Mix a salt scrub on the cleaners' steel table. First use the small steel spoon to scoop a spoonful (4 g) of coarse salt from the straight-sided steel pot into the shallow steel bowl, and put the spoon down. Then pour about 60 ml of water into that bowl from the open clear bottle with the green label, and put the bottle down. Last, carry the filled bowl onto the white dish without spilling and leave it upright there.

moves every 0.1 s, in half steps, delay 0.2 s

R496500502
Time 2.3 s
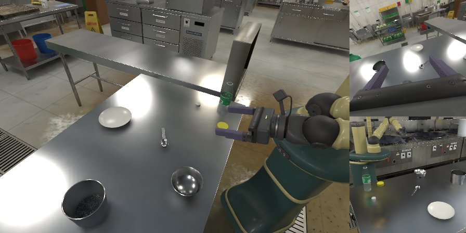C541 R541588352416529546549504587110e656545295

hold
R493502503498502499500
R492504504496502499500
R487508506492504502500
R484512506487508501500
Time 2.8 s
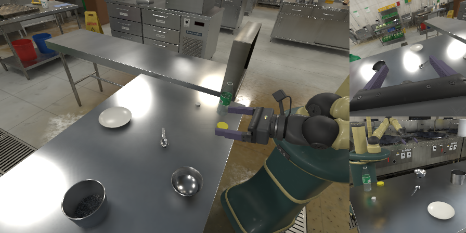C541 R540589352417530547550505586110e655545295

R481516507486510500500
R479522510483512501500
R475524512480514501500
R472528513477516502500
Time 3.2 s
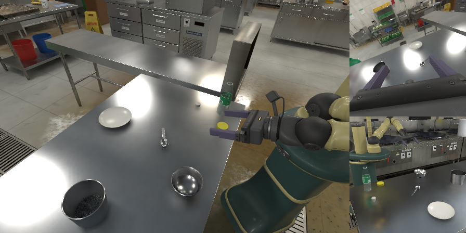C541 R537592353420534549556515581110e649545294

R469532513474518502500
R470534516472522503500e463516490
R466538518471524504500
R467542521468526505500
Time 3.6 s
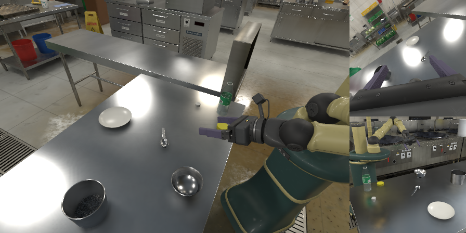C541 R531600356427543554568533566110e638546292

R466546523465530505500e446514498
R466548525464534507500e444510501
R465552527461536508500
R467554528461540508500
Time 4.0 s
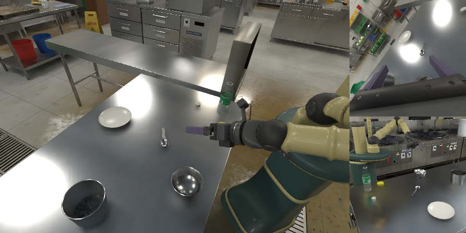C541 R524611361438554557578551537110e623548293

R467554531461542508500e435512511
R467556531460546509500e432502522
R469556535459550511500e432502526
R472556534462552510500e432504529
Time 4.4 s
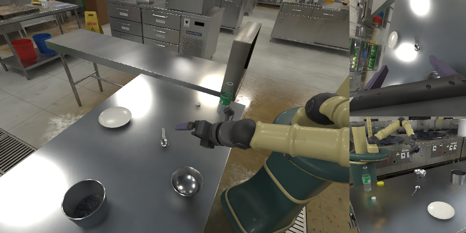C541 R518622367451566557580560498110e605549297

R473556533462554510500e431502535
R475556534462556513500e432502541
R474554535463560512500e433500546
R477550535463562512500e435500550
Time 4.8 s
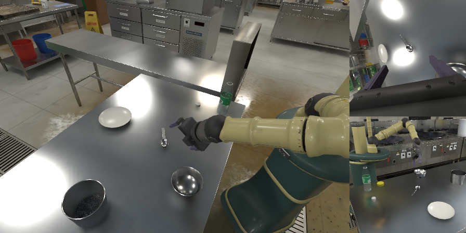C541 R512634374468578553563560450110e587550307

R478546533466562511500e442498555
R479542534467562509500e444498559
R479536534469564510500e449496562
R480534533470566509500e451496566
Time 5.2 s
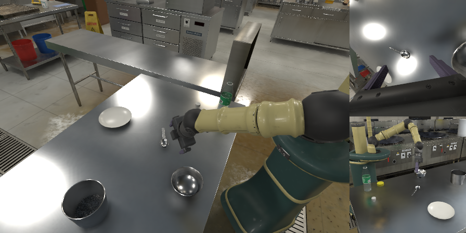C541 R508645382484589543525546415110e571551320

R480530533473564508500e457494568
R480524533474562507500e462494568
R480518533474562507500e468492570
R480516533477562506500e472492570
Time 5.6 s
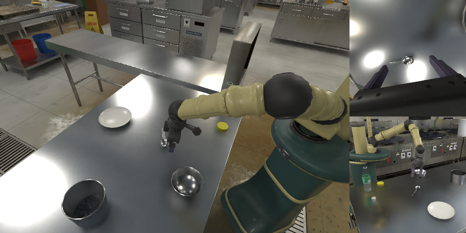C541 R504652389496596528477527406110e559552337

R482512531478560504500e477492567
R483506532479558503500e481492564
R483502532482554502500e487490563
R483500532483550501500e490492561
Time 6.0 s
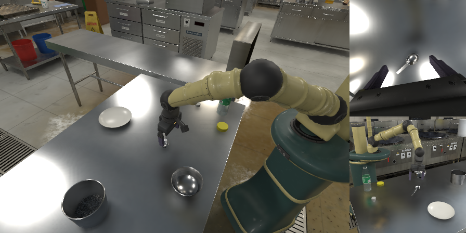C541 R501655396502599512436510424110e552553353

R483498532483548501500e493492558
R484496530486546500500e496490553
R486494529487542498500e499490548
R488492528487536498500e500492543
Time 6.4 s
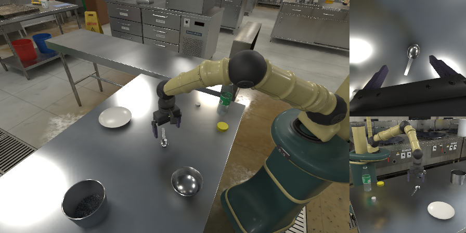C541 R498654402503600499412503452110e549553368

R489492527488532499500e503488538
R489492524490530501500e505486532
R490492522491526499500e507488526
R492494519494520498500e505488521
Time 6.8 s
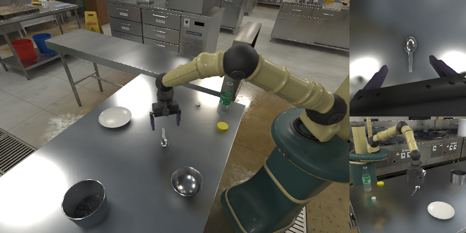C541 R496652409502599489402500479110e548553378

R493496514496516499500e506488513
R493494510496512499500e506486509
R496496507496506499500
R497498505498502499500
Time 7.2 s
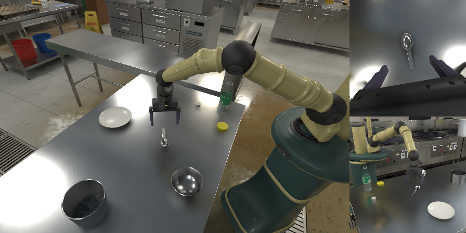C541 R496652411501599485401500489110e548553383

hold
hold
hold
hold
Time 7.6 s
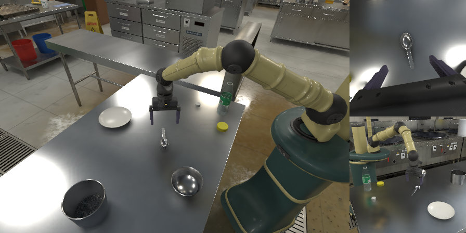C541 R496651411502599484400500490110e548553384

hold
R494500501
R493500503
hold
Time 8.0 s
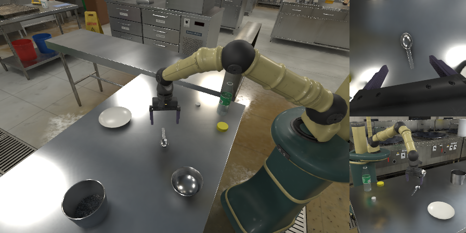C541 R496651411502599484401500490110e548553384

R498498503
hold
hold
R491512499500500500460
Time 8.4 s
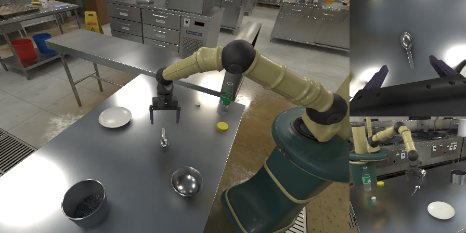C541 R496651412501599484400500490110e549554384

R493520503500500500460
R496534507500502500460
R493548510500502500468
R492560512
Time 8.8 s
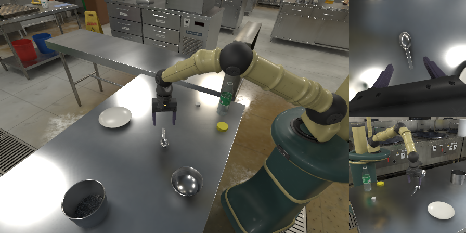C541 R495657412501599485400500491055e547557385

R493562514
R495554511500502500500
R494542506
R495530504
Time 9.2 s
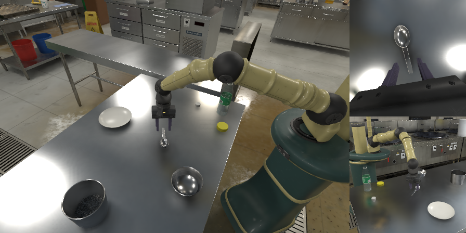C541 R494668414501599485400500491048e544566388

R498520503
R496512502
R496506502
hold
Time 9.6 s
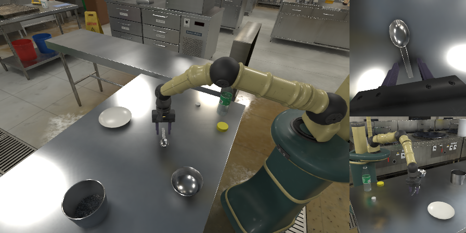C541 R494673415501599485400500492048e543569389

hold
R499504504
R503502507500500500496
hold
R499502504500500500496
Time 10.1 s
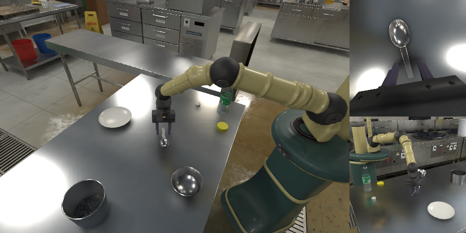C541 R494673415501599485400500492044e543569389

hold
R496502502500500500496
hold
R496502502500500500496
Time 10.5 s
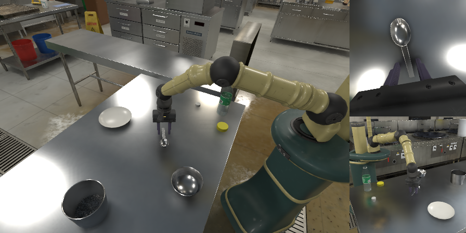C541 R495673415501599485400500492037e543569389

hold
R496502502500500500496
hold
R496502499498498499496
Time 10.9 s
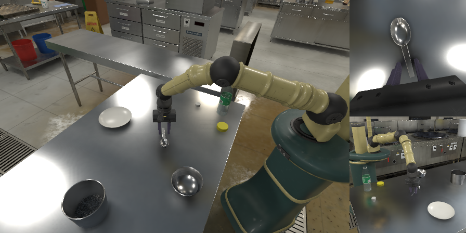C541 R495673415501599485400500492030e543568389

hold
R496502499500500500496
hold
R496502499500500500496
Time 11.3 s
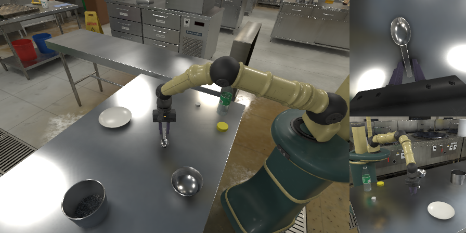C541 R495673416501599484400500492023e543569389

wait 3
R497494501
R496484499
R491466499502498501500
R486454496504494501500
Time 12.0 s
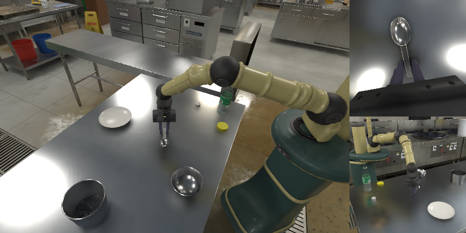C541 R495672415501599485400500492022e544567389

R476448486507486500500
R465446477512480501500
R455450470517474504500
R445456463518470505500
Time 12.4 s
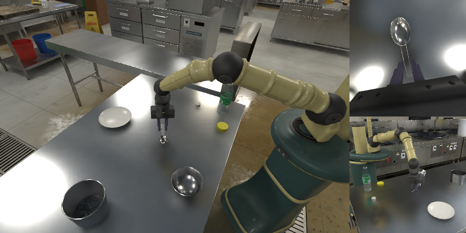C541 R491662413501599489401500484022e545562384

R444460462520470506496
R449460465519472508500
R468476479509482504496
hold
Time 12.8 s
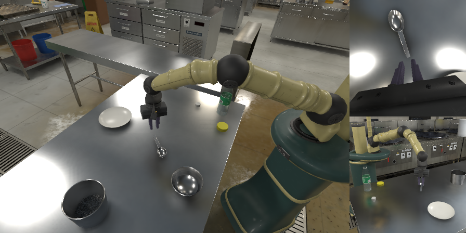C541 R480651404497600505408499460015e545561374

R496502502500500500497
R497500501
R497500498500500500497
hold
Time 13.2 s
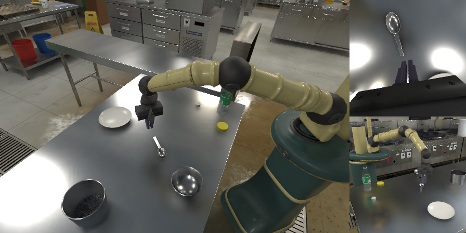C541 R478650403497600506409499458006e545561373

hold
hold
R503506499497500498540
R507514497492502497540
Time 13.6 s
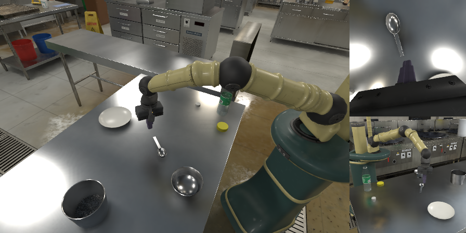C541 R478651403497600506409499458000e545561373

R516524494487504494540
R523532491482504491525
R526544491479504491500
R524550492479504491500
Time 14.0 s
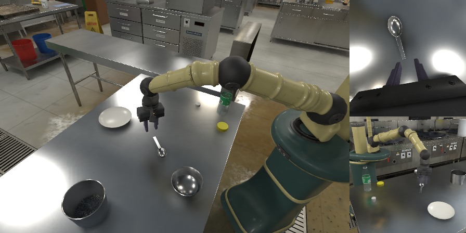C541 R482655401500600499408500460048e545563376

R518552495486502493500
R507550497492500494500
R499542497
R497536501
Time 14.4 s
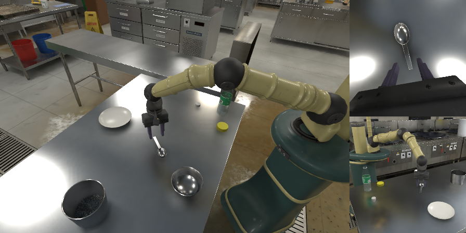C541 R487667400506599486408500461048e543569381

R496526502
R496518502
R496512502
hold
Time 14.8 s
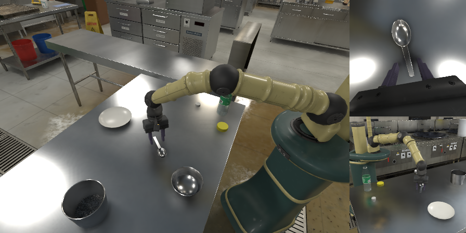C541 R487672399506599486408500461048e542573382

R496506502
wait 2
R497504501
R496502502500500500496
hold
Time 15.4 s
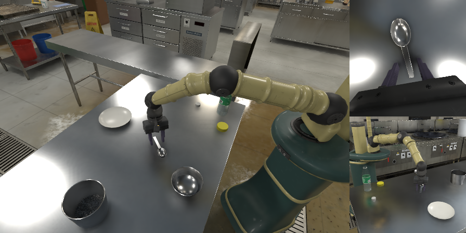C541 R487673399506599486408500461048e542573382

R496502502500500500496
hold
R497502501500500500496
hold
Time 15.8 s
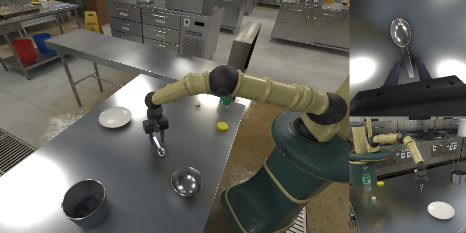C541 R487673399506599486408500461042e542573382

R497502501500500500496
hold
R497502501498500499496
hold
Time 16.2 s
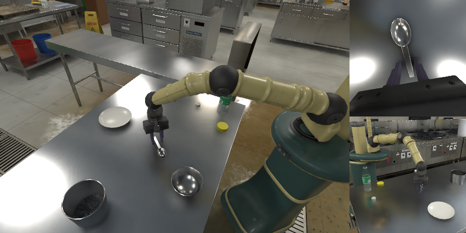C541 R487673399506599486408500461034e542573382

R494502501500500500496
hold
R494502501500500500496
hold
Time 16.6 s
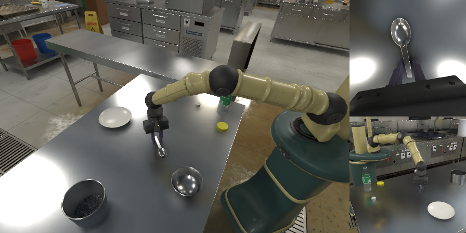C541 R487673399506599486408500461026e542573382

R496502502500500500496
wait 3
R496494499
R496482499
R491464499500498500500
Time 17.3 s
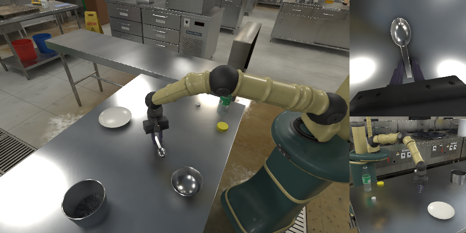C541 R487673399506599486408500461023e542572382

R486450496503494502500
R474444485509488504500
R463444473514480507500
R453446466518474509500
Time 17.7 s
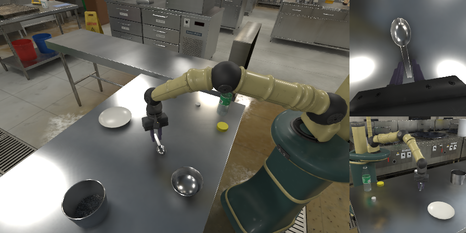C541 R485665398505599488409499459023e543567379

R448448463519472511500
R446452459518470512500
R445454456519470515500
R445456453518470517500
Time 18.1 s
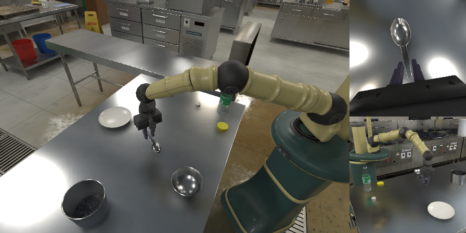C541 R474652389497600503421500439023e545564369

R446458452518470517500
R446460452515470517500
R446462447515470517500
R447462446514470519500
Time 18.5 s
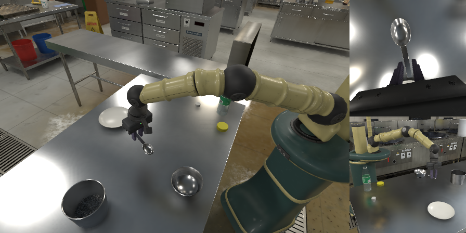C541 R465643380485598514435500424023e546563361

R450464442513470521500
R451466441510470521500
R450468438510470521500
R450470438509470523500
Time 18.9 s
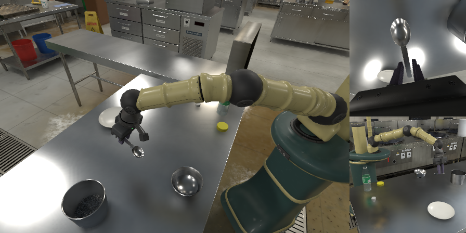C541 R454635367467593518454501411023e548562353

R452472434506470523500
R456472432504470522500
R456474429504470522500
R457478428503470524500
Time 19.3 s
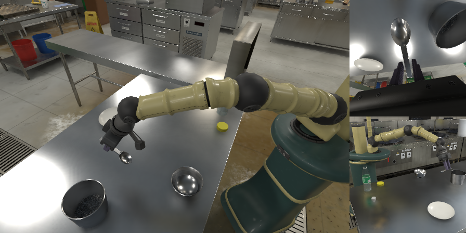C541 R444629353448584513475500403023e550562349

R460482427502470523500
R462482424500470524500
R465482423499470523500
R467486427498472521500
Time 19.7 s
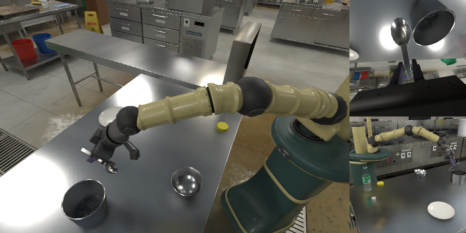C541 R435623335431572500501500400023e550564346

R470490437497476519500
R478494454497482515500
R486496471499488509500
R490498486499494504500
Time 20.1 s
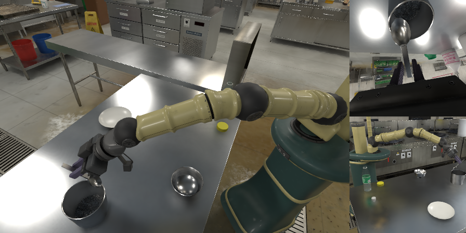C541 R430621321422562486518501402023e549568346

hold
hold
hold
R489508502498500503492
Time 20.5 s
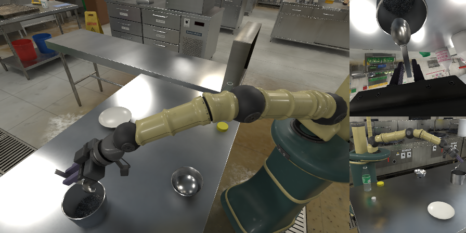C541 R429621319422560484521501402023e548569347

R479520503496500509500
R469538503496500517500
R464552503496500524500
R470564502494500530500
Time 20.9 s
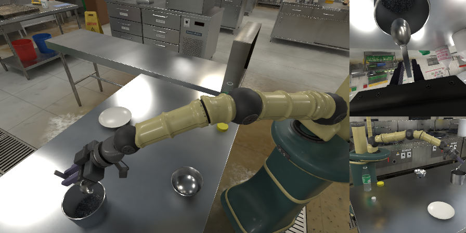C541 R425627319416552482521501402022e547574348

R479568503493500529500
R487566501493500524500
R493558500496500521500e497550501
R497546501
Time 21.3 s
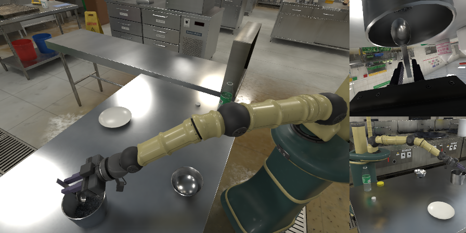C541 R422641319408534481521501402022e544588349

R501534503
R506522499500500493500
R511518498504500483500
R511514498505500474500
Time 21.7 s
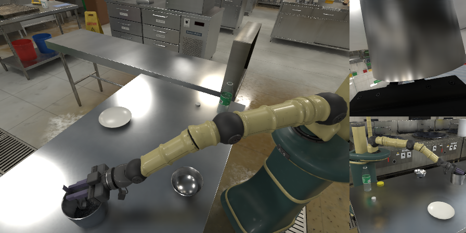C541 R423648319408534481521501402022e544594350

R513512499506500470500
R517512497507500471500
R521510497506500477500
R523506498504500483500
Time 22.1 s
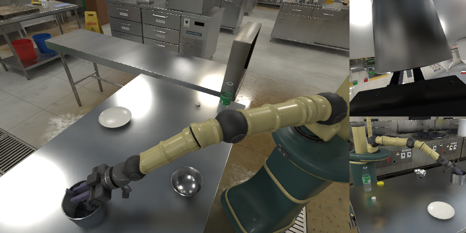C541 R426650319415550482521501402022e545590347

R523504498502500489500
R518502498500500493500
R511500498501500496500
R502496501
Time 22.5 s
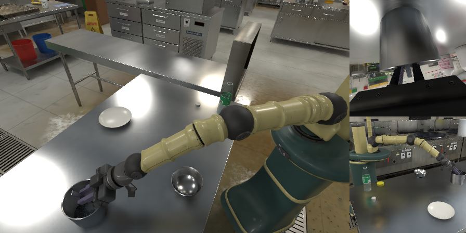C541 R432651318420558484521501402022e546583345

R494492501
R488482497498500503500
R483478493496500509500
R478478490497500519500
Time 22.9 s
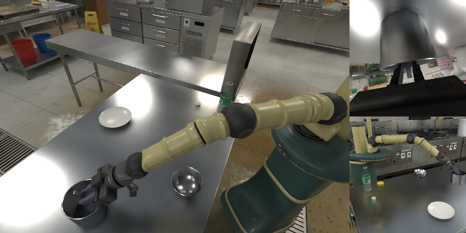C541 R432649318420558483521501402022e546581344

R473482487494500527500
R471486483493500529500
R470492484494500530500
R476500486496500524500
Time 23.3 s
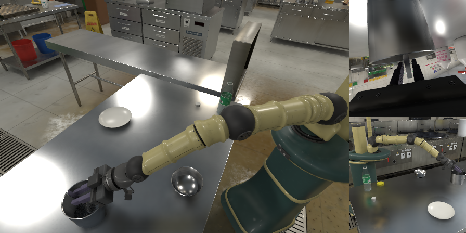C541 R426644314410539481520501402022e546586344

R482508491496500517500
R489514498498500506500
R498518503501500496500
R504516508503498485500
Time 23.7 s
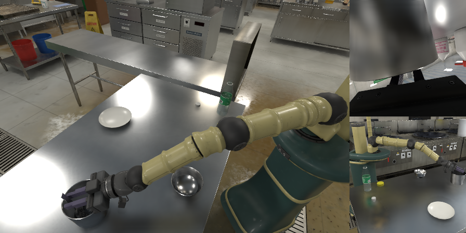C541 R424647312407531481520501402022e546596344

R508514510504500479500
R509514511506500473500
R512516511506500470500
R515514513505500474500
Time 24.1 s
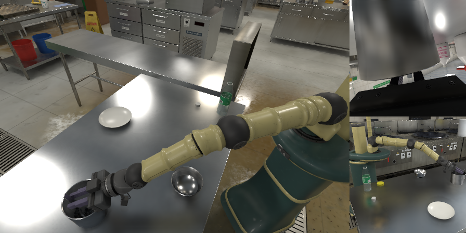C541 R426648314412543482521501402022e546592344

R520510513504500479500
R522506514503500485500
R521502512
R515500510501500496500
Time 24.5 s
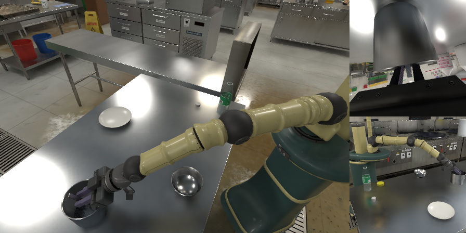C541 R431651317419557483521501402022e546585344

R508502506501500496500
R501504503502500494500
R496502502503500492500
R492500502502500489500
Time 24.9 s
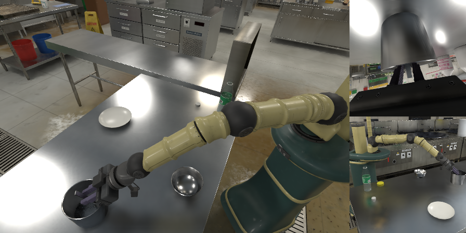C541 R433651318421559484521501402022e546581345

R490496501502500487500
R488486499503500485500
R489476498503500488500
R491464499503500492500
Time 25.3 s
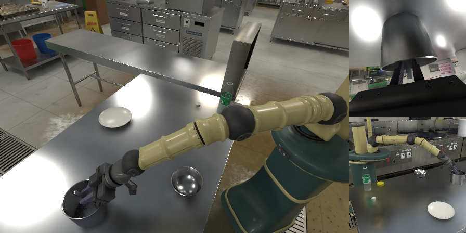C541 R432649318427567485521500402022e546585344

R491456499
R491450499
R491448499
R491444499
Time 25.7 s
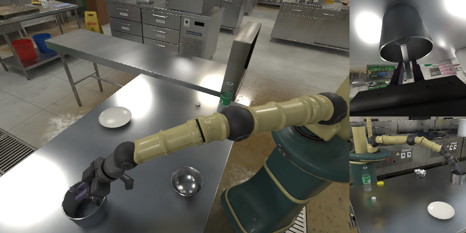C541 R431639318429569486521501402022e546583345

R492442502
R492444502
R491450499
R491464499
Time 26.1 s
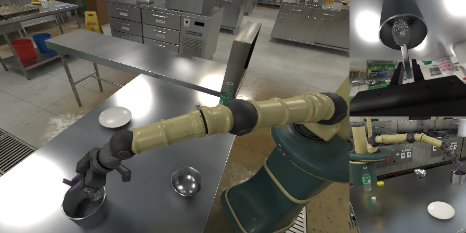C541 R431628318429569485521501402022e546578345

R492476502
R492488502
hold
hold
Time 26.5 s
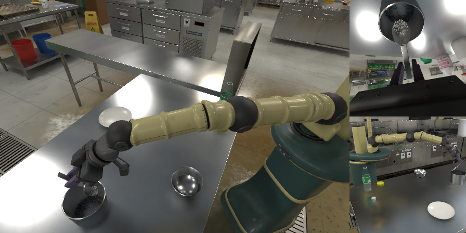C541 R430622318429569485521501402022e546577346

hold
hold
hold
hold
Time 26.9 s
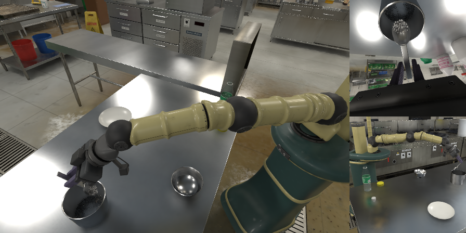C541 R430623318429569486521501402022e546578346

R491500499
hold
R493500500
hold
hold
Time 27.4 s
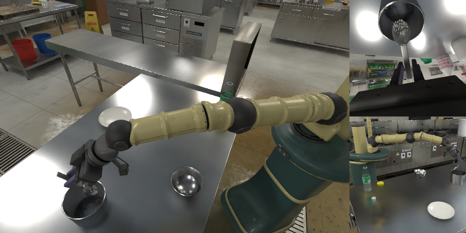C541 R430623318429569486521501402022e546579347

R493500500499500502506
R493500500499500504500
R496502499497498508500
R497502501498498511500
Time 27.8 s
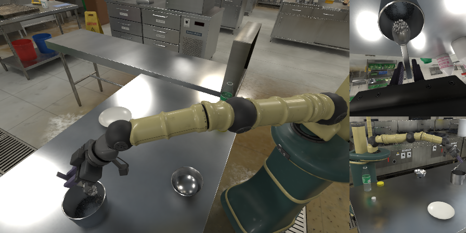C541 R430623317429568485521501402023e547577346

R497504501498500511500
R498502499498500511500
R497502498498500511500
hold
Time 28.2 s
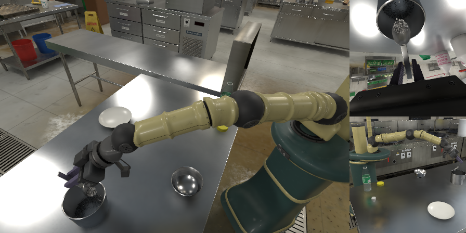C541 R430623317423561484521501402023e549570344

R497500501501500503500
hold
hold
hold
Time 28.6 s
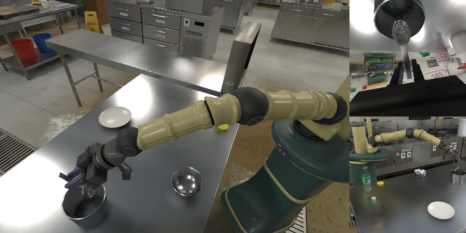C541 R430623317421559484521502402023e549568344

hold
hold
hold
R496500502499500502500
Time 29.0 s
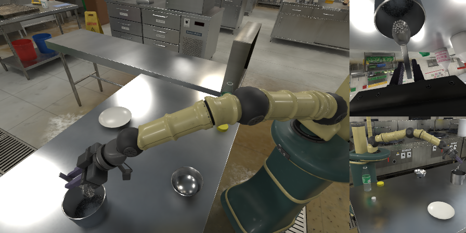C541 R430623317421559484521502402023e549568344

R499500502498500503500
R501498503498500506500
R502496501497500508500
R503496502498500511500
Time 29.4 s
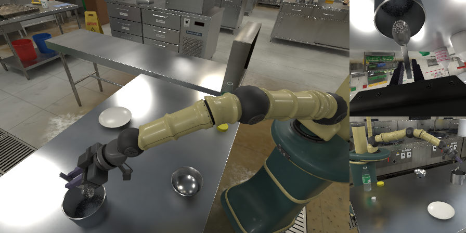C541 R431623318419556483521501402023e550566344

R503498502498500511500
R502500501498500506500
R499498502499500504500
R499498502
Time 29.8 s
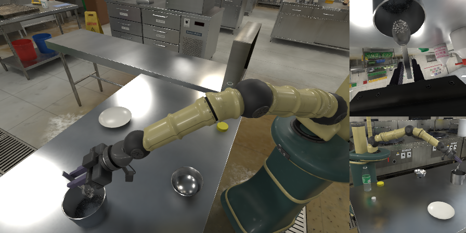C541 R432623318415550482521501402023e550563346

hold
hold
hold
hold
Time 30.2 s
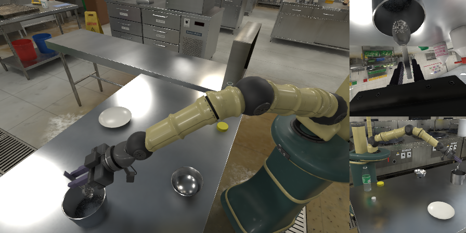C541 R432622318415549482521502402023e551562346

hold
R498502503
hold
hold
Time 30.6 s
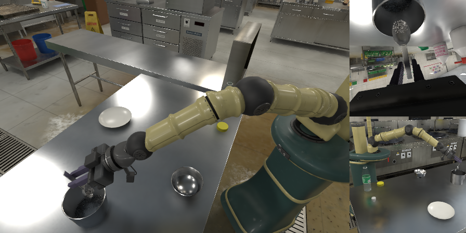C541 R432622318415549482521501402023e551562346

hold
R497496501501500496500
R499494502501500491500
R505488503502500482500
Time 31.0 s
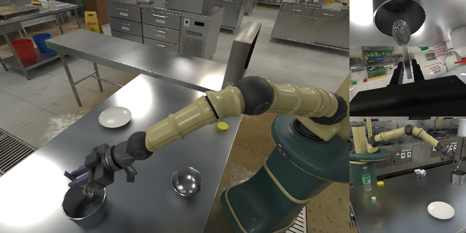C541 R432622318415550482521501402023e551562346

R508486506504500476500
R518488509506504470500
R526498515508506467500
R536504522506508466500e516488477
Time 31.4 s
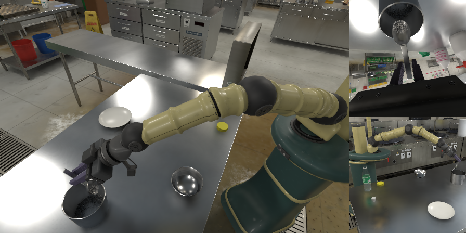C541 R436620319427567486520501402023e552561344

R545512526505510465500
R558516529506512466500
R569518534505516467500
R577520540502518472500
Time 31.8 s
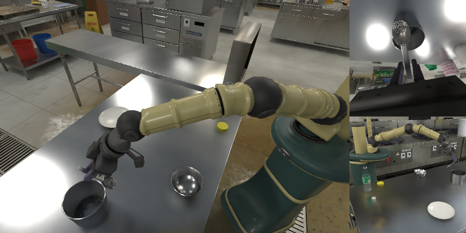C541 R448623325445583494512501401023e554558341

R585520542501520477500
R588520542501520484500
R588520542501520491500
R588520542502520497500
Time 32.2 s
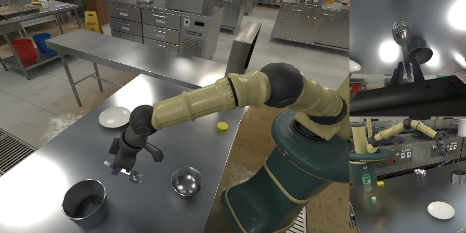C541 R464626333456590501499500400023e562546339

R588518542502520501500
R586518541501520506500
R584518540502522508500
R583518538504520512500
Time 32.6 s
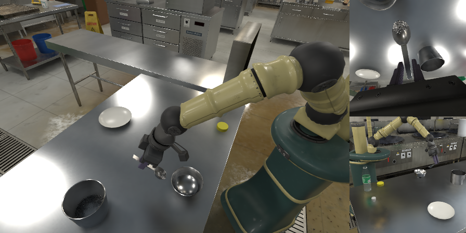C541 R484631341456589508483500401023e573533336

R577516532504518515500
R564514523507514519500
R548512515508510524500
R531508504512506529500
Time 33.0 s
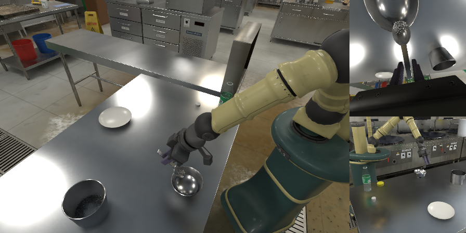C541 R501634348447583517470500405023e583527331

R524506497512502532500
R521504495513500535500e536530435
R521506495513500535500
R521506495511500534500
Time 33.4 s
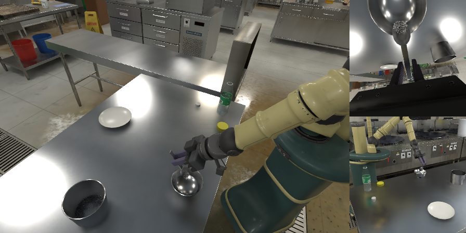C541 R508635347429566525468501405023e589531320

R522504493511500534500
R523502494513500535500
R523502494513500535500
R524502492513500535500
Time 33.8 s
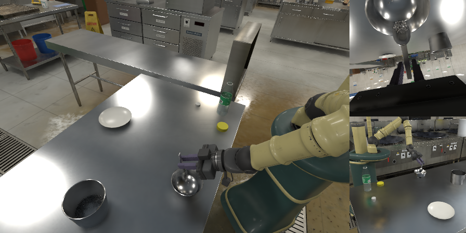C541 R513636346415543529468501405023e594544306

R526502493513502535500
R524502492511500534500
R524502492510500531500
R522502493510500528500
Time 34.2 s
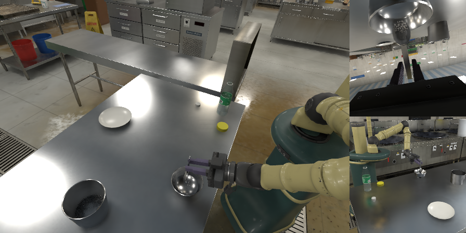C541 R519637344407516532468501405023e603562292

R521502495508500527500
R518500495509500526500
R515500496508500524500
R515500496507500522500
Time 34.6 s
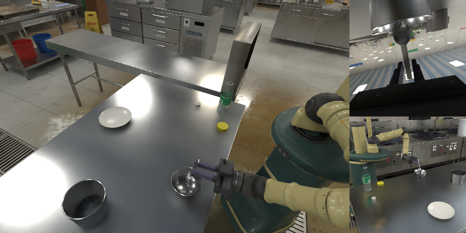C541 R525637342406494532467501405023e610579286

R514500497507500519500
R508500498506500513500
R504500501503502509500
R502498501
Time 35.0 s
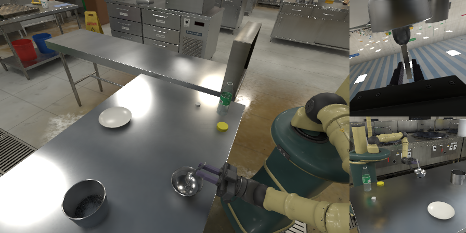C541 R528637341407479532467501405023e614590283

R500498500501500503500
R500496500
hold
hold
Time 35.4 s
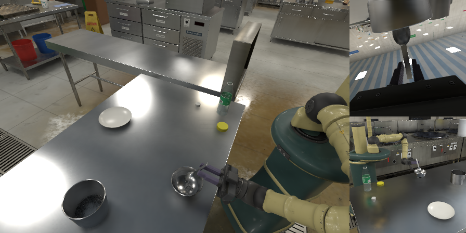C541 R529637340408476532467501406023e614591283

hold
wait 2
R497496501
hold
hold
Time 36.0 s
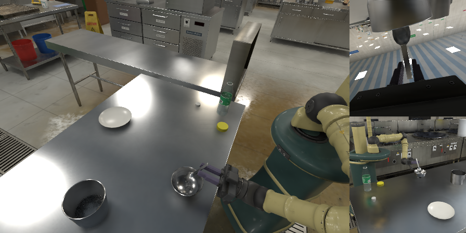C541 R529636340408476532467501406023e614591283

R498500503
hold
hold
hold
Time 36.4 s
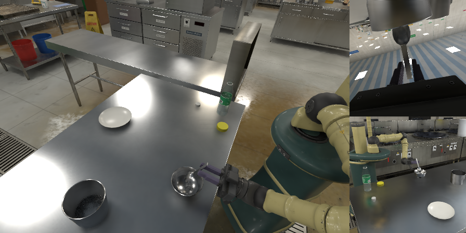C541 R529637340408476532467501406023e614591283

R493496503499500497500
R488492504497500491500
R481484507493500481500e505446503
R476480508491500474500e499422509
R473476508490500469500e486398522
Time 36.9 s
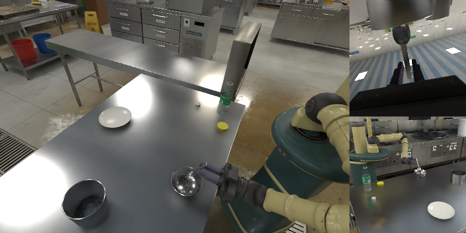C541 R527636341407481532467501406023e613585284

R469474510489500466500
R469474510487500465500
R472474510487498465500
R472476513489498466500
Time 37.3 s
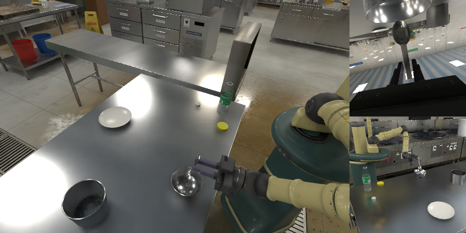C541 R522630343406506533467501406023e607561291

R469478518489500466500
R470490530488500463500
R472504546488500463500
R472518563487500465500
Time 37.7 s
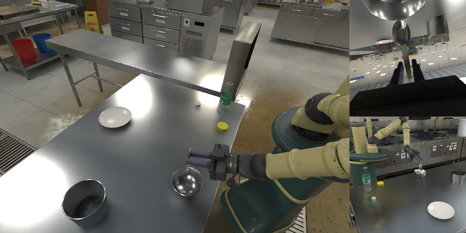C541 R515626347412537531468501405023e600538307

R473530576487500465500
R476534585486500464500
R483534587486500464500
R488532586487500465500
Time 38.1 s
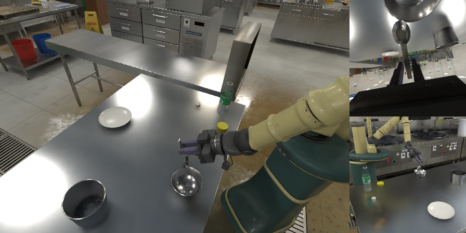C541 R510632363425561526467501405023e585528328

R489534584487498465500
R493532582489498466500
R496528582488500468500
R500528579490500469500
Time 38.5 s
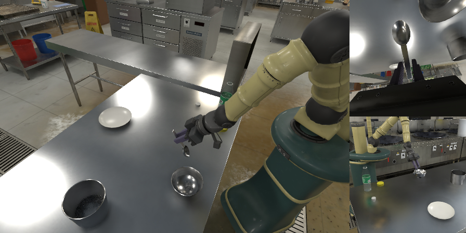C541 R509640381444580520468501405023e573523355

R503528582490500469500
R506528584490500469500
R510528589488500468500
R516528590487500465500
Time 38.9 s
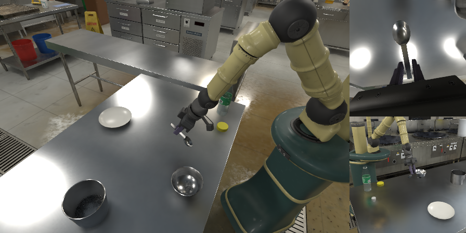C541 R510645396462591514468501405023e568525382

R520530593488500463500
R523530592487500465500
R526530590487502465500
R527530585489502466500
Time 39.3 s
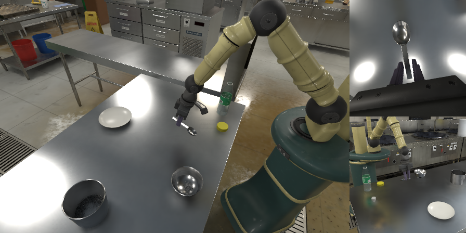C541 R515653419490599504469501405023e566533407

R524536572490500472500
R519542554493500478500
R512546532497500486500
R505546518500500493500
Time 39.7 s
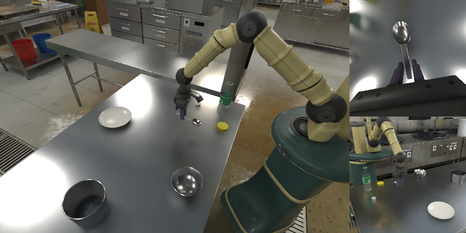C541 R521660434512599496468500405023e563546420

R500542507499500497500
R498534503
R497526501
R497520501
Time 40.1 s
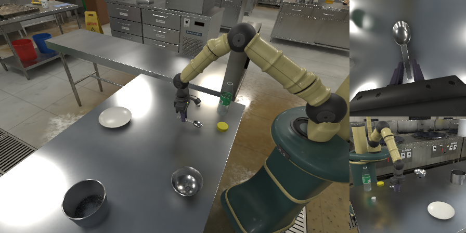C541 R522669436515599495468500405023e560553422

R496514502
R496506502
hold
R497500501
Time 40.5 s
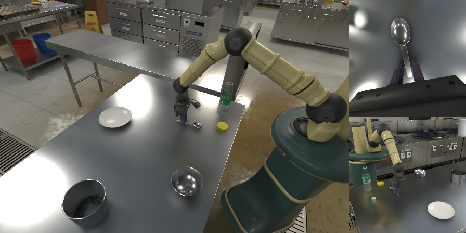C541 R522673436515599495468500405023e559556422

hold
hold
R497500501500500500521
hold
hold
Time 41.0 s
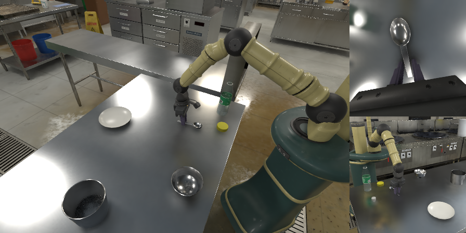C541 R522673436515599495468500405024e559556422

hold
R496496502
R496486502
R498470503
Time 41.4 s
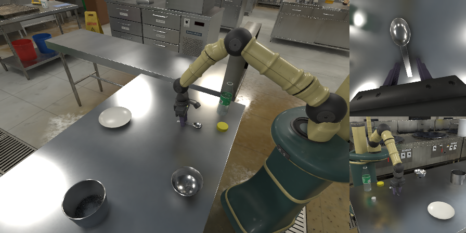C541 R522673436515599495468500405044e559555422

R501454503501502498500
R504448505504506498500
R510456507509514497500
R515470510515520496500
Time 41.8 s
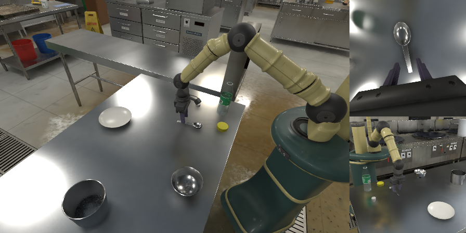C541 R522664437515599497466502406044e561549420

R520482513519526493500
R523490516522528493500
R524494514523528494500
R524492514524530497505
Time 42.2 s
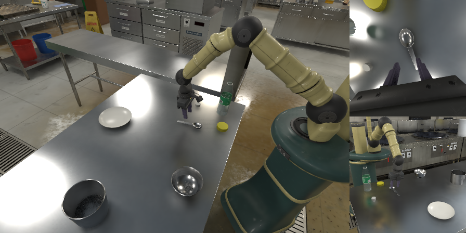C541 R528659439520598508448518417044e561544413

R524492514524530497500
R524494514524528497524
R525494512524528497500
R525492512524528497525
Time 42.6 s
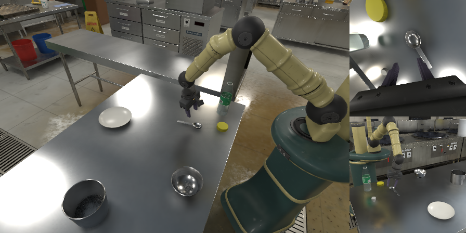C541 R533658442524595519433531432068e558542403

R525492512524528497500
R525492512526528498515
R525492509526528501500
R525492509526526501500
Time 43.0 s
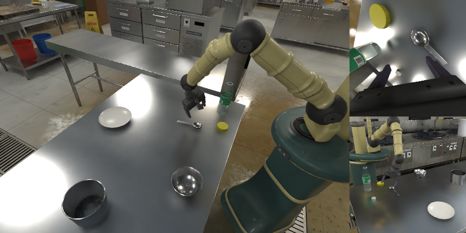C541 R540656444531590531421542455104e555543393

R524492511526526501500
R524492511528526502500
R525492509528526502500
R526490508528524502500
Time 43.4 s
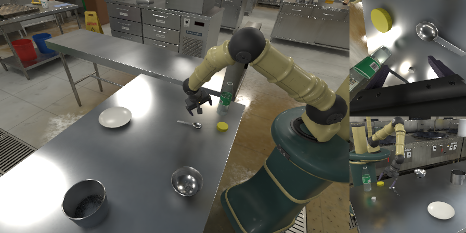C541 R546654446537583541414547482104e552546382

R526490508529524503500e492516447
R526490508528524505500e494518448
R526492508528524505500e492526444
R524490507530522506500e493530442
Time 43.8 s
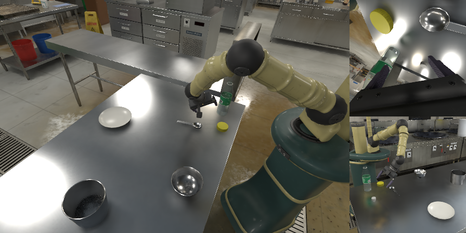C541 R552652447543574551412546508104e550551372

R524490507530520506500
R526490505530520506500
R526490505530520506500
R524490504532520507500
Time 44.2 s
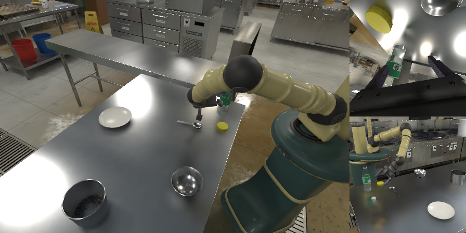C541 R558650448549564559413537533104e547559362

R526490505532520507500
R524490504532518507500
R524490504532516507500
R524490504532516507500
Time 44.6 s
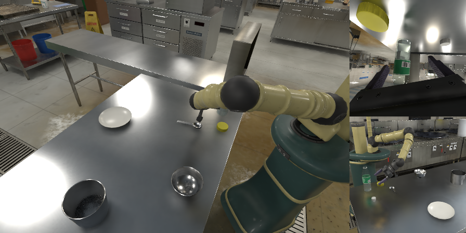C541 R564648449555552565418522552104e546569352

R522490503530514508500
R518490502526510505500
R512492501518508502500
R506496502511506502500
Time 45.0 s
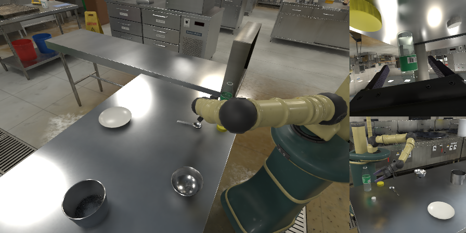C541 R570646449559540570423504564104e546581345

hold
hold
hold
R501502506
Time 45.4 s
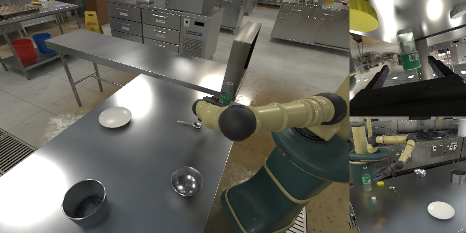C541 R571646449561538570425500566104e546583344

R507504514
R515508524
R524510533
R527512539
R529512543
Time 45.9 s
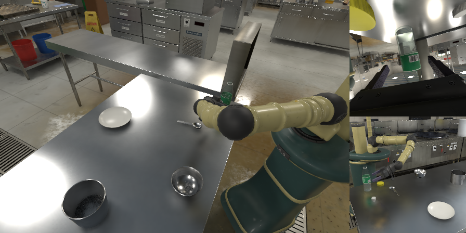C541 R574647454561538570425500566104e545585347

R528512541
R529510536
R523508530
R517504526
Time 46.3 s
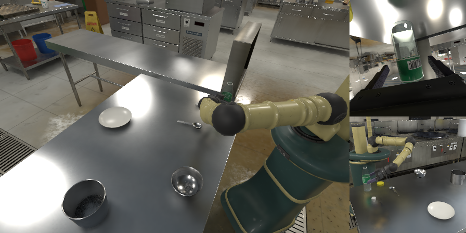C541 R581650462561538570425500566104e543589355

R512502518
R505502511
R501502506
hold
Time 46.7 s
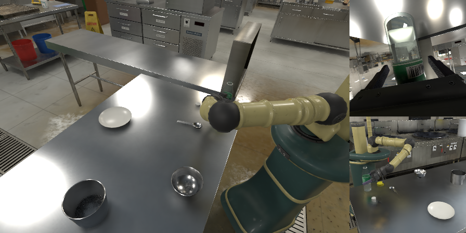C541 R585651467561538570425500566104e542590359

hold
R497498501500500500460
R497498501500500500460
R497498501500500500460
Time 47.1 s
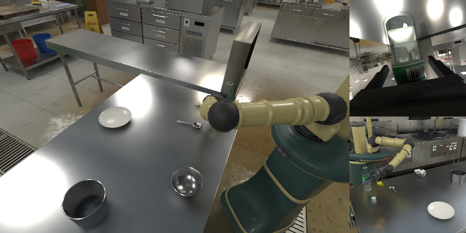C541 R585651467561538570425500566093e542591359

R497500501500500500460
R497500501500500500460
R496500502500500500460
R496500502500500500490
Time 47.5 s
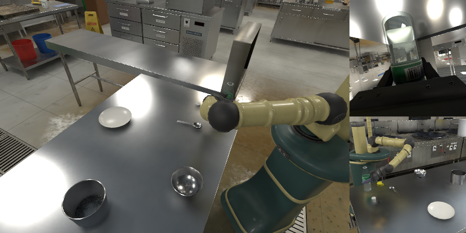C541 R585651467561538570424500566059e542590359

R499500502500500500490
R499500502500500500490
hold
hold
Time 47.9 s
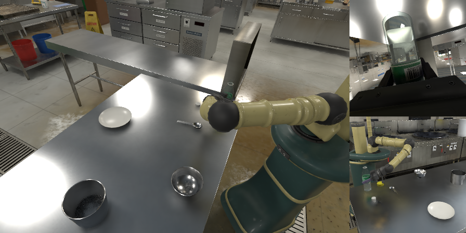C541 R585651467561538570424500566059e542590359

R496500502
hold
hold
hold
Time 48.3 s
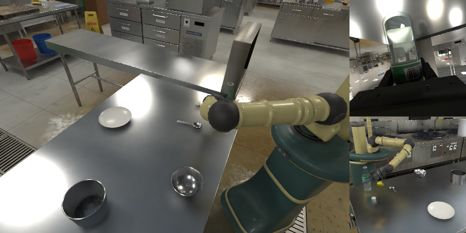C541 R585651467561538570425500566059e542590359

R497492501
R497484501
R497470501
R492462497498498499500
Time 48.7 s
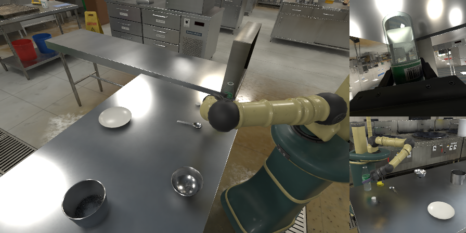C541 R585649467561538570424500566059e542589358

R480462484497494498500
R467468471494490498500e516450458
R448478455491484496500e522448445
R436490445487478494500
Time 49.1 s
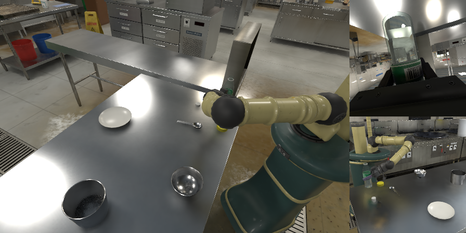C541 R581642463558539572422502562059e543581354

R432498435486476493500
R434500429486476493500
R438500424486476493500
R441500422486474493500
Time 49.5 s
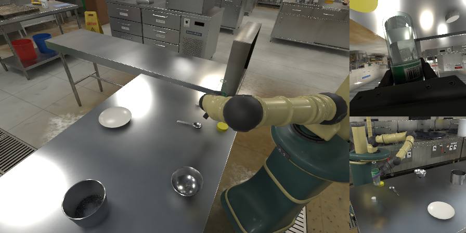C541 R567641449547544577412512547059e550572341

R447500421487474491500
R451500419487476491500
R455500417487476491500
R460500413488474489500
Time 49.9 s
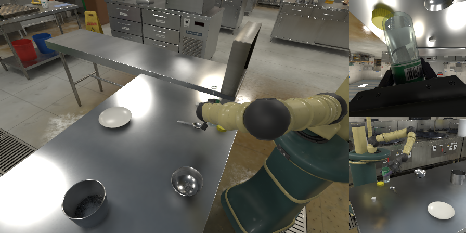C541 R556641431534550580406521527059e558565328

R466498410489474488500
R472498409489474488500e558462452
R476500410489474488500e559462458
R480500407490474486500
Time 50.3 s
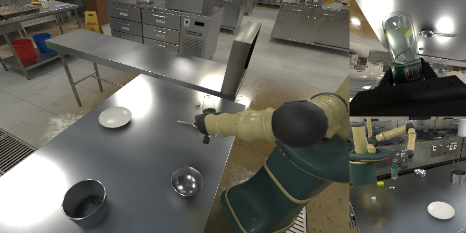C541 R548641409521555581405532503059e569558318

R486498406490474486500
R493498406490474486500
R499500408491474484500
R504498408494474484500
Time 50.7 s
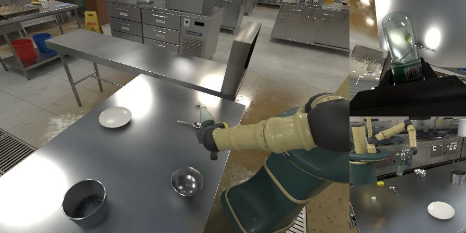C541 R546642388511559580411541482059e581551310

R507498406494474484500
R514498408494474484500
R520500410494472484500
R523498412495472482500
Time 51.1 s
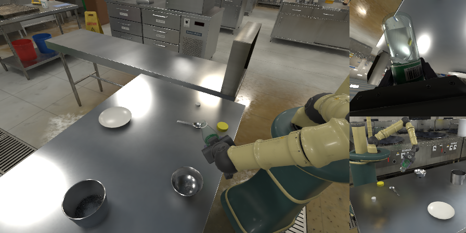C541 R548642369503561579420549465059e593547305

R526498421497476483500e552478487
R525498430497478486500e547480491
R519498450498484489500
R511498469498490492500
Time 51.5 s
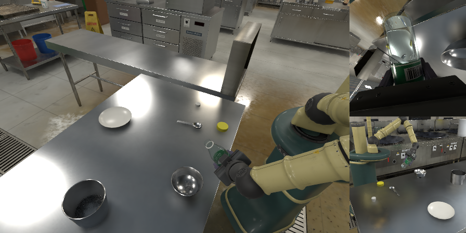C541 R554642350494564577436557448059e603542302

R503500488
hold
hold
hold
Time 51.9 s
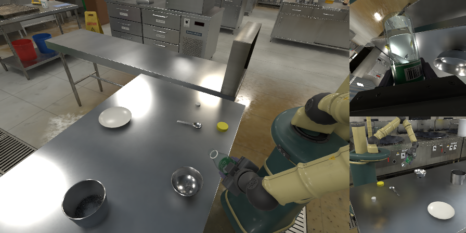C541 R556642347494564577439558446059e605541302

R497500501499500494500
R497504501499500490500
R496512499499500483500
R497518501498500474500
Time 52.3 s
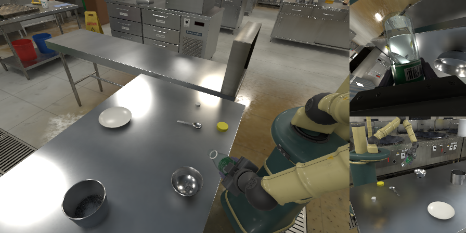C541 R556642347496564576441560446059e604541302

R498524499497500469500
R500530500497500464500
R502534501497500464500
R502532501497500464500
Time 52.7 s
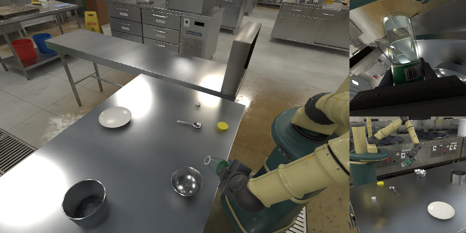C541 R556649347512564575458572445059e593545305

R502526501498500467500
R502520501498500470500
R502510501499500473500
R502500501498502477500
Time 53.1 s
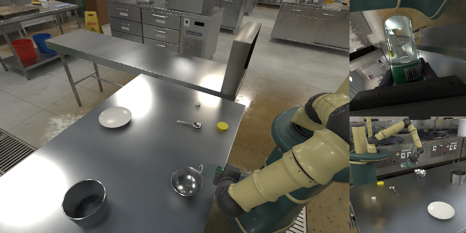C541 R557655347527561575477579444059e583552308

R500492500498502482500
R499486502498500484500
R499482502498500484500
R500482500498500484500
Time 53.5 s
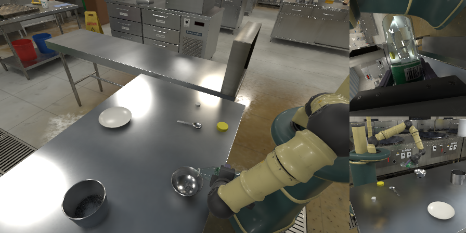C541 R557654347535558574486581443059e578554311

R499484502500500486500
R499484502500500486500
R499484502500500486500
R499486502501500488500
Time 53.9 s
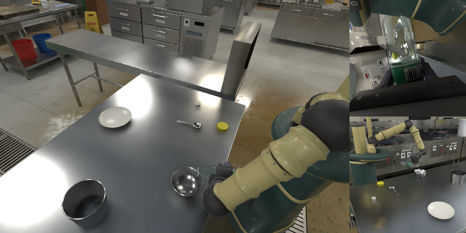C541 R558650347541554574495582443059e576554313

R499490502500500493500
R498494499499500494500
hold
hold
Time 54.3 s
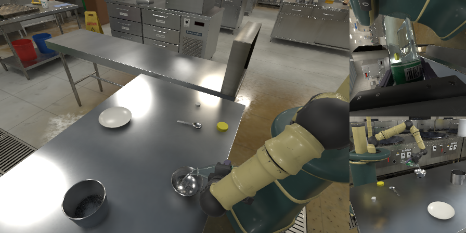C541 R558648347545551573501582443059e574554315

hold
hold
hold
hold
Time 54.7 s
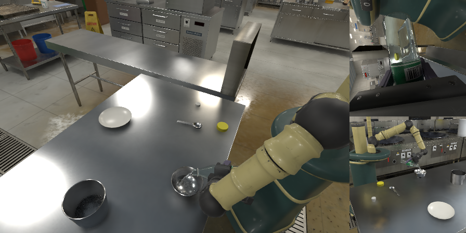C541 R558648347545551573501582443058e574554315

hold
hold
R496502502499500504500
R496506502501500510500
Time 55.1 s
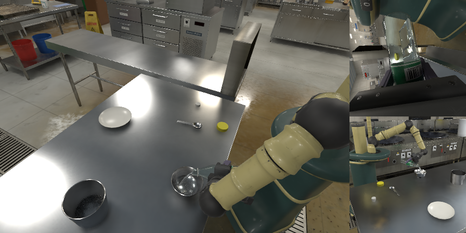C541 R558648347545551573501582443058e574554315

R497516501501500517500
R496522499502500523500
R494522501501500527500
R493516500500500532500
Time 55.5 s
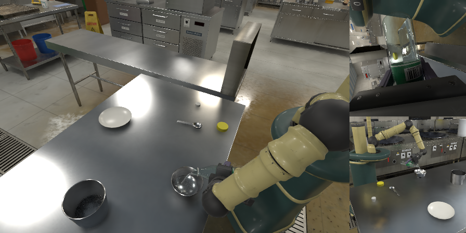C541 R558652347538555574491582443058e577554312

R493502500501500534500
R493488500501498534500
R494476501501498534500
R493468503502500533500
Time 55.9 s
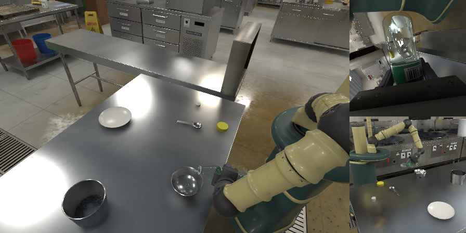C541 R557653347523563575470577444058e585551308

R492464502502500533500
R493464500502500533500
R494464501502500533500
R494466501502500533500
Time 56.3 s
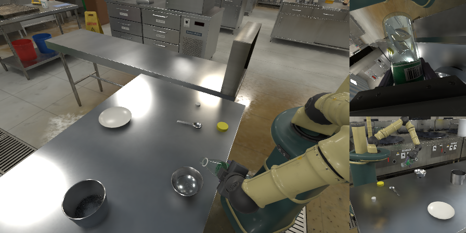C541 R555645347504565576449566445058e596544305

R493468500502500533500
R492470502502500533500
R492472502502500533500
R492476502502500533500
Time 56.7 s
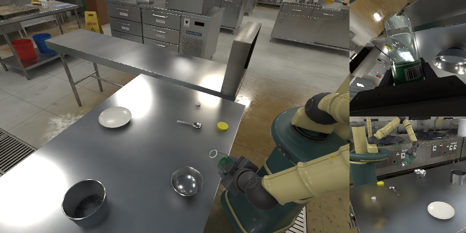C541 R554639347489563576435554446058e609541301

R490480501503500531500
R490484501504500527500
R492490502502500518500
R494494501499500512500
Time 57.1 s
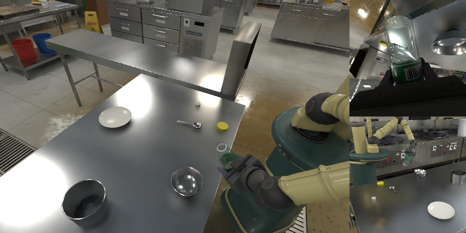C541 R553635347475558578424538447058e619544296

R496496502
hold
hold
hold
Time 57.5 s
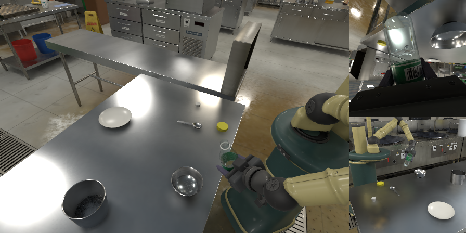C541 R553635347472556578422533447058e622545295

hold
hold
hold
hold
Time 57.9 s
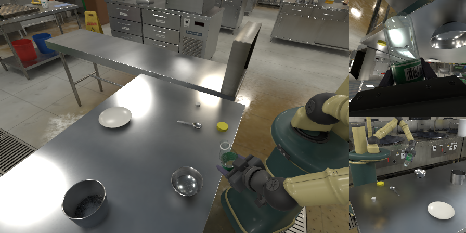C541 R553635347472556578422533447058e622545295

hold
hold
hold
hold
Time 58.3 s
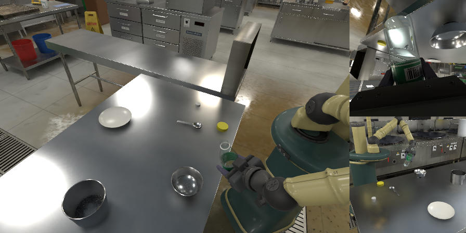C541 R553635347472556578422534447058e622545295

R488494497502500501500
R474490492501500503500
R452484485500500507500e491506499
R432480479501500510500e485512497
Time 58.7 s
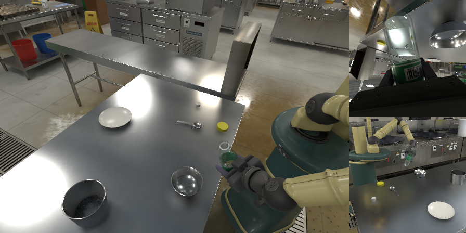C541 R550634346471556578421533448058e621545295

R418478471501500513500e478522493
R410480469500498514500e472528491
R407486469502498516500e468536490
R405492470502500516500
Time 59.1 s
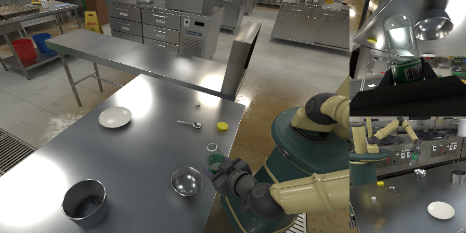C541 R531629339465552578418524448058e613549294

R405500470500500514500
R405506470499498516500
R408510472499498516500
R408514472502498516500
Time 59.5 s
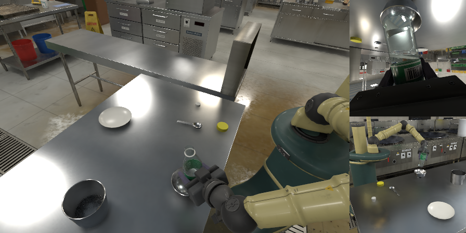C541 R513629333460547579416516448058e602560293

R408522472502500516500
R408528472500500514500
R415532476501498513500
R424536480501498513500
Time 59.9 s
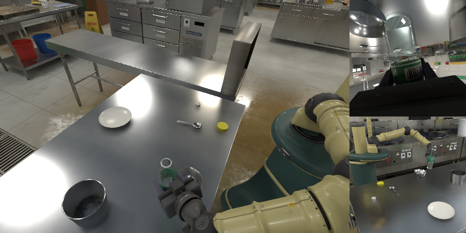C541 R494634327455542579415507448058e588576296

R441544484501498510500
R459550489
R479548496499500502500
R493540500499500502500
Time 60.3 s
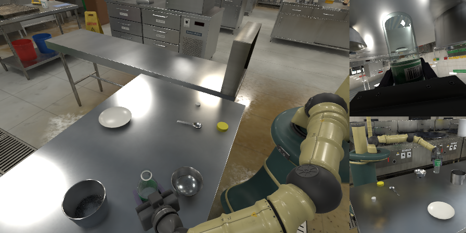C541 R481644323452538579415501448058e577592301

R497528501
R497520501
R497512501
R497506501
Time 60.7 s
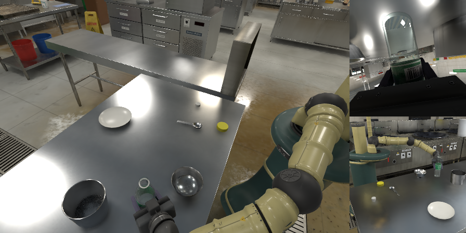C541 R480651323452538579415500448058e575598303

hold
hold
R497504501500500500540
R497504501500500500540
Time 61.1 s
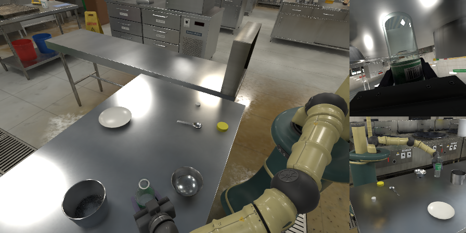C541 R480651323452538579415500448058e575599303

R497504501500500500536
hold
hold
hold
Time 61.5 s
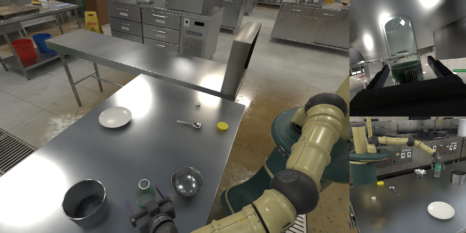C541 R480652323452537579415500448100e575599303

R499496497
R504492491
R514484476
R524476461
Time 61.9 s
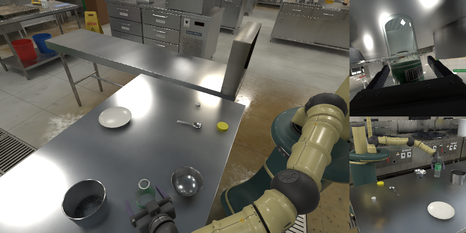C541 R481651322452537579415500448100e576599303

R531470453499500497500
R535468451499498497500
R538476461500496493493
R542490480501494484500
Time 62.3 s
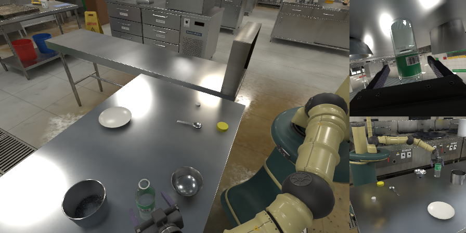C541 R488645312451538579415501447100e581594298

R544502503500490476466
R546512521498488470500
R548518530500486468474
R548522532500482468500
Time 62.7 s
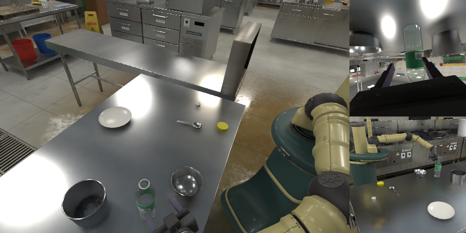C541 R498645311453546575420515441066e590583293

R548522532500482468500
R550520533498482467500
R547520531498482470500
R542518528499484473500
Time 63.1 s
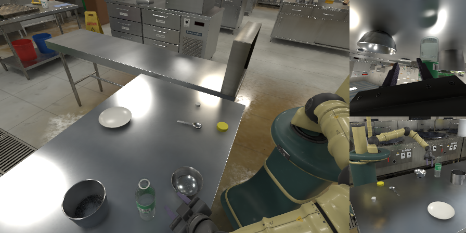C541 R510650319456559567437533430046e596570293

R534514521497486479500
R522508514497490486500
R511504509500496493500
R502502504501498496500
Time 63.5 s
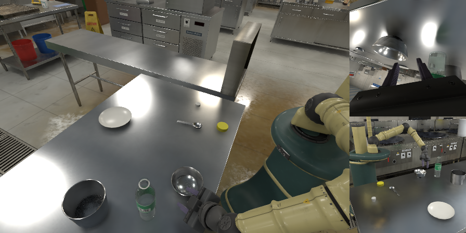C541 R517653323458565563449540424046e598562295

hold
hold
R494504506
R488510511
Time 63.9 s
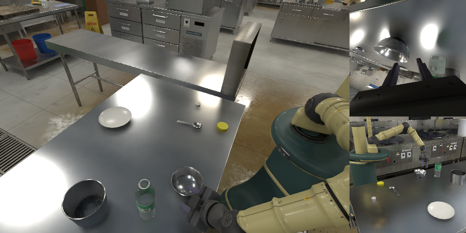C541 R517654323458566562450541423046e598561295

R483518518
R480524523
R479526524
R479526524
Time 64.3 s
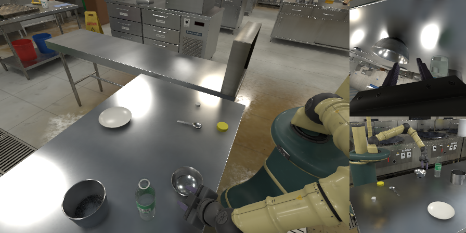C541 R514658327458566563450541424046e595564295

R480524523
R485518519
R488512514
R493508510
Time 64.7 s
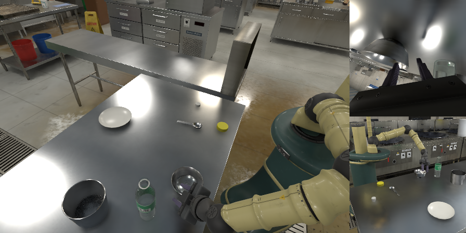C541 R511663332458566563450541424046e590569296

hold
R496500502
hold
hold
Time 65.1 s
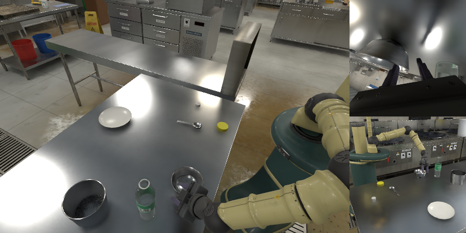C541 R510664332458566563450541424046e590570296

R499500502500500500460
R499498502500500500460
R497498501500500500464
hold
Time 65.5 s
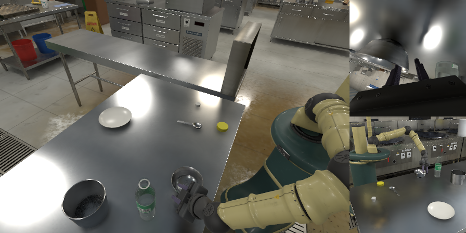C541 R510663333458566563450541424010e590570296

hold
hold
hold
R497496501
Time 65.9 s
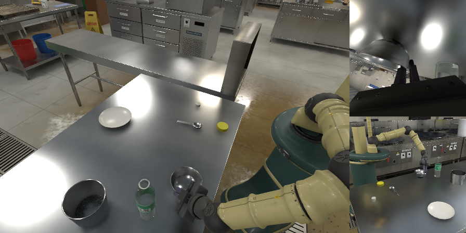C541 R510664333458566563450541424009e590570296

R497490501
R497482501
R499474502e509478501
R499472502
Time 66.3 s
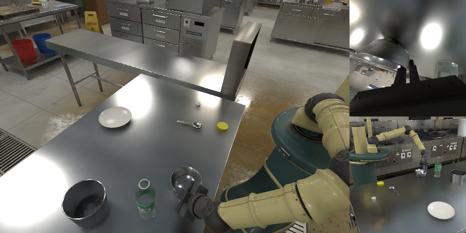C541 R510662332458566562450541423009e590568296

R497472501
R499480502
R499486502
R497492501
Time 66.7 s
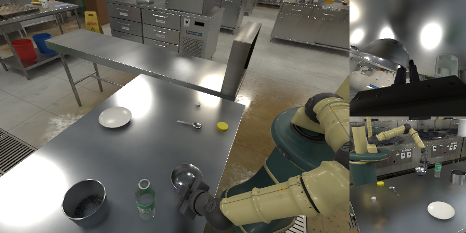C541 R510657332458566562450541423009e591563298

hold
hold
hold
hold
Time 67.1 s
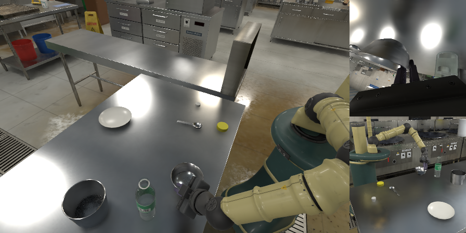C541 R510656332458566563450541424009e591563298

R497494505
R493488510
R483480522501494498500
R472474534501490498500
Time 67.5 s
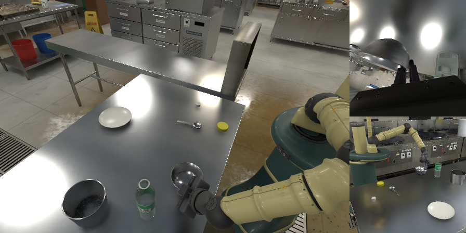C541 R510655333458566562450541424009e590562298

R462472549500486500500
R454474561500484500500
R449476565500482500500
R446478563500480500500
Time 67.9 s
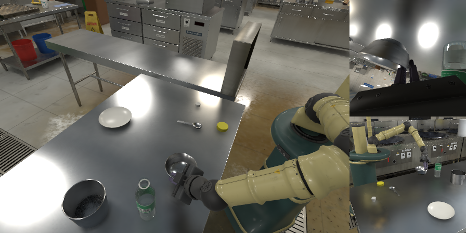C541 R501649345451566557460541418009e587558302

R442480562500480500500
R441484559500480500500
R439486558500480500500
R438486560501478498500
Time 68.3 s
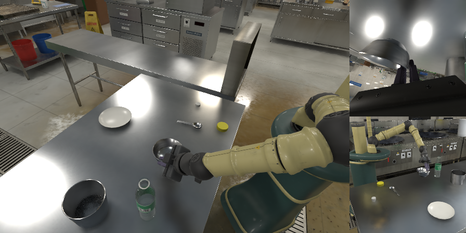C541 R490645357443566550471541413009e579556309

R438488560501478498500
R438492560500480500500
R438494557500480500500
R436496556500478500500
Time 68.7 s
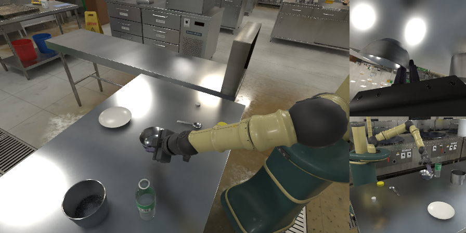C541 R476643371436566539487541410009e568556320

R438498557500480500500e462516542
R438500560500480500500e463518545
R438502560500480500500e462516554
R440504561500482500500e463516559
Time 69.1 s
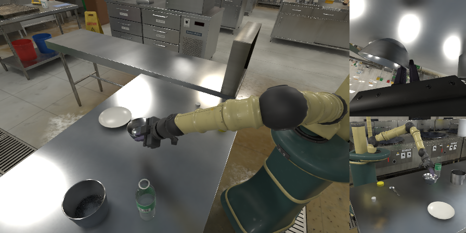C541 R464643382431566530500541409009e558559333

R442506562500482500500e465518563
R443508560500482500500e467520567
R443510563500482500500e469524571
R445510564500484500500e474526571
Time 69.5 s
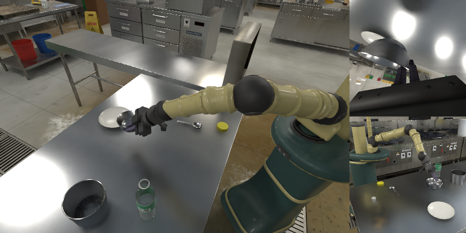C541 R451645398427566519514541410009e549563351

R447510565499484502500e477528574
R448512566499484502500
R447514568502484501500
R450514568502486501500
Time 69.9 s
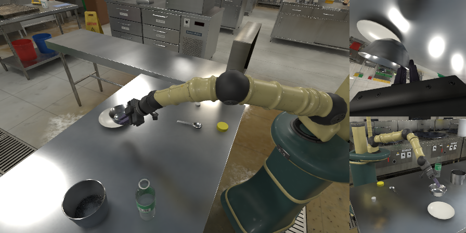C541 R441647410426566510524541412009e542571370

R453516563499488502500
R457518558499490502500
R458520556501490503500
R468514537
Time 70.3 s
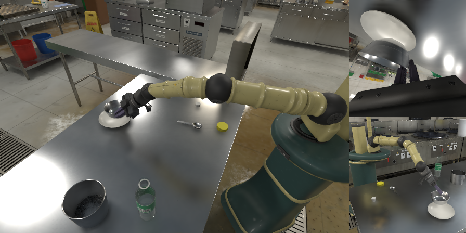C541 R432652425425566502534541415009e540586388

R482506517
R487496501
hold
hold
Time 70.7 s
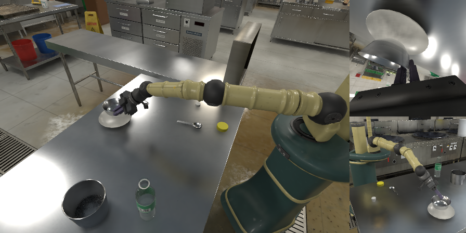C541 R430653428424565501535541416009e541595396

hold
R491500503
R488500504
hold
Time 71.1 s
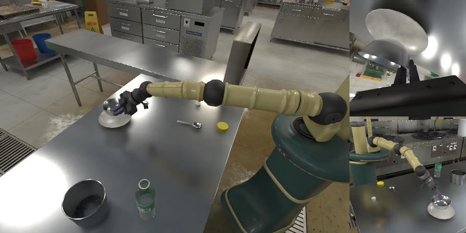C541 R430653428424565501535541416009e541595396

hold
hold
hold
hold
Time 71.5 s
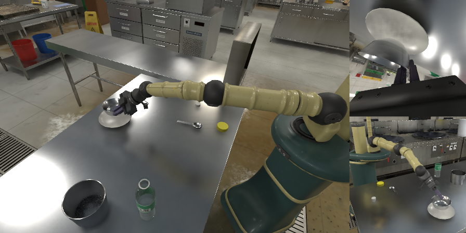C541 R430653428424565501535541416009e541596397

hold
hold
R489504502
R489510502
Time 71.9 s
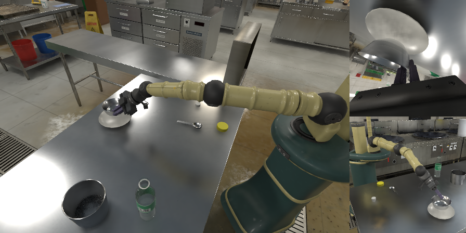C541 R430653428424565501535541416009e541596397

R489518502502498501500
R487524501
R488526499
R488526499
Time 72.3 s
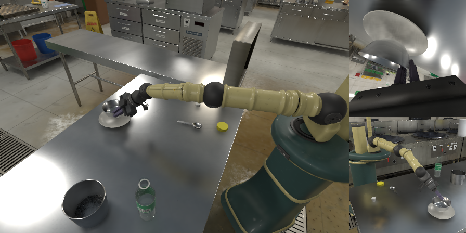C541 R430657428424565500535542416009e542599398

R487518501
R488514504
R488508504
hold
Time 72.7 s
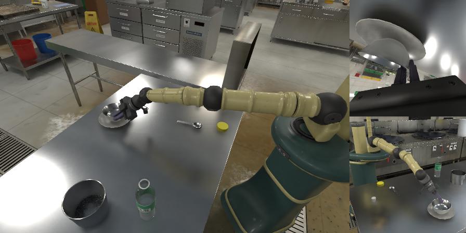C541 R429661427424565500535542416009e543604399

R488504504
hold
hold
R489504505498500499527
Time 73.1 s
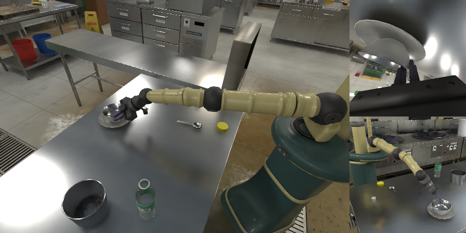C541 R429662427424565501535542416009e543605400

hold
hold
R489500502500500500500
hold
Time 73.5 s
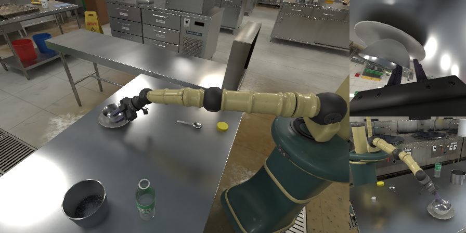C541 R429662427424565501535542416036e543605400

R492496504
R499492504
R509484501
R517476499501500498507
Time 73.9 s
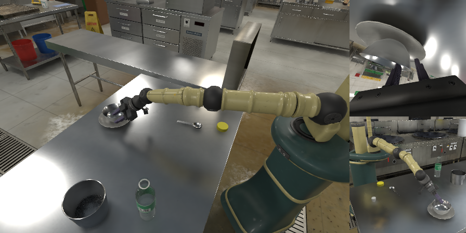C541 R430661428424565501535542416036e542601397

R526462501
R532448500498500499518
R533436501
R531430501499500497511
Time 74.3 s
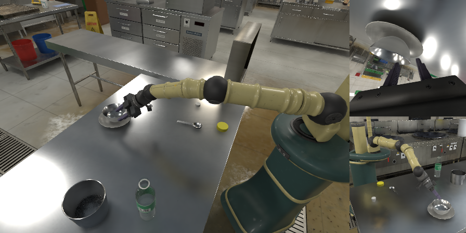C541 R437653427424565501535542416055e541583390

R525430502
R518440502501500498504
R512456503
R506472502
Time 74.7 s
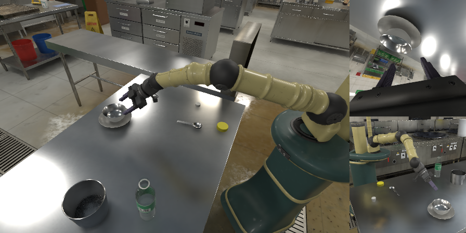C541 R444638427424565501535542416070e544567386

R499488502
R496496502
hold
hold
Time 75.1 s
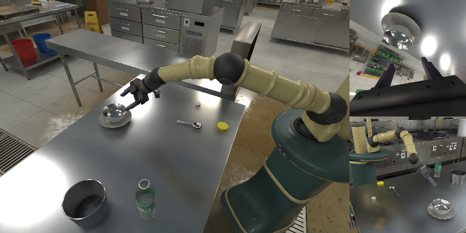C541 R445635427425566501535542416070e545563385

hold
hold
hold
hold
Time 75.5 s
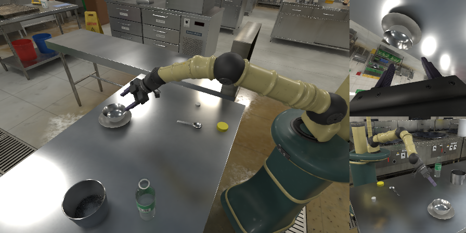C541 R445635427425566501535542416070e545563385

hold
hold
hold
hold
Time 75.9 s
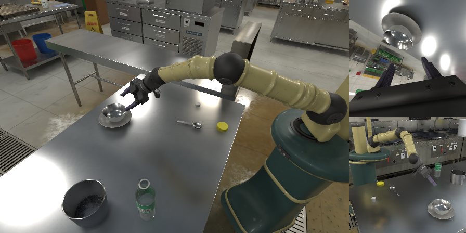C541 R445635427425566501535542416070e545563385

hold
hold
hold
hold
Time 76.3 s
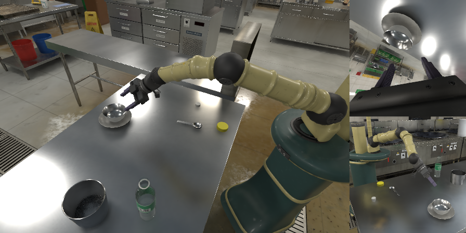C541 R445635427425566501535542416070e545563385

hold
hold
hold
hold
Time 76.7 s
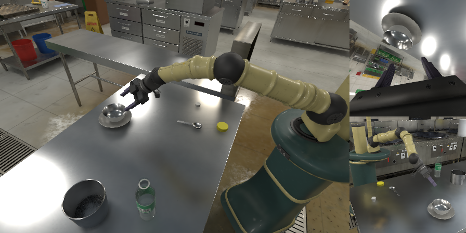C541 R445635427425566501535542416070e545563385

done
